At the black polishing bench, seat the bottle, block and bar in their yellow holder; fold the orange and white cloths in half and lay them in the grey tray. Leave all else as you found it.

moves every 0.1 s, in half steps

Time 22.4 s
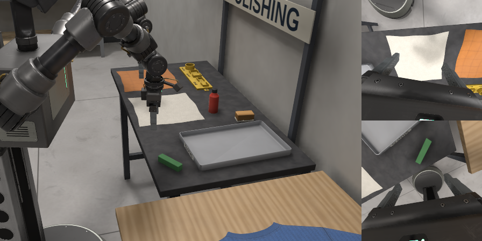C529 R479669555500600500500500400110e451562508 L459668666500600500500500600110e409575694

hold
R500496500 L500496500
R500488500e500488500 L500488500e500488500
R500474500e500474500 L500476500e500474500
R500462500e502462501 L500462500e502462501
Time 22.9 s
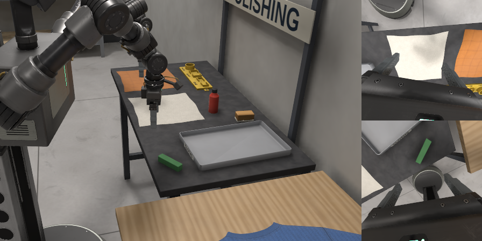C529 R479667555500600500500500400110e450560508 L459666667500600500500500600110e408572694

R498452499e500454500 L498452499e500454500
R498444499e497448498 L499442497e497448498
R500444500e495448497 L499444497e497448498
R500450500e498452499 L500450500e498452499
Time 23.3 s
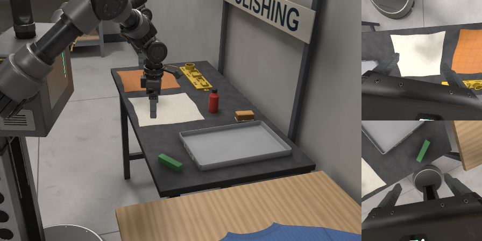C529 R479656555500600500500500400110e450550508 L459655666500600500500500600110e408563694

R500454500e500454500 L500454500e500454500
R500456500e500454500 L500454500e500454500
R501454498e500454500 L500454500e500454500
R501452498e500452500 L500452500e500452500
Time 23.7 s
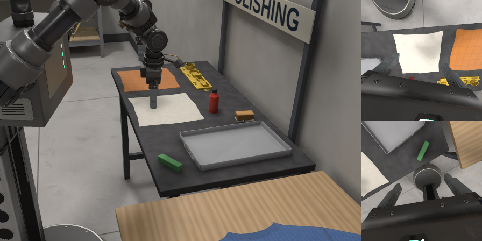C529 R479647555500600500500500400110e450541508 L459646666500600500500500600110e408554694

R498452499e500454500 L500452500e500454500
R498454499e500454500 L498454499e500454500
R500456500e500456500 L500454500e500454500
R500456500e502456501 L500456500e502456501
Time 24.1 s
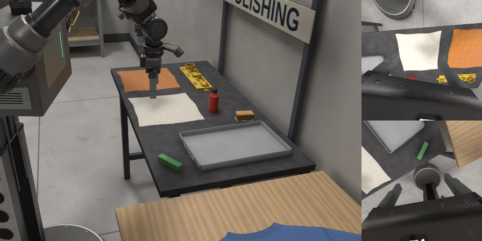C529 R479638555500600500500500400110e450532507 L459637666500600500500500600110e408544694

R500456500e502456501 L501456498e502456501
R500454500e500454500 L498456499e500454500
R500454500e500454500 L498452499e500452500
R498456499e502456501 L500456500e502454501
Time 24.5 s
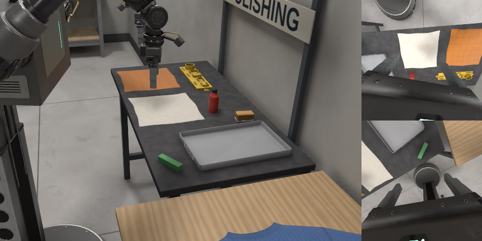C529 R479629555500600500500500400110e450523508 L459628666500600500500500600110e408535694

R498464499e503458502 L501462498e505458503
R500474500e505468503 L500474500e505470503
Le502484501
hold
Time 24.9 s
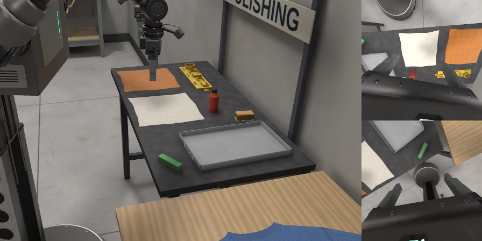C529 R479624555500600500500500400110e451517508 L459622666500600500500500600110e409529694

hold
hold
hold
hold
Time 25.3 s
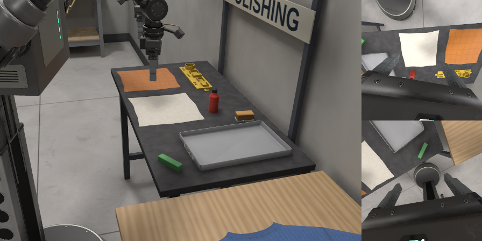C529 R479624555500600500500500400110e451517508 L459623666500600500500500600110e409529694

B500500502
B501500510
B503500523
B505500537
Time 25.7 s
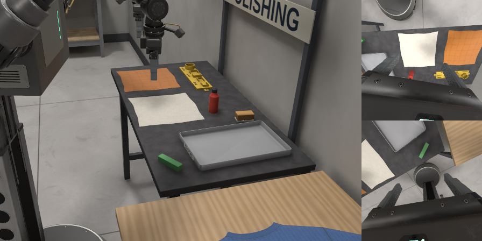C529 R480624558500600500503500400110e452517510 L456622669500600500497500600110e405529695

L498500503 B506500547
R500498504 B508500557
L496500502 B509501566
R499498502 B510501573
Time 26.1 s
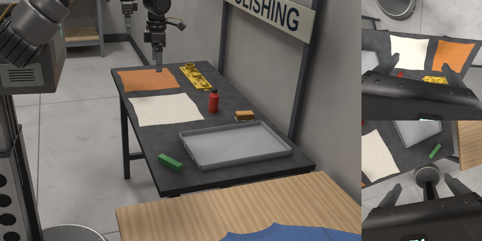C529 R481623577500600500519500402110e461517525 L439622683500600500481500598110e384529700

R499500502 B510501576
B510501579
B510501579
B510501578
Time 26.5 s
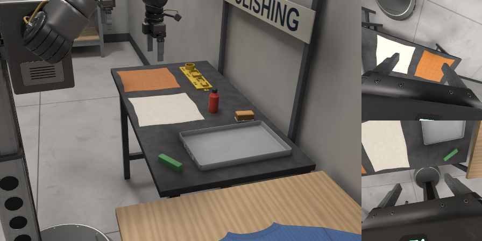C529 R476624603500600500541500409110e469517549 L412622697500600500460500591110e355529701

B510501573
B509501567
B508501558
B506500548
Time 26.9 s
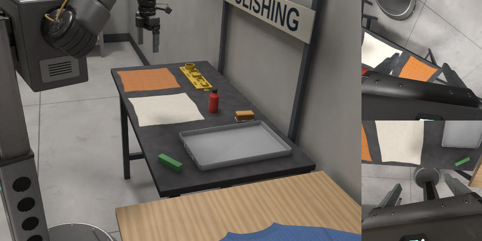C529 R468624625500600500558500418110e472517570 L386623704500600500442500582110e329529697

L501498498 B505500537
R502500497 B503500526
R503500495 L504498498 B502500513
B504500500
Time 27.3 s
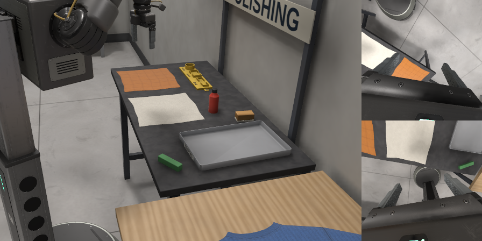C529 R463624633500600500564500424110e472517578 L375622705500600500436500577110e319529693

B512500488
L504500500 B524500477
R510502504 L510502504 B536499467
R511504505 B547498456
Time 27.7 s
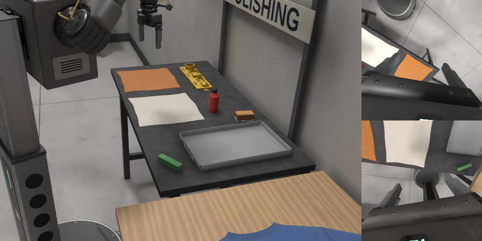C529 R473623632501600500560500420110e480517579 L390622709501600500440500580110e334529702

L515504507 B555498449
B561497446
B566497441
R500498496 B568496438
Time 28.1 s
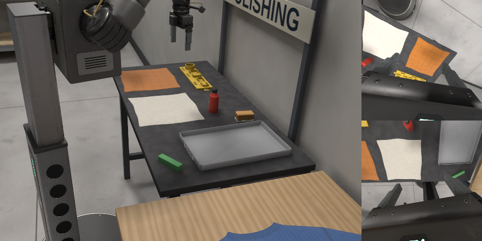C529 R506624632500600500547500412110e502517577 L436623721500600500453500588110e378529721

L500498496 B568496439
B566496440
B563497445
B557497450
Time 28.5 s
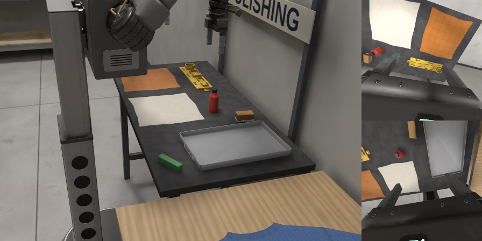C529 R540624624500600500530500405110e526517570 L486623724500600500470500595110e430529735

B547498459
B538498466
B527499476
R491496499 L491496499 B516499487
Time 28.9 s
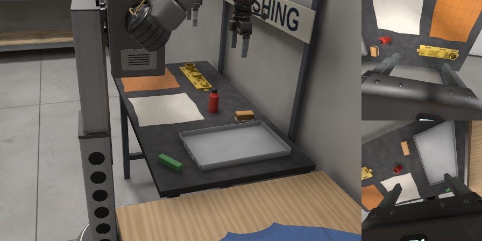C529 R560624616500600500520500402110e540517565 L517623722499600500480500598110e461529738

R492498502 L490498501
L489498503
hold
hold
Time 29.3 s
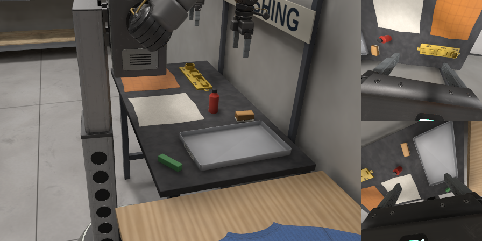C529 R560623617500600500520500402110e541517565 L517622722500600500480500598110e463529739

hold
hold
hold
hold
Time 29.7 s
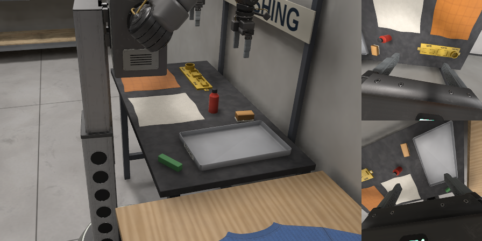C529 R561624616500600500520500402110e541517565 L518623722500600500480500598110e463529739

hold
R497500475500506500500 L482524510500506500466 B500500500
R500500448500512500500 L468552520500512500500
R501500416500518500500 L450582530500520500500
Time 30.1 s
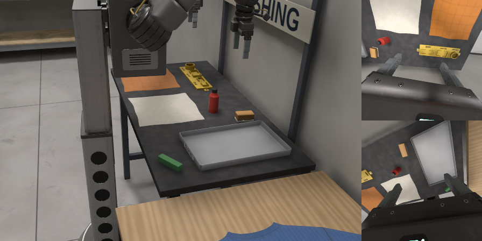C529 R560624612500600500516500401110e542516561 L515627724500600500484500599092e461533741

R499500400500522500500 L439598537500524500500
R496500386500524500500e527494392 L430610544500528500500
R495498384500526500500e537510377 L429610545500528500500
R497500385500524500500e537522372 L430610544503526499500
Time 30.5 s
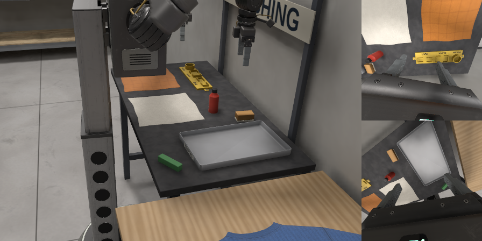C529 R559623591500600500500500400110e547515541 L502648732500600499502501600076e451552750

R499500393500522500500e524524386 L434610541503526499500
R499500415499518502500e510516412 L439610533502530501500
R498500440497514501500e505514439 L451604519502532501500
R499500468 L479586485502534501500
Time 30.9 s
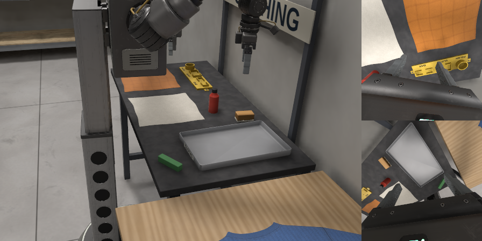C529 R559623573500600500487500401110e550518522 L491669738500600500522500598076e442567753

L511558455500530500500
R502500501 L528528447500522500500
R502500501500500500500 L528510456500514500500e510614495
L526500462501510498500e522570495
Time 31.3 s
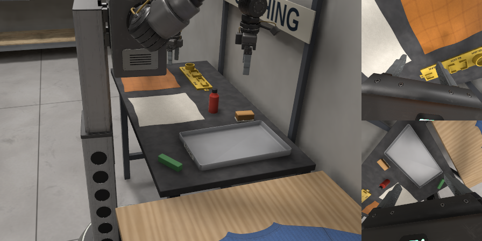C529 R559624572500600500486500401110e550519520 L494677730500600499537501593076e442591753

R499500497 L525498464501510498500e534534498
L524498461500508500500e544512501
L525500464500508500500e548502502
L529500461500508500500e556498502
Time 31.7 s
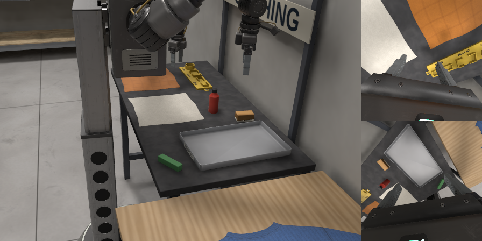C529 R559624572500600500486500401110e550519520 L499677722500600500543500590076e449595753

L532500456500510500500e564500500
L535496451500512500500e572498498
L535496448499512502500e574500494
L539498442499514502500e584500491
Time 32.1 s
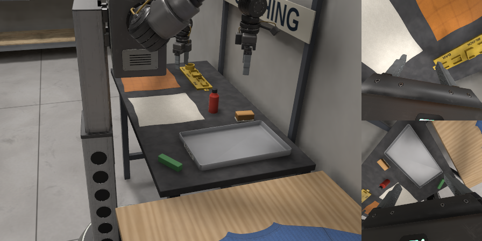C529 R559624572500600500486500401110e550519520 L505677713500600500550500587076e463595752

L553500422500520500500e613498481
L569498401500524500500e650492464
L578496386500528500500e672482444
L580498383500528500500e671462430
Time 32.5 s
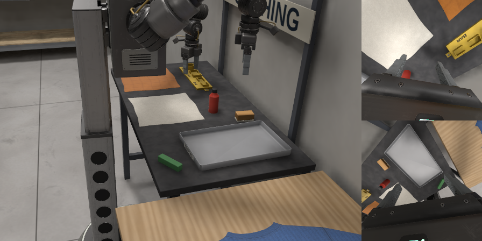C529 R559624572500600500486500401110e550519520 L517677696500600500562500578076e490594746

L579498382500528500500e665448414
L575496387500526500500e651436401
L571496394500524500500e628452396
L561500411500522500500e592478414
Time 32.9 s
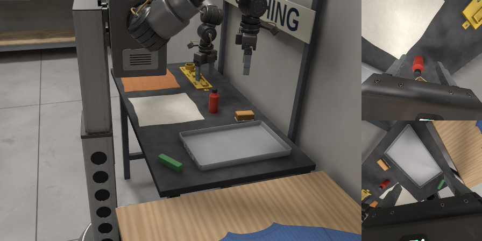C529 R559624572500600500486500401110e550519520 L533676673500600500575500566076e520583727

L541516438500516500500e556504441
L524526465e529518464
L507522488498502499500
hold
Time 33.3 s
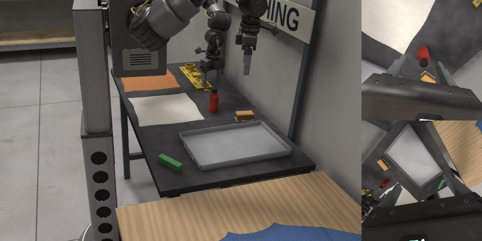C529 R559624572500600500486500401110e550519520 L538680664500600500580500560076e528585718

L500500500
hold
hold
hold
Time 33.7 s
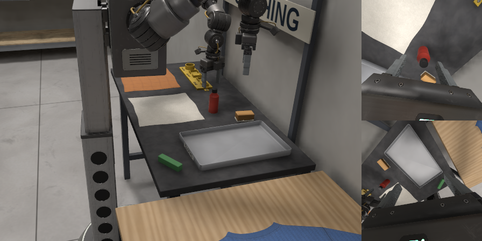C529 R559624572500600500486500401110e550519520 L538680664500600500580500560076e527585718

L507530497
L513560494
L519584493
L521584492
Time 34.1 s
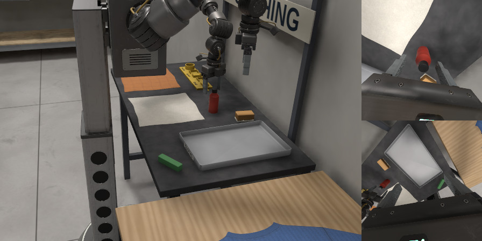C529 R559624572500600500486500401110e550519520 L541689663500600500580500560076e528593716

L513576494
L507558497
L500532500
hold
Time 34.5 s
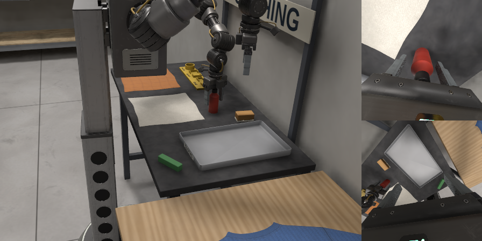C529 R559624572500600500486500401110e550519520 L543701663500600500580500560076e528602713

hold
L500498500500500500460
L501500498500500500460
L501500498500500500460
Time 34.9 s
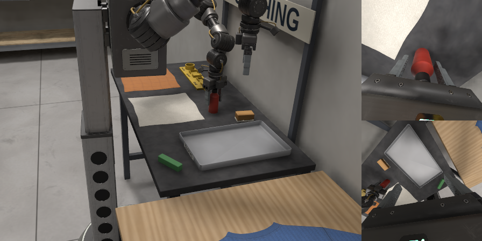C529 R559624572500600500486500401110e550519520 L543702663500600500580500560059e528602713

L500500500500500500460
L500500500500500500460
L500500500500500500490
L500500500500500500490
L500500500500500500490
hold
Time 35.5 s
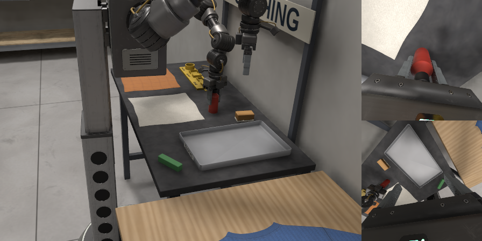C529 R559624572500600500486500401110e550519520 L543702662500600500580500560044e528602713

hold
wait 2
L498468503e504472505
L496436514500502500500
L491418544501504498500
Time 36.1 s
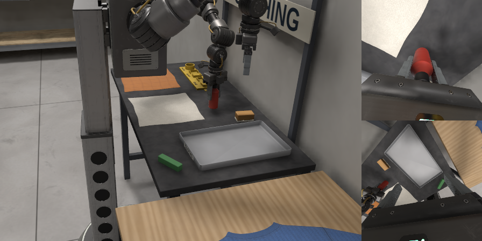C529 R559624572500600500486500401110e550519520 L542694664500600500580500560044e528597715

L483426577500506500500
L478452611501508498500
L475480631501510498500e408468591
L471498640503510499500e398478587
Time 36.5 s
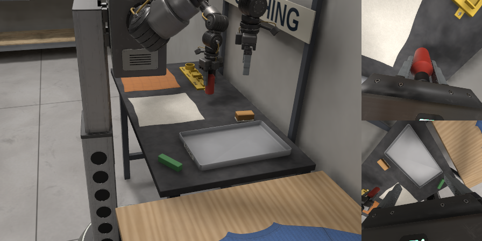C529 R559624572500600500486500401110e550519520 L538686686502600500584499555044e515588731

L473498641501510498500e393480577
L471500637503510499500
L472498638502510497500
L471498637502510497500
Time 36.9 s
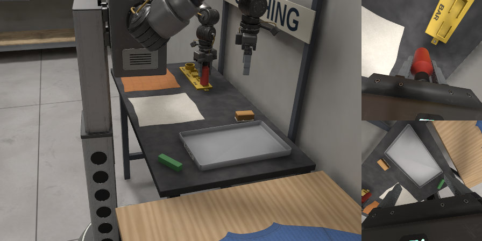C529 R559624572500600500486500401110e550519520 L533686714503600501587497549044e494585745

L471498640502510497500
L472498638503510499500
L474498637503510499500e433490520
L472498638501510498500e441490515
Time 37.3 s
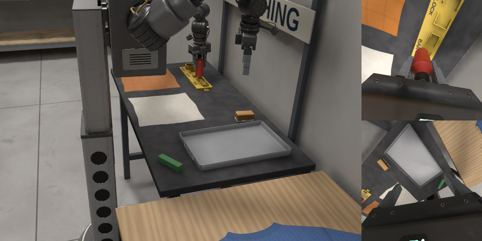C529 R559624572500600500486500401110e550519520 L528686741504600501590496543044e477584751

L472498638502512497500e450494511
L471498640502512497500e462496507
L472498638502510497500
L474498637502510497500
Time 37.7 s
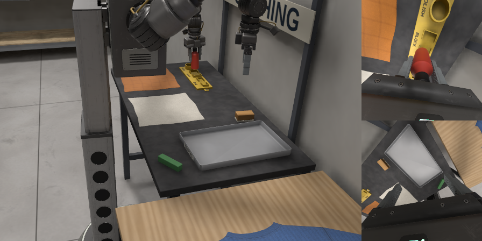C529 R559623572500600500486500401110e550519520 L522686769506600501593494536044e469583753

L474498637504510498500
L475498631504510498500
L478502614503508499500
L485514580503506499500
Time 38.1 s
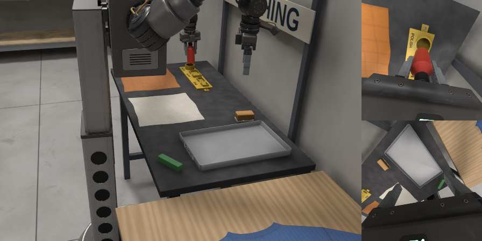C529 R559624572500600500486500401110e550519520 L518686793508600502595492531044e473586752

L493526545
L498522515
L501510503500502500500
hold
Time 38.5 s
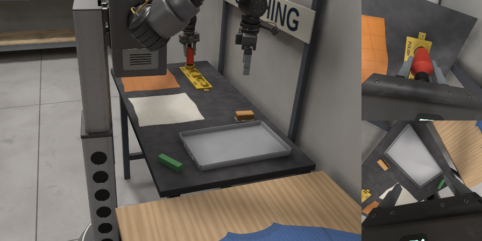C529 R559624572500600500486500401110e550519520 L517690797508600502595492529044e478590750

hold
hold
L499504497499498502500
L500508496
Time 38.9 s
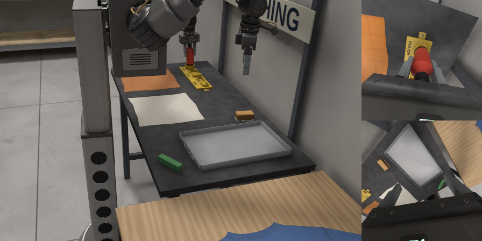C529 R559624572500600500486500401110e550519520 L517691797507600502595493529044e479591750

L500510496
L499510497
L497506498
L497504498502500501500
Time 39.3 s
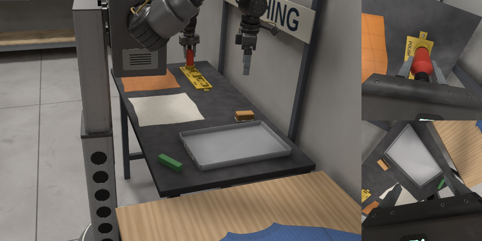C529 R559624572500600500486500401110e550519520 L517693796507600502595493530044e480592750

L498504499500500504500
L501506498497500508500
L504510500496500510500
L504510500496500510500
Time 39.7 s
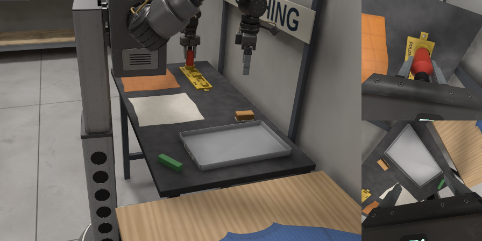C529 R559624572500600500486500401110e550519520 L517694796502600500595498530044e485595747

L504514500499500506500
L503518499500500504500
L500520500
L500518500
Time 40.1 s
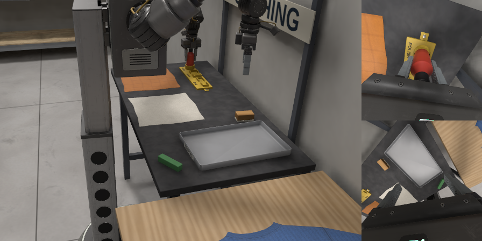C529 R559624572500600500486500401110e550519520 L518698796499600499595501530044e491601744

hold
hold
hold
hold
L500502500500500500520
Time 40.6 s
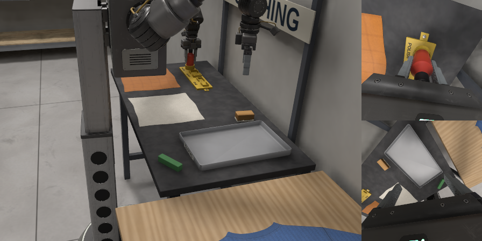C529 R559624572500600500486500401110e550519520 L518699796499600500595501530044e492602743

hold
hold
hold
hold
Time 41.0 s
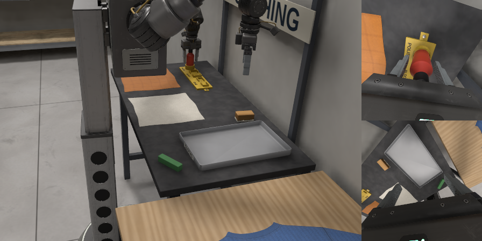C529 R559624572500600500486500401110e550519520 L518699796499600500595501530064e492602743

L498500499
L499498494
L506488471
L519476443
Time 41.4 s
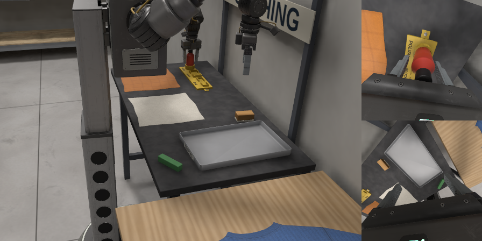C529 R559624572500600500486500401110e550519520 L519698793499600500595501530064e490600744

L533464410500504500500
L538460387500508500500
L545470372500522500500
L551486369498536499500
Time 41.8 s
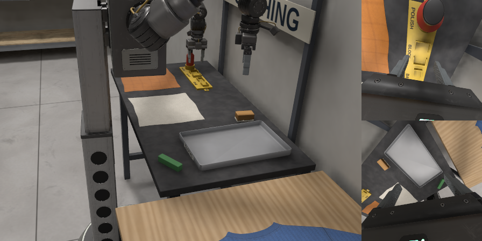C529 R559624572500600500486500401110e550519520 L526692771499600501598500521064e480589750

L555500367497544501500
L554504369499548502500
L554504369499548502500
L554502369498548499500e558500479
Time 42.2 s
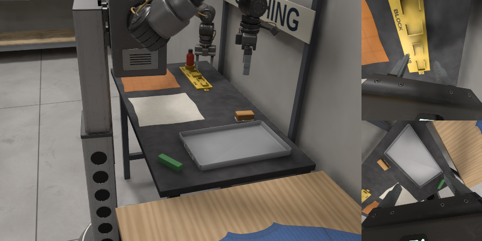C529 R559624572500600500486500401110e550519520 L537692746499600501599501488064e486588748

L552502367498548499500e566498473
L550502371500546500500e576500465
L553502370499546502500e578504459
L554504369497548501500e582506452
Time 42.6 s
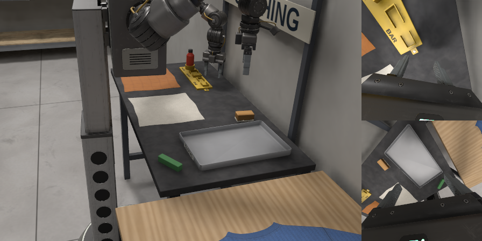C529 R559624572500600500486500401110e550518520 L547693720499600501591501458064e500588741

L553504370498548499500e587504444
L553502370500548500500e588506435
L553500370500546500500e589506426
L552502367500548500500
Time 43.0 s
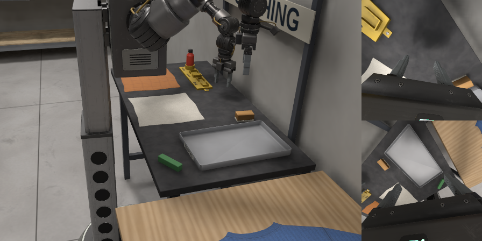C529 R559624572500600500486500401110e550519520 L557693694499600501572501431064e517589729

L551502369500548500500
L553502370498546499500
L554502369498546499500
L552502372500546500500
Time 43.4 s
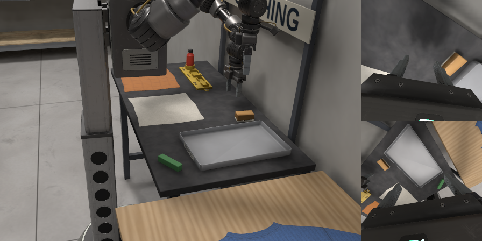C529 R559624572500600500486500401110e550519520 L567694669500600500546501411064e532591710

L551502374500546500500e560500384
L550502378500544500500
L540500402498536499500
L528500428498528499500
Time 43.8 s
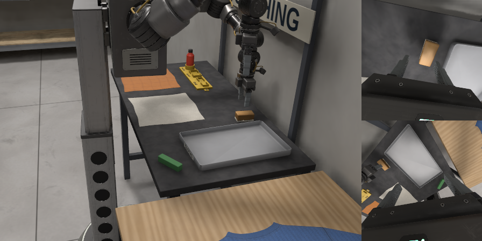C529 R559624572500600500486500401110e550519520 L576694647500600500520500402064e543592688

L514500462
hold
L500500500500500500500
hold
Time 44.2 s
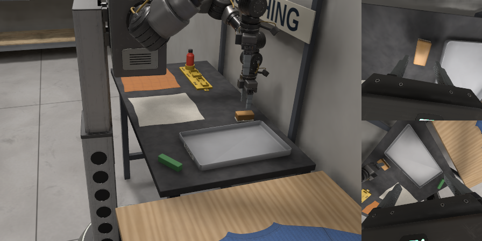C529 R559624572500600500486500401110e550519520 L577694644500600500516500401064e544592683

hold
L500520500
L502540501
L499556502
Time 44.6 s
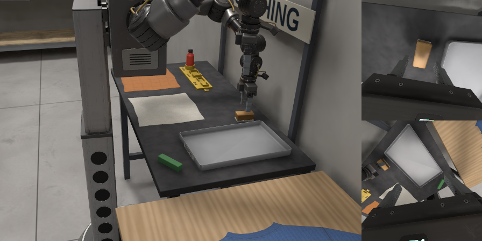C529 R559624572500600500486500401110e550519520 L577699643500600500516500401064e544595682

L501554503500498500500
L499550502
L500540500
L501522498
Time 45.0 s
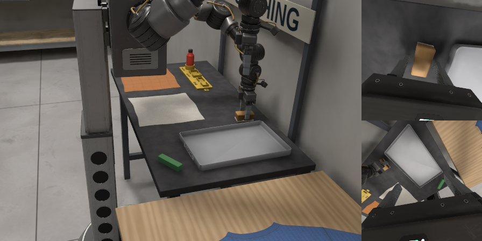C529 R559624572500600500486500401110e550519520 L577708644499600500517500401064e543602679

hold
L500500500
L499500502501500498460
L499500502501500498460
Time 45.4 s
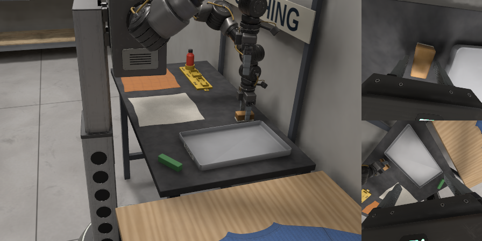C529 R559624572500600500486500401110e550519520 L577709644500600501517501401064e543603679

L500500500500500500460
L500500500500500500460
L500500500500500500460
L498500499500500500490
L498502499500500500490
L500500500500500500490
hold
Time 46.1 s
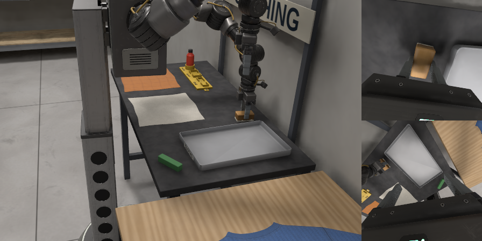C529 R559624572500600500486500401110e550519520 L577709644500600501517501401041e543603679

hold
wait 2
L498468503500498500500
L494438513500494500500
L483420542498484499500
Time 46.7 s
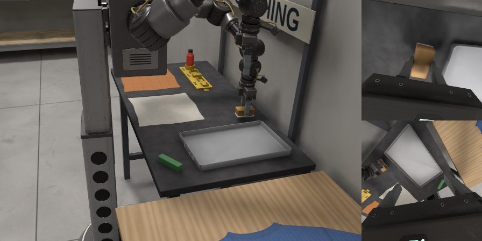C529 R559624572500600500486500401110e550519520 L577701645500600500519500402041e543599682

L467430576498472499500e479446598
L454454608498460499500e457462622
L448482625498454499500e443482625
L445500633497450498500e429498625
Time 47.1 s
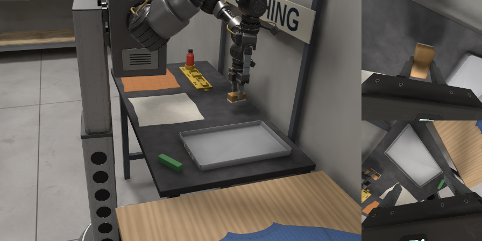C529 R559624572500600500486500401110e550518520 L568694666502600500545499411041e536591703

L443504632497448498500e421500618
L444500630499448497500e416496608
L442502634499450497500e409498601
L443502632499450497500e405496592
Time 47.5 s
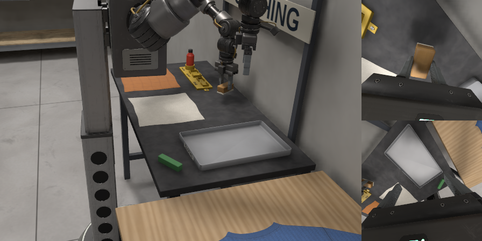C529 R559624572500600500486500401110e550519520 L557694693504600499573496432041e520591726

L445502633499450497500e404494582
L445500633501450498500
L445500633502450497500
L442502634502448497500
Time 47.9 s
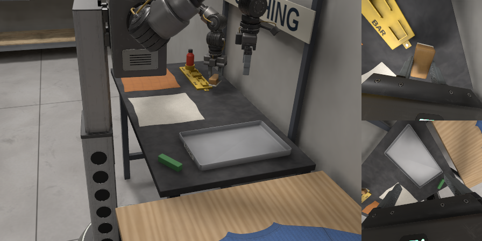C529 R559624572500600500486500401110e550519520 L547694719506600501592495461041e501590741

L444502635502448497500
L445500633502450497500
L443502632502450497500e423492529
L443502632502450497500e431492523
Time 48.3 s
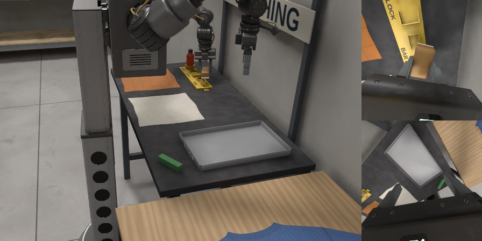C529 R559624572500600500486500401110e550519520 L536695745507600504600493495041e483590749

L446500631502450497500e444496517
L449500624502452497500e457502513
L453502612504458498500
L466516578503470499500
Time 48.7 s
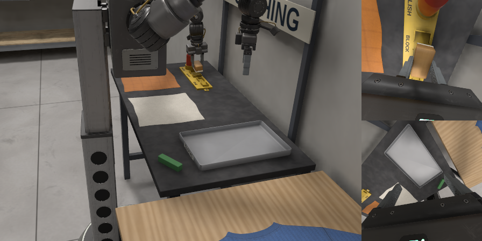C529 R559624572500600500486500401110e550519520 L526695769507599508596491525041e474589751

L481526545503484499500
L493524515
L500510504500498500500
hold
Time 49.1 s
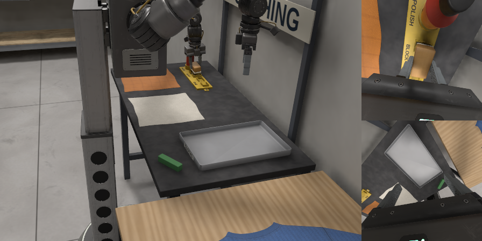C529 R559624572500600500486500401110e550519520 L525699773507599509595491530041e474592751

hold
L499498497
L499502497
L501506498501502498500
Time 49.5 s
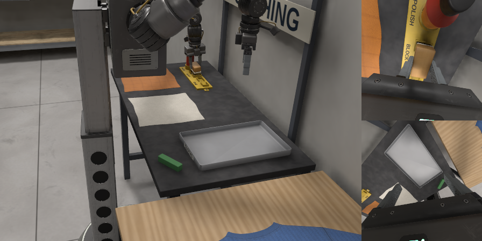C529 R559624572500600500486500401110e550519520 L525700773507599508595491530041e474592751

L501510498
L501512498
L498510496
L497506493
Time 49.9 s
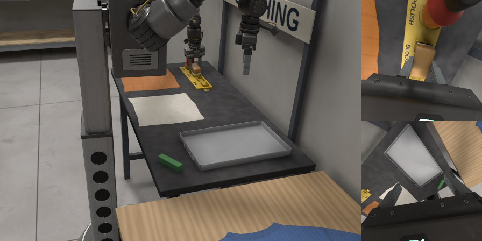C529 R559624572500600500486500401110e550519520 L525702772508599509595490529041e474593751

L497504493499500502500
L499508497494500506500
L501512498490500508500
L503514499487500509500
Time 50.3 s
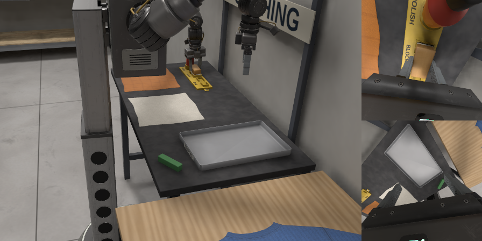C529 R559624572500600500486500401110e550519520 L525703772504600505595495529041e477594750

L503514499490500508500
L503512499491500506500
L500510500
hold
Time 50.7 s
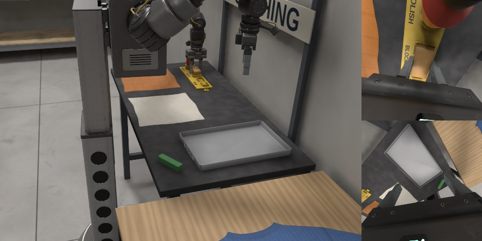C529 R559624572500600500486500401110e550519520 L525706773501600500596500530041e483597748

hold
hold
L500502500500500500519
hold
hold
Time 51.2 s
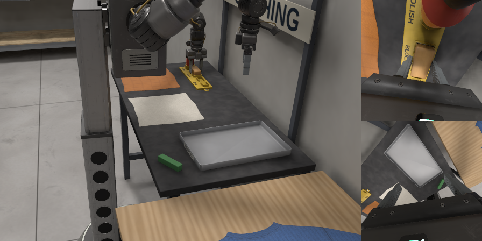C529 R559624572500600500486500401110e550519520 L525706772501600500596499529055e483597748

L498502499
L500496496
L506478480
L511454460
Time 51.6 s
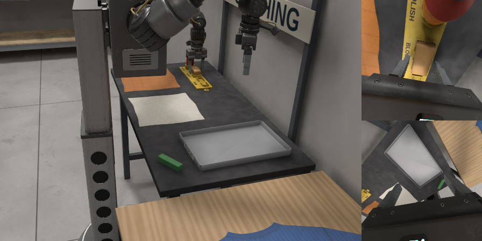C529 R559624572500600500486500401110e550519520 L526704770501600500596499530060e482596748

L515428434
L512410420
L505400413e464448515
L494402419e462452512
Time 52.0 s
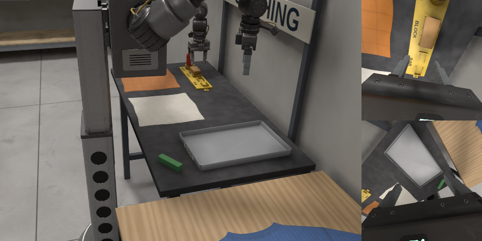C529 R559624572500600500486500401110e550519520 L528686755501600501596499529060e475587751

L489418434e473462509
L491440454499500502500
L494470475
L499488490
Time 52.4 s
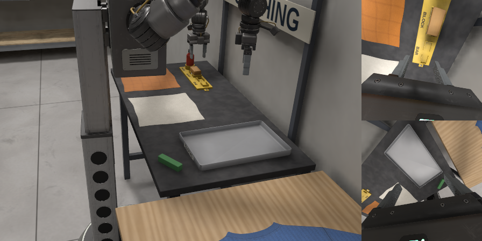C529 R559624572500600500486500401110e550519520 L526676747501600501596499529060e471581752

hold
hold
hold
B497500496
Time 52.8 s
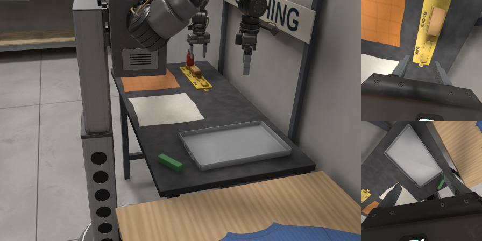C529 R559624572500600500486500401110e550519520 L526676747500600500596500529060e471581752

B488500484
B475501467
L498496496 B462502450
R489496491 B452503438
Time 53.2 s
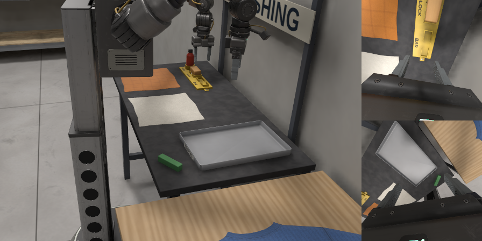C529 R545624559500600500476499403110e535519510 L532677736500600500598500519060e476581748

L493492493501502498500 B448503433
R493498496 B446503431
L502502501 B448503433
B454503440
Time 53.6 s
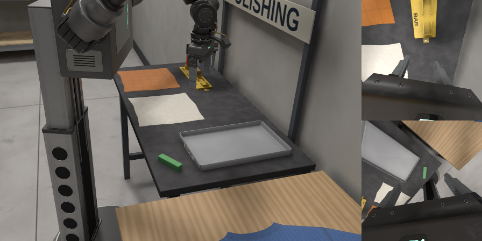C529 R513624538500600500457500410110e495519492 L536676714501600500600499498060e484581738

L503504502 B463502452
L501502503 B476501470
R506502501 B489500488
L504504505
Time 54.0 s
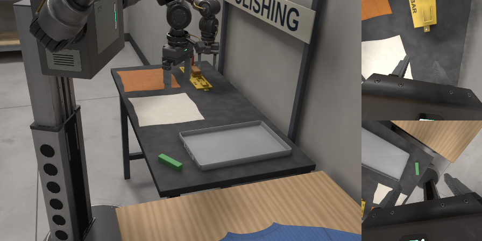C529 R500623531501600500450500413110e473519487 L535675706501600500600499491060e488581732

hold
hold
hold
hold
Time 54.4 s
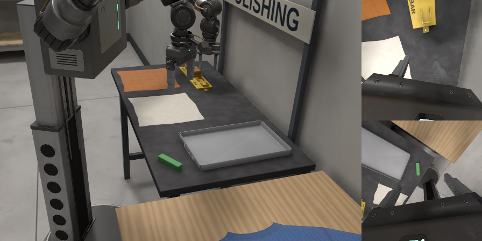C529 R501624532500600500450500413110e474519487 L536676707500600500600500491060e487581732

hold
hold
hold
hold
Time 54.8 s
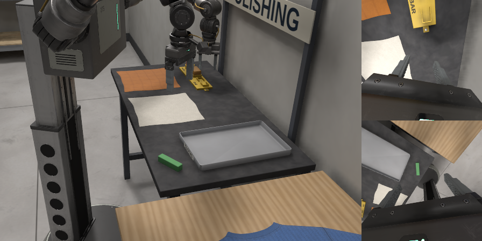C529 R501624532500600500450500413110e474519487 L536676706500600500600500491060e487581732

hold
R482500472500510500500e492516464 L489502469500512500496
R467500444500522500500e474522432 L481506436500526500500
R451500413500534500500e451528401 L474512399500540500500
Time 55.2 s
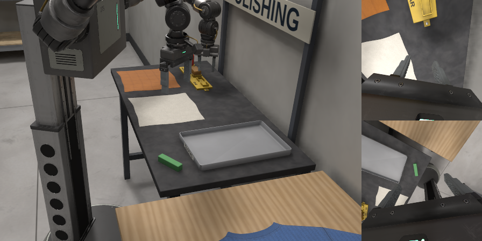C529 R497624526500600500442500418110e472521481 L534677699501600500598499480056e489582731

R442500393500540500500e432532387 L469512379500546500500
R432500382500546500500e413536379 L465516367500552500500
R432500382500546500500e403550380 L462516368500554500500
R431500384500546500500 L462518368500554500500
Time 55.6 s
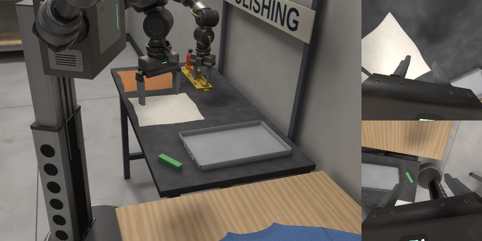C529 R484624503501600500420501439110e455528458 L527680673501600500585500447056e499583723

R433500385499546502500 L464518369500552500500
R432500387499546502500 L465516367499552502500
R435500393499544502500 L465516367499554502500e576520397
R444500413499536502500 L463516366500554500500e576516382
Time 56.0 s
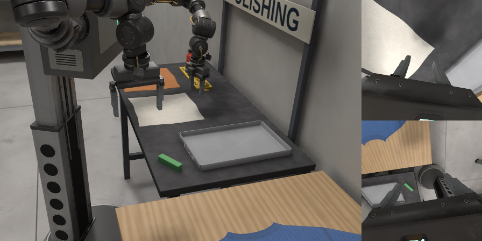C529 R471624482500600501406501466110e431541440 L520684647500600500560500420056e514588705

R458500439499526502500 L464516369500552500500e568518373
R478500467497514501500 L464518369500554500500e559524365
R493500489 L466520373499554502500e545526363
L466518370499554502500e535524357
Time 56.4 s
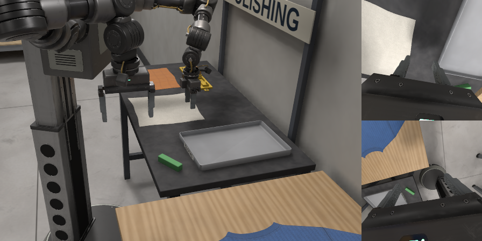C529 R467624476500600500403500475110e422547436 L513687622500600500527500404056e526592678

L467516368498552499500e523524354
L463516366498552499500e512522352
L462516368500552500500
R498498499 L463516366500554500500
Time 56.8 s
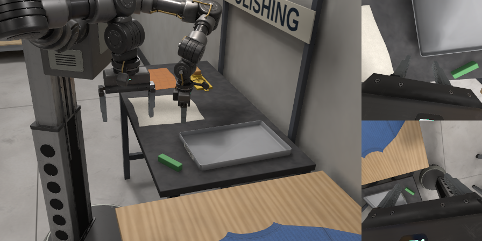C529 R467624476500600500403500474110e422546436 L505690595500600500492500400056e529596649

L465518367500554500500
L465518372500552500500
L465516372498552499500
L465516372498552499500e454502374
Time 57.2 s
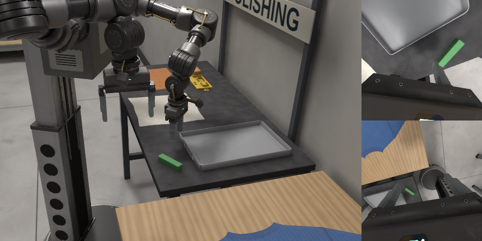C529 R467624476500600500403500474110e422546436 L498694570500600500457500410056e523599622

L467516376498550499500
L472512398500542500500
L479508428500530500500
L490504463497516501500
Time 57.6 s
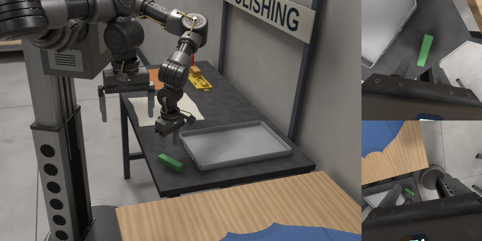C529 R467624475500600500403500474110e422546436 L493696551500600501435501424056e514599602

hold
L502500501
hold
hold
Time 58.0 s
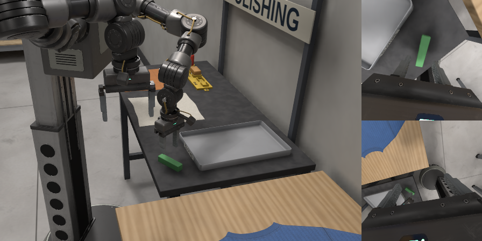C529 R467624476500600500403500474110e422546436 L493696551500600499434499425056e513600601

L501518498
L505536496
L505548496e486540496
L504548498e484550499
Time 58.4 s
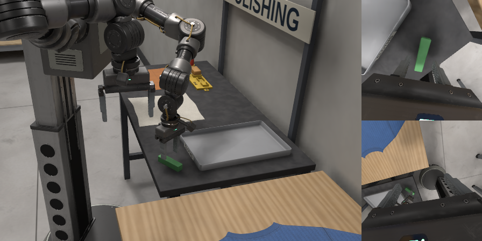C529 R467624476500600500403500474110e422546436 L494703550500600500434500425056e511604601

L501544498e486544500
L500536500e488532500
L500522500
hold
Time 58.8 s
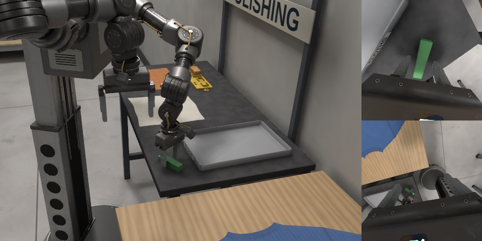C529 R467624476500600500403500474110e422546436 L493709550500600500434499425056e509611601

hold
L501500503501500498460
L501500503501498498460
L500500500500500500460
L500500500500500500460
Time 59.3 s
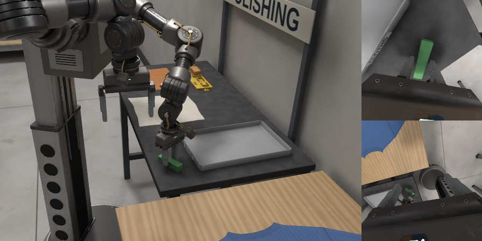C529 R467624476500600500403500474110e422546436 L494710550500600500435500424032e509611601

L500500500500500500468
hold
hold
hold
L500468504500498500500
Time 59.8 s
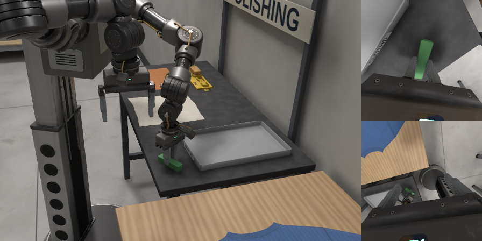C529 R467624476500600500403500474110e422546436 L494709550500600500435500424025e509611601

L503436514500494500500
L510418544499482502500
L516428581499470502500e560446578
L524454616497458501500e563458603
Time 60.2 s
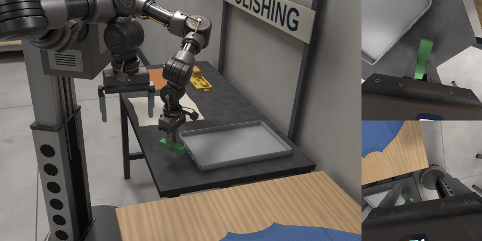C529 R467624475500600500403500474110e422546436 L496695560500600499446499416025e517603609

L527482635497450501500e556478622
L528498645499446502500
L528502645499444502500
L528502645497444501500
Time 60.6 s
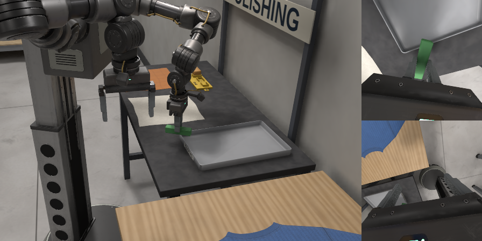C529 R467624476500600500403500474110e422546436 L502694588501600497480497402025e527600635

L527502642498444499500
L528502645498446499500e501494654
L527502642498446499500
L530502641498446499500
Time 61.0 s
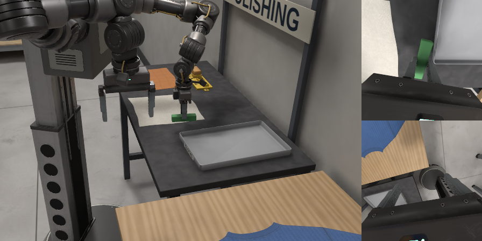C529 R467624476500600500403500474110e422547436 L507695616503600496517495402025e527600666

L530500641498446499500
L529500643498446499500
L529500643499446497500
L528502640499446497500
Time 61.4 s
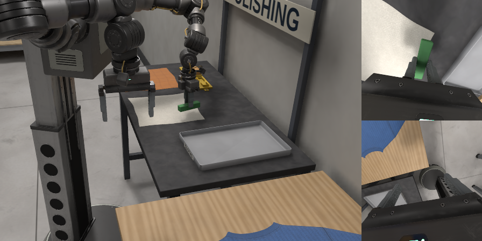C529 R467624476500600500403500474110e422547436 L513695644505600496552494415025e517598697

L530502641499446497500
L529502643499446497500
L528500645499446497500
L528500645499444497500
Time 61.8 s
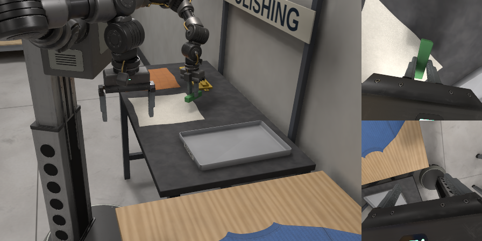C529 R467624476500600500403500474110e422547436 L519696671508600498579492439025e500595721

L530500644500444496500
L529502643500446496500e428474554
L528502640502446497500e437480543
L530500641502446497500e446484534
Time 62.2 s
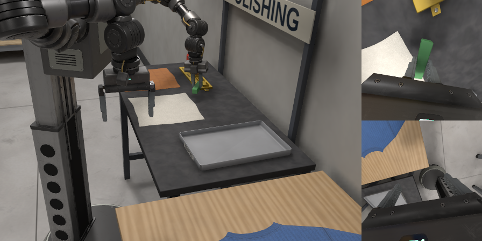C529 R467624476500600500403500474110e422546436 L525696699510599501596490473025e485590733

L528500645501446498500e451488529
L529500643500446496500
L528500640502446497500
L525500634502448497500
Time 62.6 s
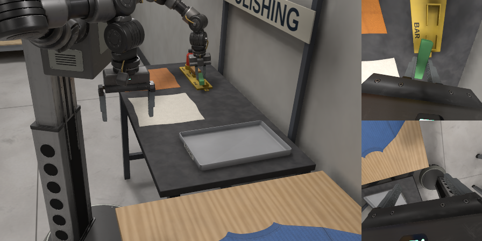C529 R467624476500600500403500474110e422547436 L531696728511599506599489509025e477589737

L524502621501454498500
L515516585503468499500
L511526547503482499500
L504524517
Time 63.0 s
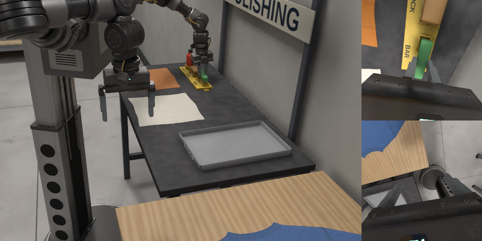C529 R467624476500600500403500474110e422547436 L534700743510599508595488529025e479591736

hold
hold
hold
hold
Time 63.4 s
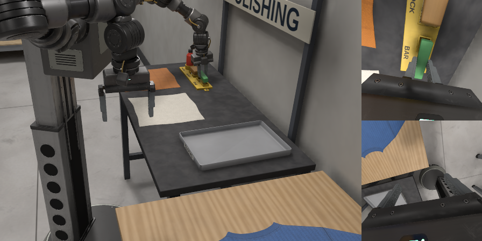C529 R467624476500600500403500474110e422546436 L534700743510599509595488529025e479592736

L499506502500498500500
L498512503
L497514501
L498510499
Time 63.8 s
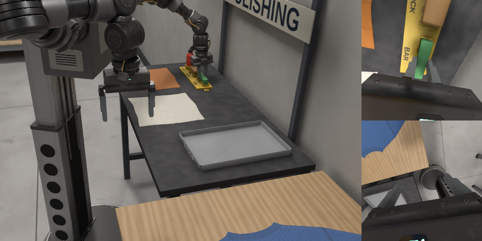C529 R467624476500600500403500474110e422546436 L534703743510599509595488529025e480593735

L498506496
L497504493497500501500
L499506494495500504500
L500508500492500509500
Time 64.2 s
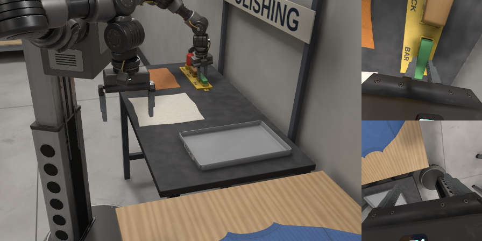C529 R467624476500600500403500474110e422546436 L534704743509599507595490530025e481594735

L502512501490500513500
L502512501489500514500
L502512501491500511500
L502508501494500506500
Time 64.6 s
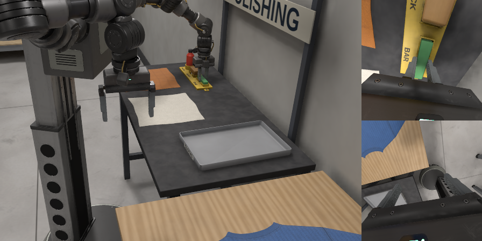C529 R467624476500600500403500474110e422546436 L534707743500600500595500530025e487597730

hold
hold
hold
hold
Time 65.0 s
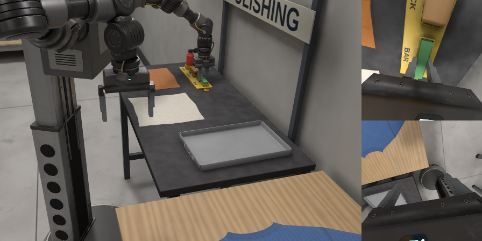C529 R467624476500600500403500474110e422546436 L534707743500600500595500530025e488597730

R515514521500502500460 L500504500499500502519
R531530545500506500460 L501500498
R547548572500510500460e604466537 L504478486
R554558591500512500464e631470551 L510452473500500500519
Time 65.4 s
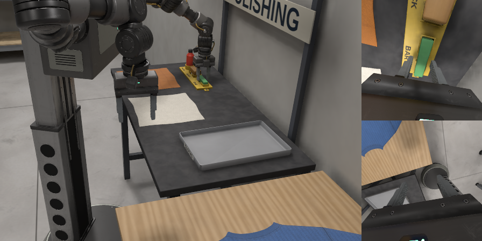C529 R473630485500600499402500479069e433543440 L535704741500600500595500530051e488597730

R552564601501512498500e646490561 L510434447500504500500
R547566605501512498500e652520567 L504434422500508500500
R541566608503512499500e646530575 L493456394500514500500e492470509
R537568610503512499500e641534591 L483480376500518500500
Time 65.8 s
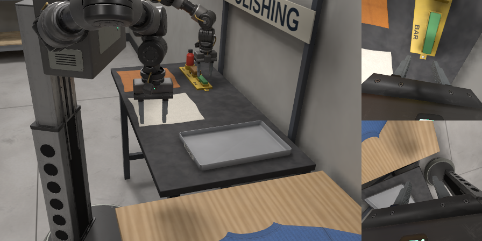C529 R482643506499600499401499487054e463544453 L534693725500600500597500523054e485590733

R536566612501512498500e631534600 L478498369499520502500
R536566612501512498500e618542609 L478504369499520502500
R534566616501512498500e606548613 L479504367497522501500
R533566613501514498500e592554617 L478502366498522499500
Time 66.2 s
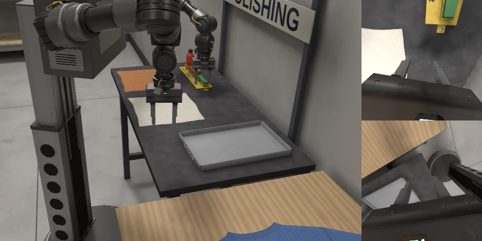C529 R489656528500600499400500495054e487551474 L530694699500600500600500509054e489590730

R533566610501514498500e579558615 L478502366500522500500
R534564611501512498500e566560617 L478502366500522500500
R534564611501512498500e554562614 L478502369499522502500
R534566611500512500500e543564612 L477502368499522502500
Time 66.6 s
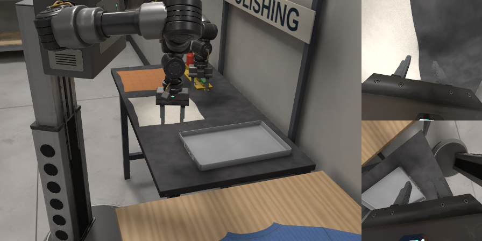C529 R496669550500600500400500504054e501563497 L526694673500600500600500494054e500593721

R534566611500512500500e533562610 L477502370500522500500
R534566608501512498500 L479502379500520500500
R534564608501512498500 L483502400500516500500
R534564608501512498500 L486500428499512502500
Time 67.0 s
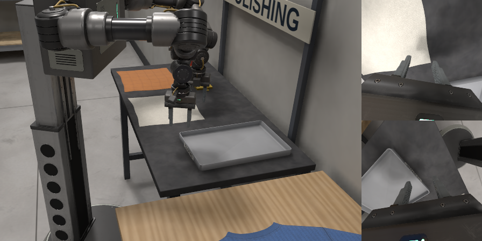C529 R503682571500600500401500512054e506576519 L522695651500600500598500482054e512597705

R533562610501512498500 L494500461
R531560605501510498500e490578591 L499500487
R526548582501508498500e487576565
R520536559501508498500e487566544
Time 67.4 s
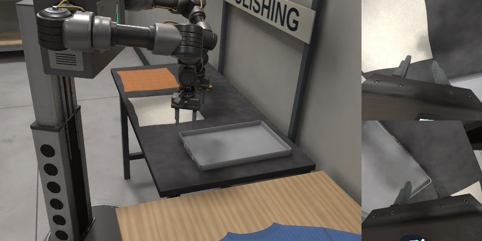C529 R508693590500600500402500519054e505590537 L521695648500600500598500480054e515598701

R512518526e492536521
Re497514505 L499498497
hold
hold
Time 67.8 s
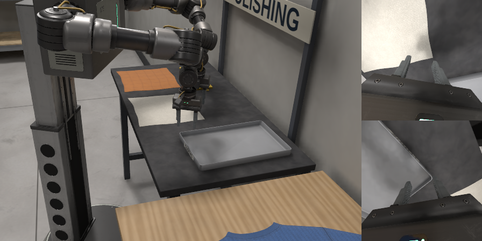C529 R509695592500600500402500520054e504595540 L521695648500600500598500480054e515598702

hold
B500500504
B499500514
B498500529
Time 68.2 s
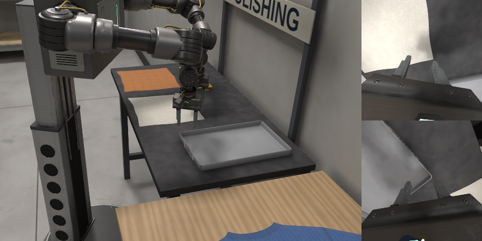C529 R509695594500600501402500518054e505595541 L520695650499600500598501482054e513598703

R498500503 L498500503 B497500545
B496500558
L497500505 B495500566
R499498502 B495500571
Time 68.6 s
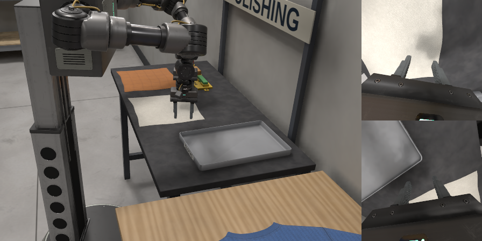C529 R505695613500600500400500501054e510595557 L506695670500600500600500500054e492598719

L498498499 B495500574
R500498500500498500500 B495500572
B495500567
B496500559
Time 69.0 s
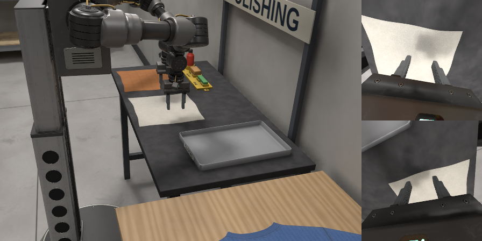C529 R497695633500600500402500479054e512595580 L485695689500600500598500520054e462598734

R499500497 B497500547
B498500533
R503500495500502500500 B498500517
L503500495
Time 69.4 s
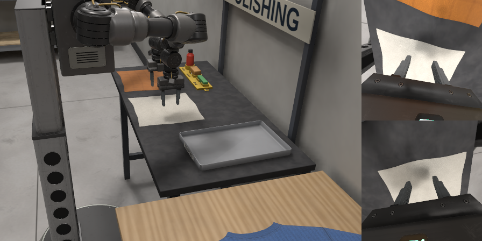C529 R492695640500600500404500472054e512595591 L476695695500600499596500528054e445598739

R502500497
hold
L502500501
hold
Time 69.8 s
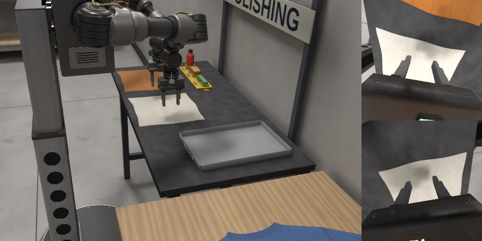C529 R492695640500600500404500472054e512595591 L477695695500600500596500528054e446598739

hold
hold
R500522500 L500520500
R500544504e489542498 L499544502
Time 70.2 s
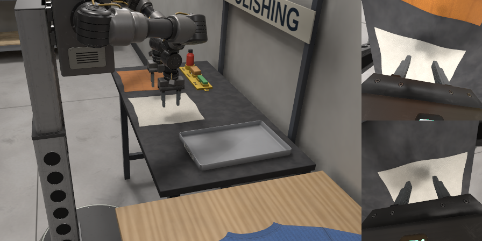C529 R492697640500600500404500472054e512596591 L477697695500600500596500528054e446599739

R499566506e482566498 L495566504
R500570504e479574496 L498570503
R499562502e481566493 L497560501
R498546499 L498544499
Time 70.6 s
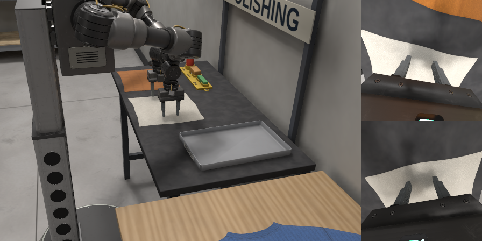C529 R492710641500600500404500472054e508609591 L476710695500600499596501528054e446606737

R498532499 L498530499
R500524500 L500524500
hold
R500506500 L500506500
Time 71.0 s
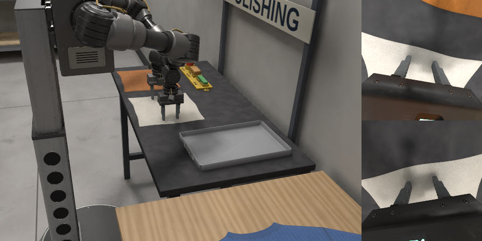C529 R492713641500600500404500472054e506613591 L476713695500600500596500528054e445609736

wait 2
R500504500500500500490 L500506500500500500490
R500506500500500500490 L500506500500500500490
R500506500500500500490 L500506500500500500490
hold
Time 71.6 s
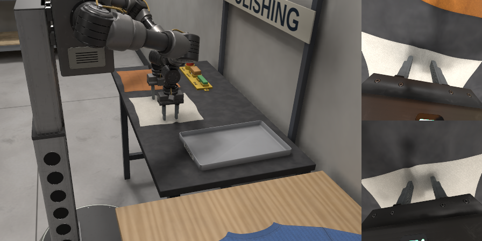C529 R492713641500600500404500472045e506613591 L476713695500600500596500528045e446609736

R503506499500500500490 L500506500500500500490
R503506499500500500490 L500506500500500500490
L500506500500500500490
hold
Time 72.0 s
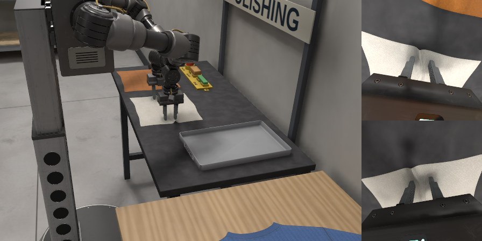C529 R492713641500600500404500472036e506613591 L476713695500600500596500528036e446609736

R501506498500500500490 L502506501500500500490
R501506498500500500490 L502504501500500500490
R501506498500500500494 L502504501500500500494
hold
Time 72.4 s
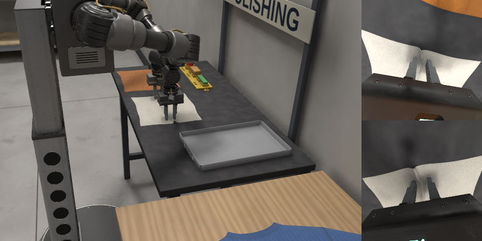C529 R492713641500600501404500472026e506613590 L476713695500600500596500528022e446609736

hold
hold
R500504500499500502490 L502504501498500499490
R500504500499500502490 L502504501498500499490
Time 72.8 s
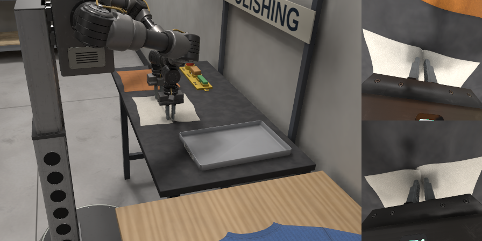C529 R492713641500600500404500472013e506613590 L476713695500600500596500528013e446609736

R501504498498500499496 L502504501500500500496
hold
hold
R501504498
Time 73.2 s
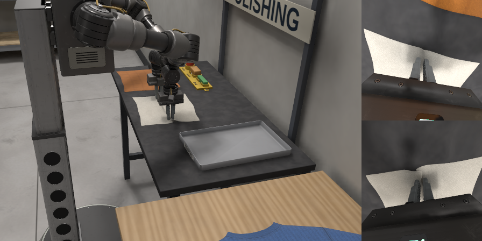C529 R492713641501600500404501472009e506613591 L476713695500600500596500528008e446609736

hold
hold
R501504498499500502495 L502504501500500500495
R501502498 L502502501
hold
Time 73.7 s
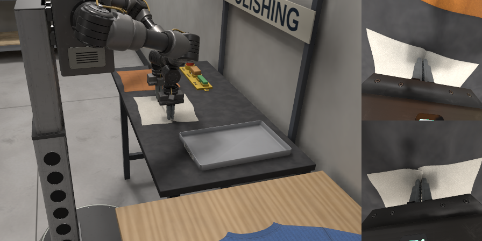C529 R492713641500600500404500472002e506613591 L476713695500600500596500528002e446609736

hold
hold
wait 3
R501482498 L502482501
R501460498 L502460501
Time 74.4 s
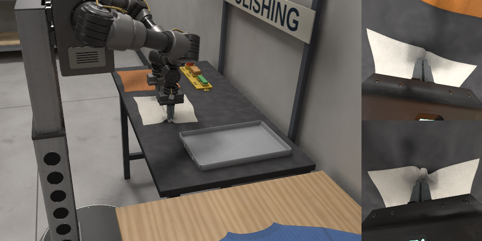C529 R492712641500600500404500471002e506612591 L476712695500600500596500528002e446609736

R501436498 L502436501
R499422497 L498420499
R500400500 L498400499e501436517
R500382500500502500500e527412498 L500384500e502422515
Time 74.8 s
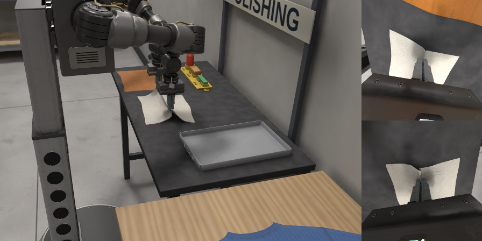C529 R492697641500600500404500472002e511603590 L476697695500600500596500528002e445600739

R498372499e522390502 L502374501500502500500e502408515
R494380494500506500500e515382502 L507380497499506502500e514394504
R479408485500522500500e510404499 L521406489499522502500e529402492
R464438471500540500500 L542436482499540502500
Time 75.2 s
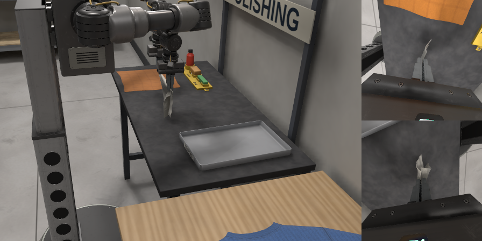C529 R490674640501600501403501478002e515581589 L478675695501600500597499522002e447581740

R448468463499558502500 L561466470502558501500
R439482462499570502500e493470507 L577480461502570501500
R433488468499578502500e487468518 L581486449500578500500
R433486475497578501500e480480525 L578486440500576500500
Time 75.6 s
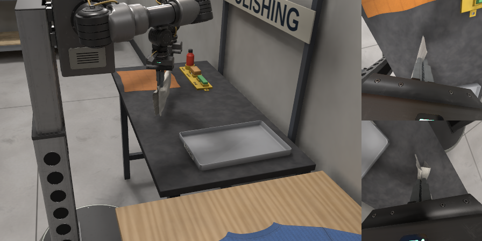C529 R479669633500600501402500521002e514575590 L491669687500600500598500478002e459576732

R436486486499576502500e476486527 L571486431500576500500
R441488492500572500500e474482531 L564488427500572500500
R457490497500560500500 L553490439500558500500
R468494501500544500500 L539492453499544497500
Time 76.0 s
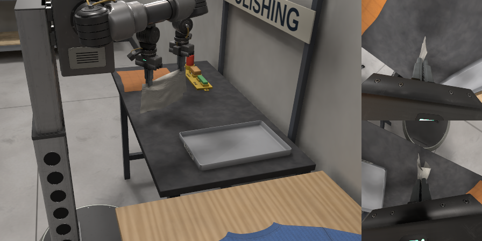C529 R468667631500600500423500564002e510573595 L504667674499600500577501436002e472573719

R485498502499524502500 L519496474498524499500
hold
L500500500500500500500
R498500499500500500500
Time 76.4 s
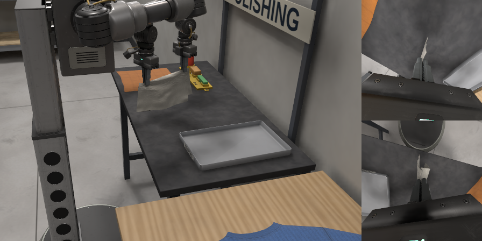C529 R466666632500600500430500572002e509574596 L506666671500600500569500428002e474573716

hold
hold
hold
B501500498
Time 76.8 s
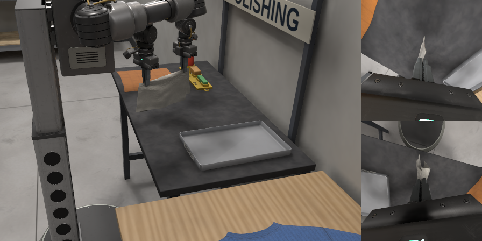C529 R466666631500600500430500572002e509574596 L506666671500600500570500428002e474573716

B507500489
B518500474
L507502497 B529499458
B539498444
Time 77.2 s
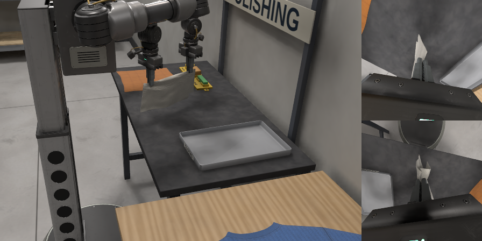C529 R473666629501600500435501576002e515574591 L516666666500600500565499424002e489573713

B545497434
B550497429
R500498496500502500500 L500498496 B551497427
B549497430
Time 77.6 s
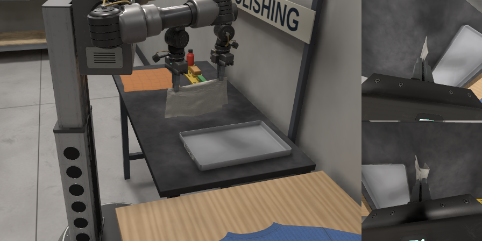C529 R501666617500600500452500588002e533574572 L550667645500600500548500412002e531573696

B544497435
B537498447
R494500501 B529498460
L494496506 B517499476
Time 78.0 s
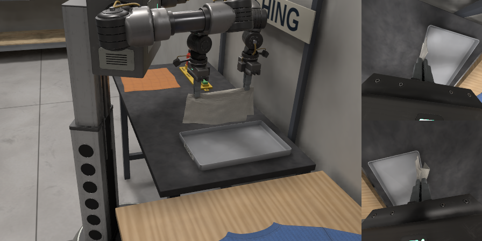C529 R520667604500600500467500594002e544574554 L573667622499600500533500406002e562573677

R492498505
R491496506
L492496505
hold
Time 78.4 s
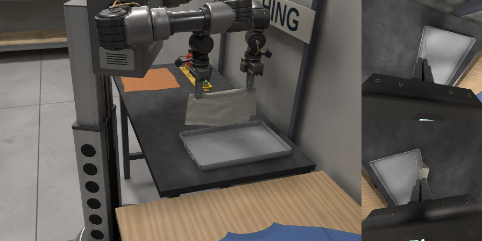C529 R520666604500600500469500595002e544574553 L574666622500600500532500405002e565573676

L504502498
hold
hold
hold
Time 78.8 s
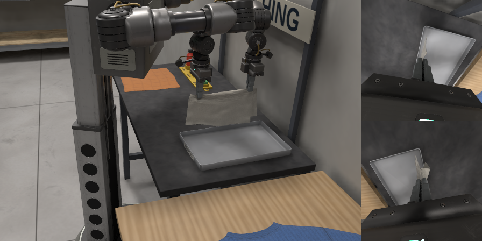C529 R521666603500600500469500595002e544574553 L575667621499600500532500405002e565573676

hold
hold
hold
hold
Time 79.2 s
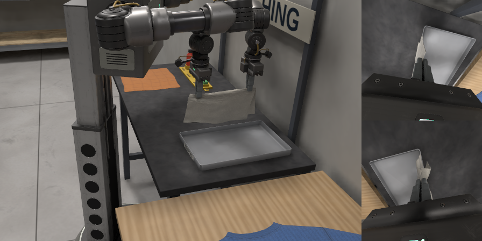C529 R521666603500600500469500595002e544574553 L574666621500600500532500405002e564573676

hold
hold
hold
hold
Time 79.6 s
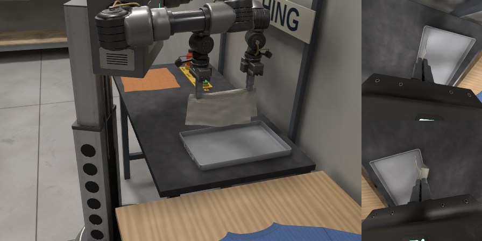C529 R521666603500600500469500595002e544574553 L574666621500600500532500405002e565573676

hold
hold
hold
hold
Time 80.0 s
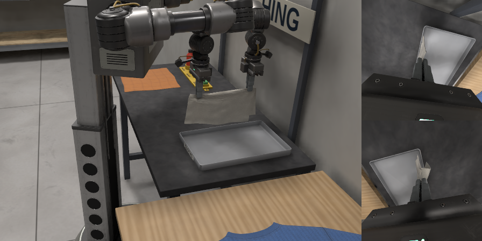C529 R521666603500600500469500595002e544574553 L574666621500600500532500405002e565573676

hold
hold
hold
R499530494 L499530494
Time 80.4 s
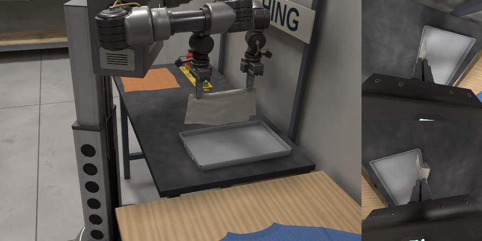C529 R521666603500600500469500595002e544574553 L574666621500600500532500405002e565573676

R499562490 L499560490
R503584476 L503584476
R511584460 L513584461
R517578442 L517578442
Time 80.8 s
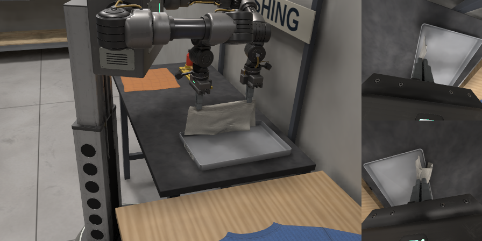C529 R521680599500600500469500595002e545584551 L575680617499600500532500405002e566583670

R522570431 L520570430
R523564425 L522564427
R523562425 L524564428
R525562426 L525562426499500497500
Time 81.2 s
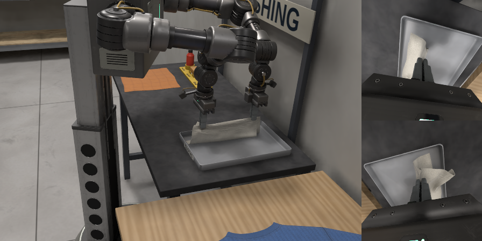C529 R526694585500600500469500595002e546594537 L579694603499600500532501405002e566594654

R526562424 L526560424
R526558420e494532426 L526556420
R526554420e493524427 L526554420
R525544430 L524546428
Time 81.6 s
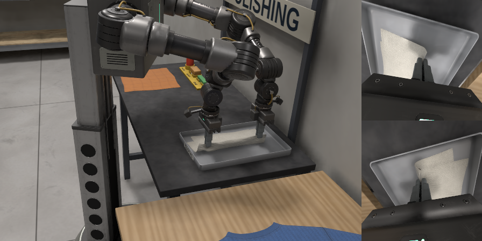C529 R531706570500600500469500595002e545600522 L584705588500600500532500405002e561603634

R519534443e488526440 L521536444
R511520467 L514520466
R503508488
hold
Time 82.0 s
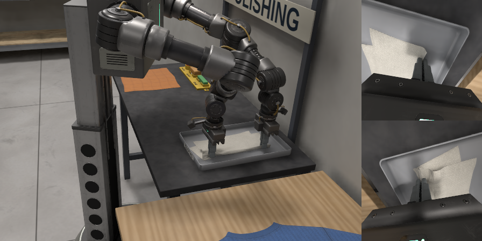C529 R533710562500600500469500595002e544604514 L587710580500600500532500405002e555608621

hold
hold
hold
R499500497500500500530 L501500498500500500530
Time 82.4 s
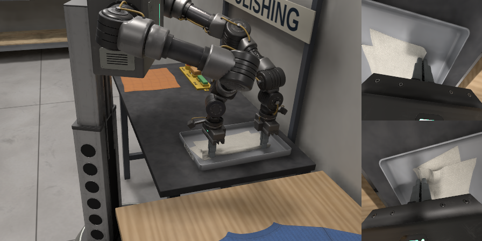C529 R533710562500600500469500595002e544604514 L587710580500600500532500405002e555608622

L501500498
R501500498 L501500498
R501500498 L499500497
R502500497 L500500496
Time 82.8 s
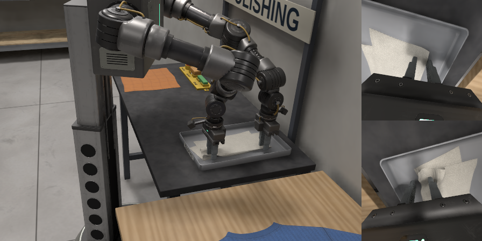C529 R534710562500600500469500595032e544604514 L587710580500600500532500405032e555608621

R500498496 L500498496
R503490492 L503488492
R504478490 L504476490
R504460490 L503456488
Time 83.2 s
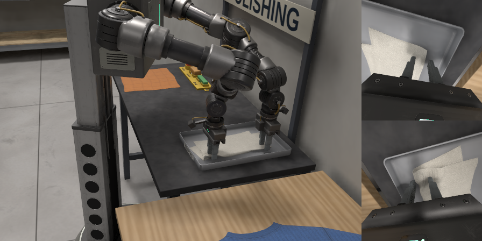C529 R534709560500600500469500595032e544602512 L588708578500600500532500405032e555607620

R503448495500500500522 L500440496500500500522
R504440509500496500500 L499434516500496500500
R508438529500488500500 L499442544500490500500e536450567
R516456562500476500500 L496464582500482500500
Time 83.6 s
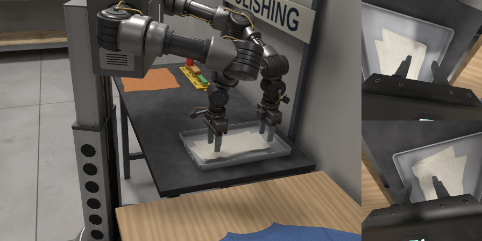C529 R535697562500600500466500594054e545594512 L588697581501600500535500406054e560598627

R522478594500466500500 L493484613500474500500
R523496611498460499500 L490498633499470502500
R523498614498460499500e501494612 L490500637499470502500
R520498593500466500500 L486500635501470503500
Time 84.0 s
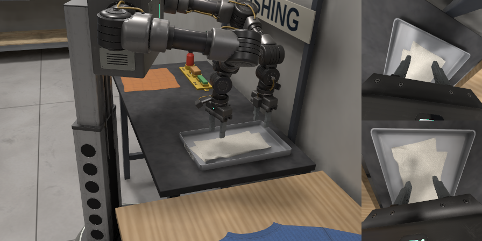C529 R540695581500600500444501583054e547591531 L586695605501600500551499414054e565596654

R515498566500474500500 L487498626502472501500
R508498533e495508527 L490498600500478500500e492492596
L494500574500482500500
L496500540
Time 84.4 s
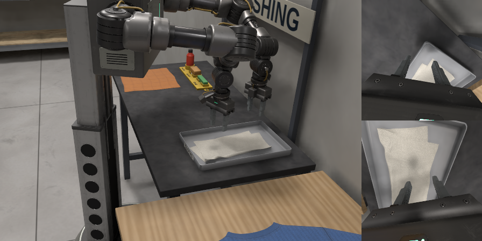C529 R542694590500600499434501575054e546592540 L584694626501600500564499424054e564595674

hold
hold
hold
hold
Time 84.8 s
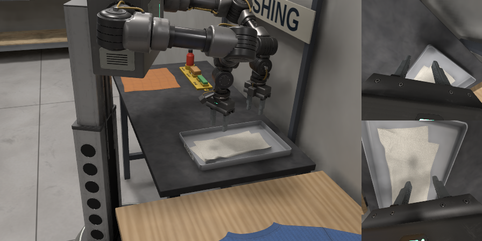C529 R542694590500600500435501576054e546592539 L584694627500600500566500425054e564595676

B498500503
B490500511
B478500523
R494498506500498500500 B466499532
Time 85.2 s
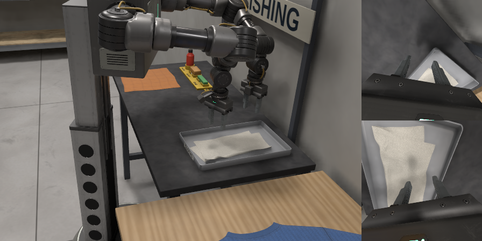C529 R539695595500600500431500572054e545592545 L580695634500600500569501428054e555595682

L490494505 B456499539
B448499549
L494496499 B441498558
L498500499 B436497567
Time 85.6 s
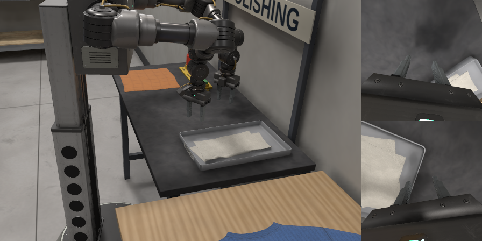C529 R515695611500600500420500560054e530592562 L550694656500600500579500439054e520595699

B433497571
R496498502 B432497572
B433497572
B437497569
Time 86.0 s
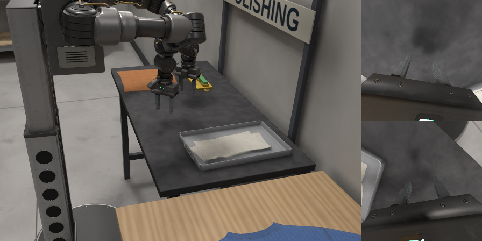C529 R481694627500600500409500542054e506592582 L505695678500600500591500458054e467595714

L502498497 B444498563
R507502497 B450498556
B460499546
L503502499 B470499534
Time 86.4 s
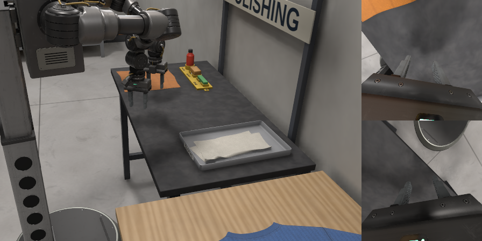C529 R454694633501600500404501527054e486592593 L469694688501600500596499473054e426595717

R506502499 L506502499 B481500522
L507502497 B494500510
L509502496 B507500511
B520501524
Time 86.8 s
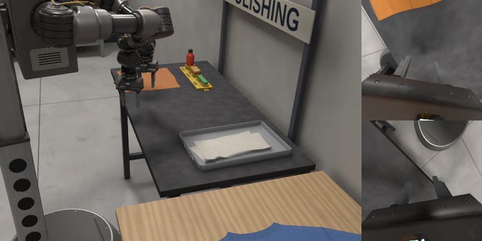C529 R449694634501600500403501523054e483592596 L462694689501600500597499477054e418595717

L504504505 B532501541
L498504511 B543502555
B552503564
R500500504 B560505573
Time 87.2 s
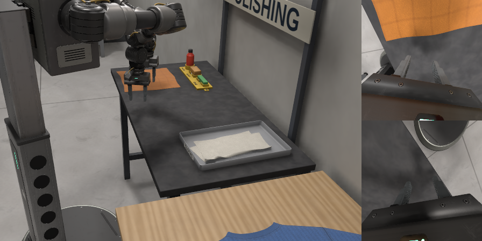C529 R455694654500600500400500509054e494592621 L460694711500600500600500491054e412595732

L502502501 B564505574
B566505575
B564505572
B560505569
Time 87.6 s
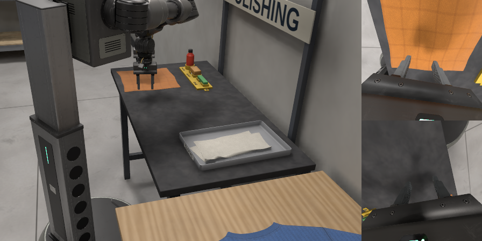C529 R461695687500600500401500487054e505592662 L453695743500600500599500513054e401595753

B553504561
B544503549
B535502538
B523502525
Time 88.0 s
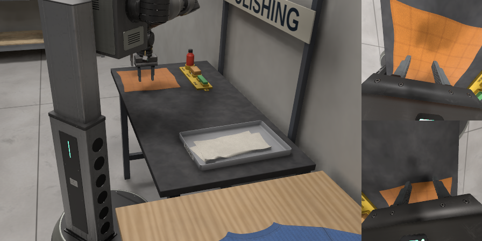C529 R459695711500600500404500471054e507592693 L443695765500600500596500528054e390595766

hold
R500498493 L501496494
hold
hold
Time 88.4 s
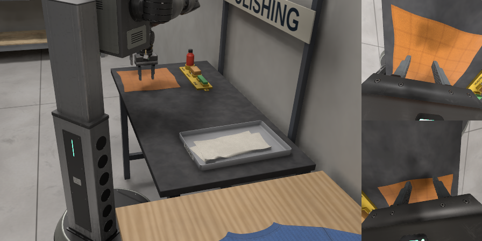C529 R459694712500600500405500470054e508592696 L442694767500600500596500529054e390595768

hold
R501502506
L501502503
hold
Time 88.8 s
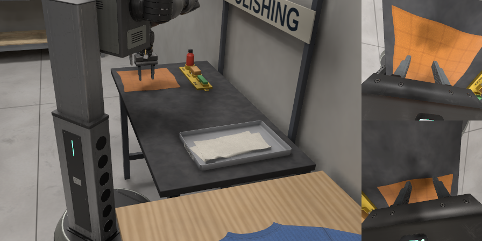C529 R459695713500600500405500470054e508592697 L442695767500600500595500530054e389595767

hold
hold
hold
R505512522 L505512522 B500500500
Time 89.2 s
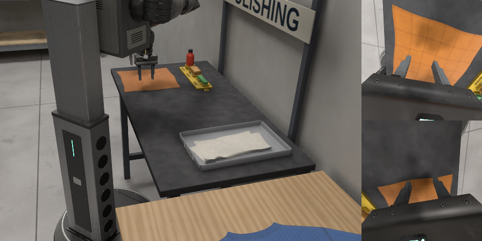C529 R459695713500600500405500470054e508592697 L442695767500600500595500530054e389595767

R511524542 L513524543
R517538567500502500500e489542495 L521538568500502500500
R521544579e479550496 L524546579
R520550574e473558495 L522550575500502500500
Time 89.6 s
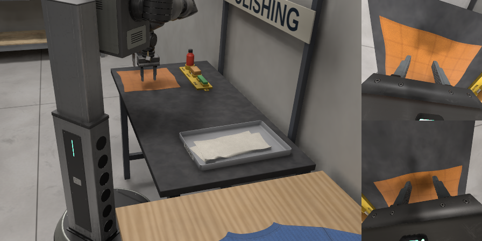C529 R462701724500600500404500471054e505599696 L446701778500600500596500529054e396599765

R517550560502502501500e470552495 L518550558
R507548530e478544493 L510546532
R503542511e484540492 L504540512
R500534500e492538490 L500534500
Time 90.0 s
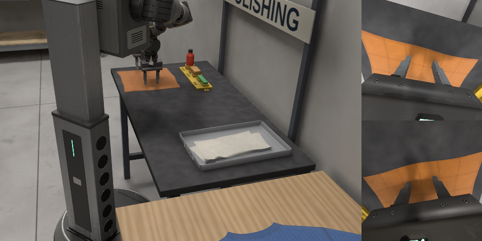C529 R464710732500600500404499471054e500608695 L448710786500600499596500528054e405606760

R500526500e494530491 L500526500
R500516500e496518495 L500516500
hold
hold
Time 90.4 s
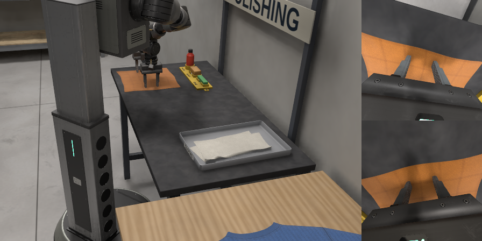C529 R464713732500600501404500471054e499611694 L448713786500600500596500529054e406608759

R498506499498500499490 L500508500500500500490
R498506499498500499490 L500506500500500500490
R500506500500500500490 L500506500500500500490
R504506500500500500490 L500508500497500501490
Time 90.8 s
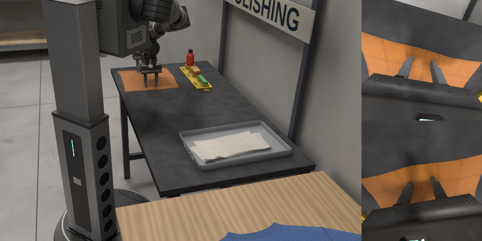C529 R464713732500600500404500471045e499611694 L448713786500600501596500529043e406608759

R504506500500500500490
L500506500500500500500
R502506501500500500490 L500508500500500500490
R502506501498500499490 L500506500500500500490
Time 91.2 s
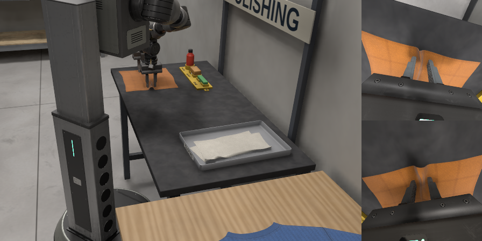C529 R464713732500600500404500471027e499611694 L448713786500600500596500529027e406608759

R501506498498500499494 L500506500500500500495
hold
R503506499
hold
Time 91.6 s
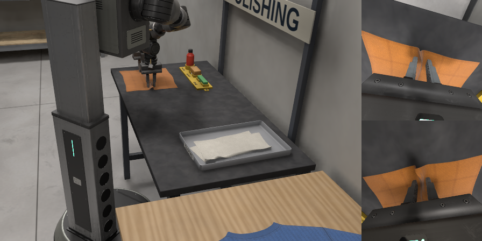C529 R464713732500600500404500471022e499611694 L448713786500600501596500529022e406608759

R503506499500500500490 L500506500497500501490
R503506499500500500490 L500506500497500501490
R503504499500500500496 L500506500500500500495
hold
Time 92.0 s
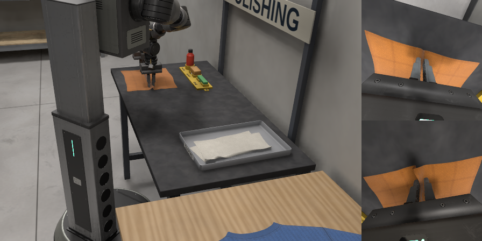C529 R464713732500600500404500471013e499611694 L448713786500600500596500529007e406608759

R503504499500500500496
hold
R503504499498500499495 L498506499499500502495
L498504499
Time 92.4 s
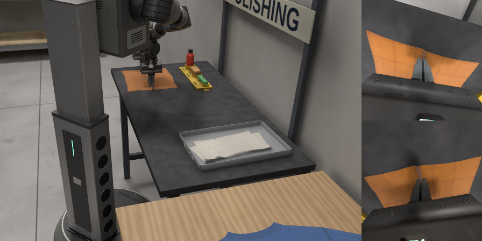C529 R464713732500600501404500471002e499611694 L448713786500600500596500529002e406608759

R500502500
hold
hold
R500480500 L500480500
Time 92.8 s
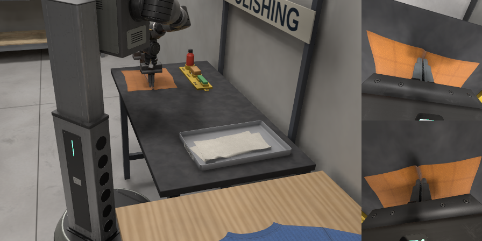C529 R464713732500600500404500471002e499611694 L448713786500600500596500529002e406608759

R500456500 L500456500
R500428500 L500428500
R499410497 L499410497
R499386497 L500384500
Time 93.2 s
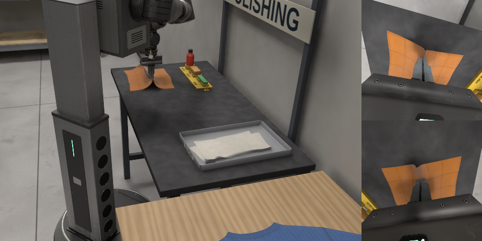C529 R464698732500600500404500471002e503603696 L448698786500600500596500529002e401600763

R498370496500502500500 L498370496498502499500
R483368485500504500500e516388512 L491368485498504499500e459406524
R465382469499508502500e500384514 L480382471500508500500
R440412446499514502500 L467412451499514502500
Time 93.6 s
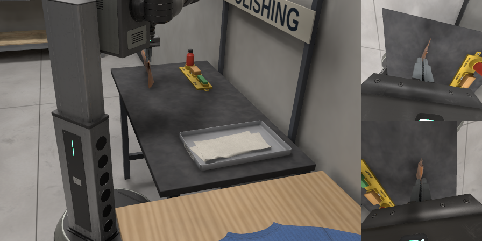C529 R460674728500600501403500475002e507583698 L446674783500600501597499525002e393582768

R422446428498518499500e463440510 L458444436499518502500e445452513
R413470417498520499500e448466512 L451468427497520501500e445458508
R413480420498520499500e439470511 L451478427498520499500e452466505
R425486432499518502500e445476508 L458488436497518501500
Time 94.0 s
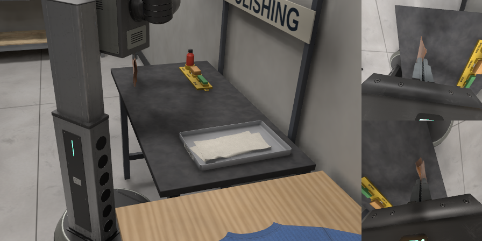C529 R443668713500600501401500488002e499575700 L437667769501600500599499512002e382574770

R445488449499514502500e452480505 L469490452499514502500
R470494472 L484494473
R490498489 L495498490
hold
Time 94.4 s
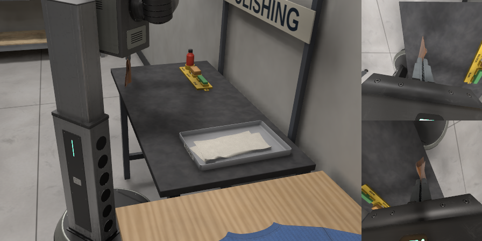C529 R438666708500600500400500492002e493572700 L433666764500600500600500508002e379572770

hold
hold
hold
B500500499
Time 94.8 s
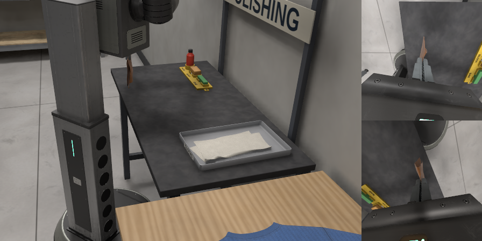C529 R437666708499600500400499492002e493572700 L433667765500600500600500508002e379572770

B497500493
B493500482
B488500469
L503498495 B484501458
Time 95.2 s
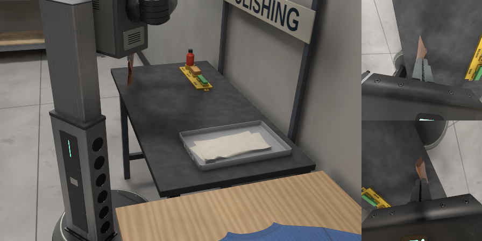C529 R441667704499600500400499499002e495572694 L440667761500600500600500501002e384572769

R503498495 B480501448
R503498495501502498500 L505498496 B476501440
L501498498500502500500 B474501434
R498500499 B471502427
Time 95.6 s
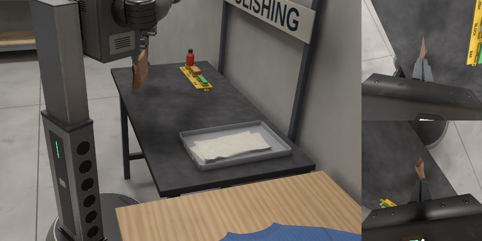C529 R449666690500600500402500518002e499572672 L459667746500600500598500482002e404572765

L498498499 B470502422
B469502420
B469502421
B469502420
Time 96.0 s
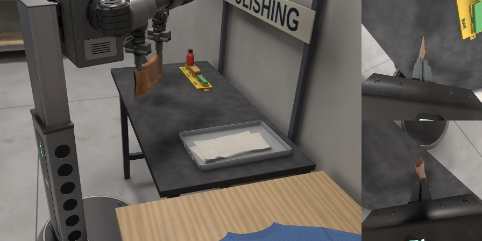C529 R455667670500600500408500540002e500572642 L477667722499600500592500460002e428572754

B471502424
B473502428
B476502437
B479502445
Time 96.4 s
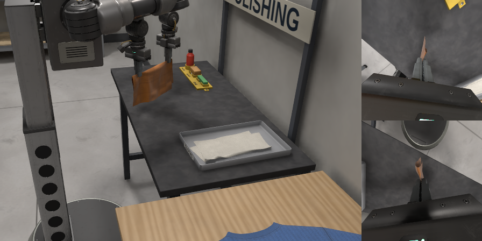C529 R456666652500600500418500558002e494572615 L488666699500600500582500442002e448572739

B482501453
B486501464
R499500502 L498500503 B490501475
B495501486
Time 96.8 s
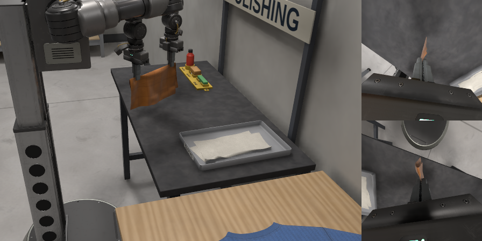C529 R454666644500600500424500565002e488572601 L491666687500600500576500435002e456572730

R500500504 L500502504 B502501491
B512500484
L503502502 B522500468
R508502498 L508502498500500500500 B533499451
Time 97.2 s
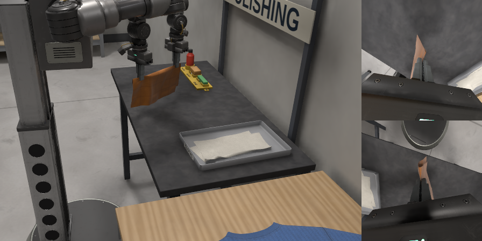C529 R461666643501600500427501569002e492572598 L500666684500600500572500431002e465572728

R511502493501500503500 L511502493 B542498438
B549497428
L506502494 B553496423
B556496421
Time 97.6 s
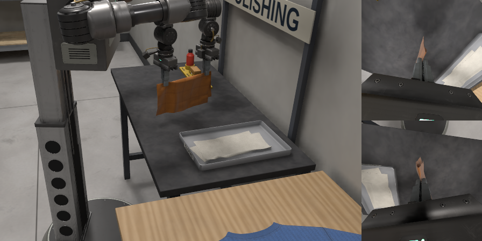C529 R490667628500600500443500582002e509572580 L536667660500600500557500418002e506572713

B556496422
B553496426
B547496433
B540497444
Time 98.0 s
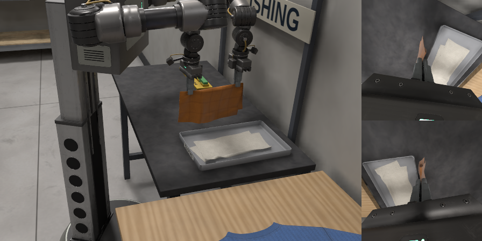C529 R514667608499600500461500592002e523572556 L566667630500600500539500408002e548572687

B532498457
R493498503 L493496503 B521498473
L493496507 B510499487
R493498507 L495496508
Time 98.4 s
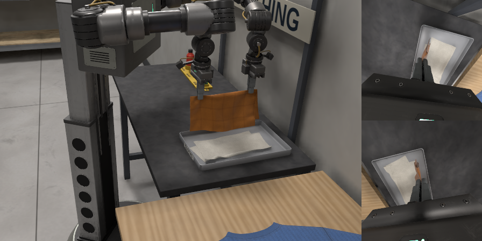C529 R522667600499600501467499594002e528572545 L575667618500600500533500405002e565572673

hold
hold
hold
hold
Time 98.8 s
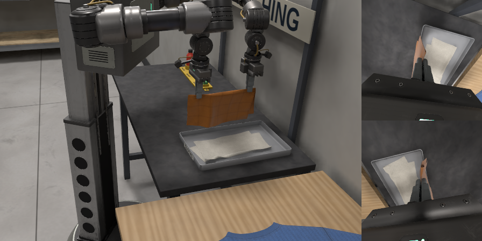C529 R521666601500600500467500594002e528572546 L574667620500600500533500406002e565572674

hold
hold
hold
hold
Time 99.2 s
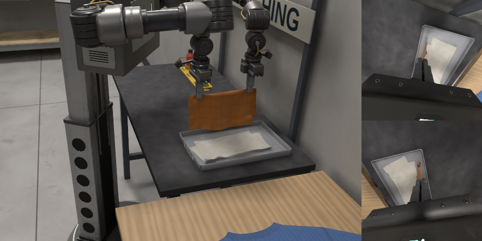C529 R521666601500600500467500594002e528572546 L574666620500600500533500406002e565572674

hold
hold
hold
hold
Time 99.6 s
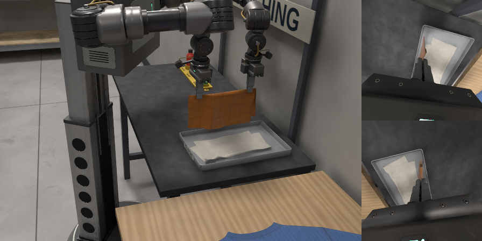C529 R521667601500600500467500594002e528572546 L574667619500600500533500406002e565572674

hold
hold
hold
hold
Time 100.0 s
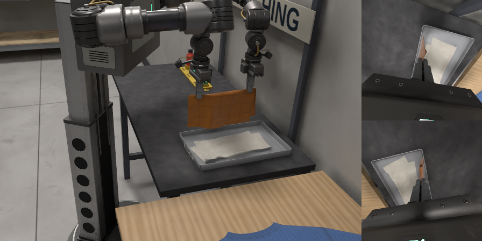C529 R521666601500600500467500594002e528572546 L574667620500600500533500406002e565572674

hold
hold
hold
hold
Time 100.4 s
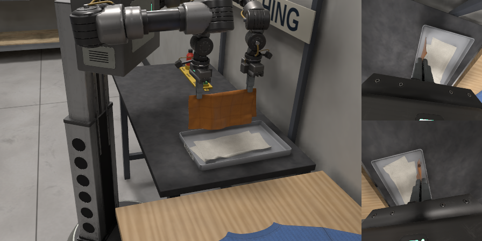C529 R521666601500600500467500594002e528572546 L574667620500600500533500406002e565572674

hold
R503528488 L503528488
R506558475 L507556474
R511578460500502500500 L512578458500502500500
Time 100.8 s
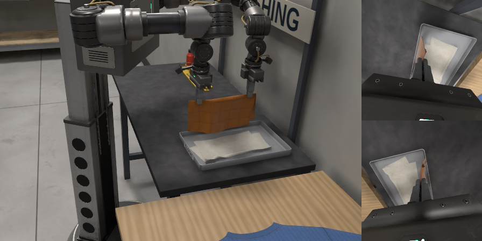C529 R521673598500600500467500594002e528576544 L575673617500600500533500406002e566576671

R518578448 L518578445
R521574436 L521576436
R523568429 L523568429
R522564427 L524564428
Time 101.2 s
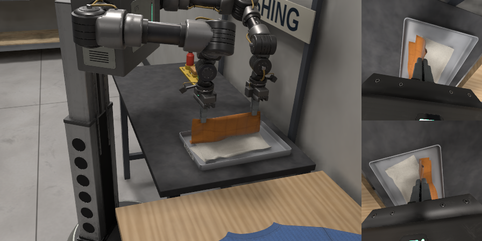C529 R526688586500600500468500595002e529586535 L579688604499600500532500405002e566587657

R525564426 L525564426
R526564424 L526562424
R526562424 L526560424
R525558422 L527558423
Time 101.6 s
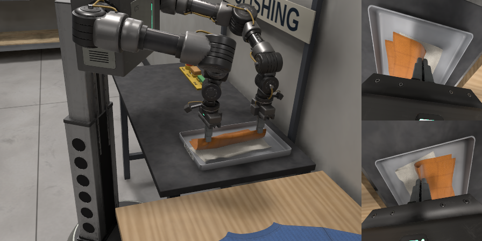C529 R531701571500600500468500595002e527594523 L584700589499600500532500405002e563597639

R527552423 L528554421
R525544430e485532446 L526544429
R520536442e483534452 L520536442
R511520467 L514520466
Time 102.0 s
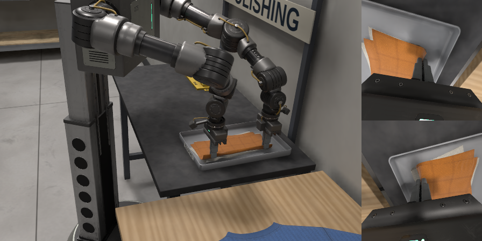C529 R535709557500600500468500595002e524601512 L588709576499600500532500405002e553607617

R504508486
R500500500498500499500
hold
hold
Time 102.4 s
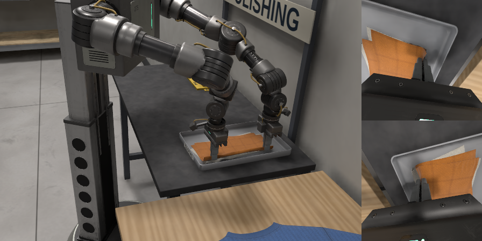C529 R535709557500600500468500595002e524602511 L589709575500600499532500405002e550609613

hold
hold
hold
R500500500
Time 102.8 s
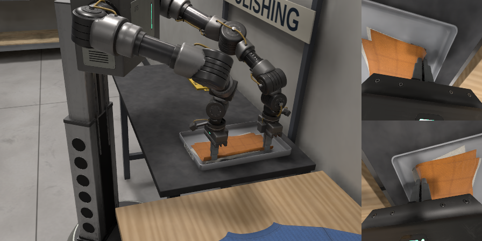C529 R535709557500600500468500595002e524602511 L589709575500600500532500405002e550609613

hold
hold
hold
R499500497500500500530 L501500498500500500530
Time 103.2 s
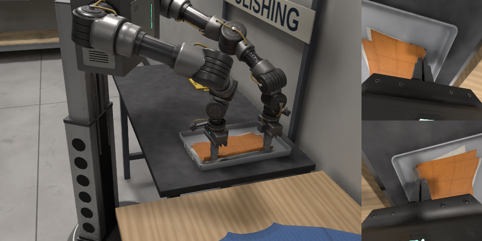C529 R535709557500600500468500595002e523602511 L589709575500600500532500405002e550609613

L501500498
R501500498 L500500496
R502500497
L500500496
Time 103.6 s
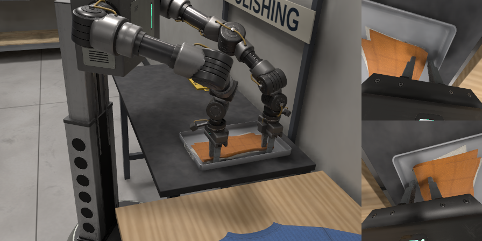C529 R535710556500600500468500595032e523602510 L589709575500600500532500405032e550609612

R500498496 L502498497
R501488494 L503488492
R504476490 L504476490
R504458490 L504458490
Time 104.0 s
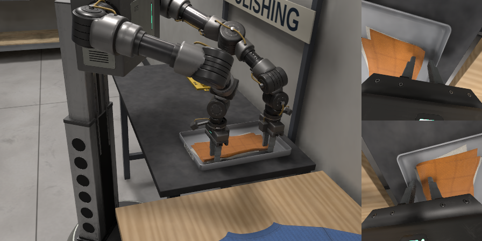C529 R536707555500600500468500595032e523600509 L590706573500600500532500405032e549608611

R500440493 L500442493
R489414498 L490414501
R475394506 L474392505e552408563
R459386512 L459382512e548402575
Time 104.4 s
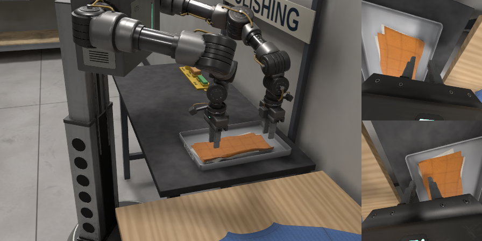C529 R533689555501600500468500595032e524589505 L587689573500600500532500405032e557595619

R448392515 L446390515
R449414513 L450412516
R461436509e500446504 L463436510e514448527
R481468504 L480468506502500501500
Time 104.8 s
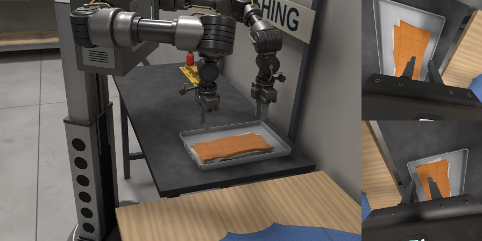C529 R524673557501600500468501595032e524575504 L578673576501600499532499405032e562581630

R494488501 L493488500
hold
R500500500
hold
hold
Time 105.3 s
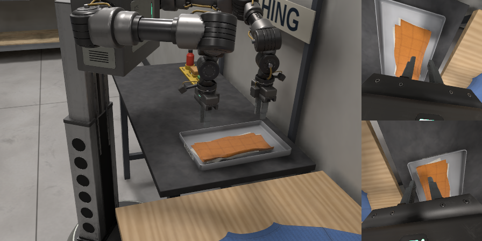C529 R524673557500600500468500595032e524574504 L578673576500600500532500405032e562580630

hold
R501500503
R501500503
hold
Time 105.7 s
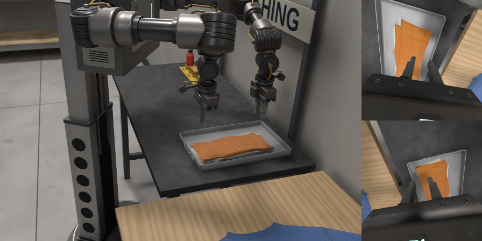C529 R524673557500600500468500595032e524574505 L578673576500600500532500405032e562580630

hold
hold
hold
hold
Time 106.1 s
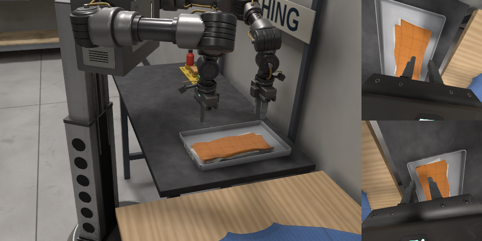C529 R524673557500600500468500595032e524574505 L578673576500600500532500405032e562580630

hold
hold
hold
hold
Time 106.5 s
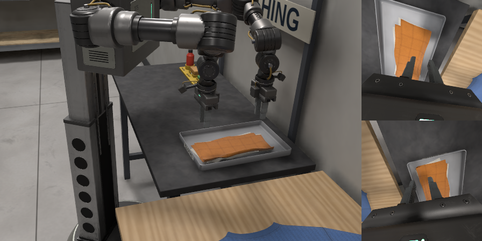C529 R524673557500600500468500595032e524574505 L578673576500600500532500405032e562580630

done
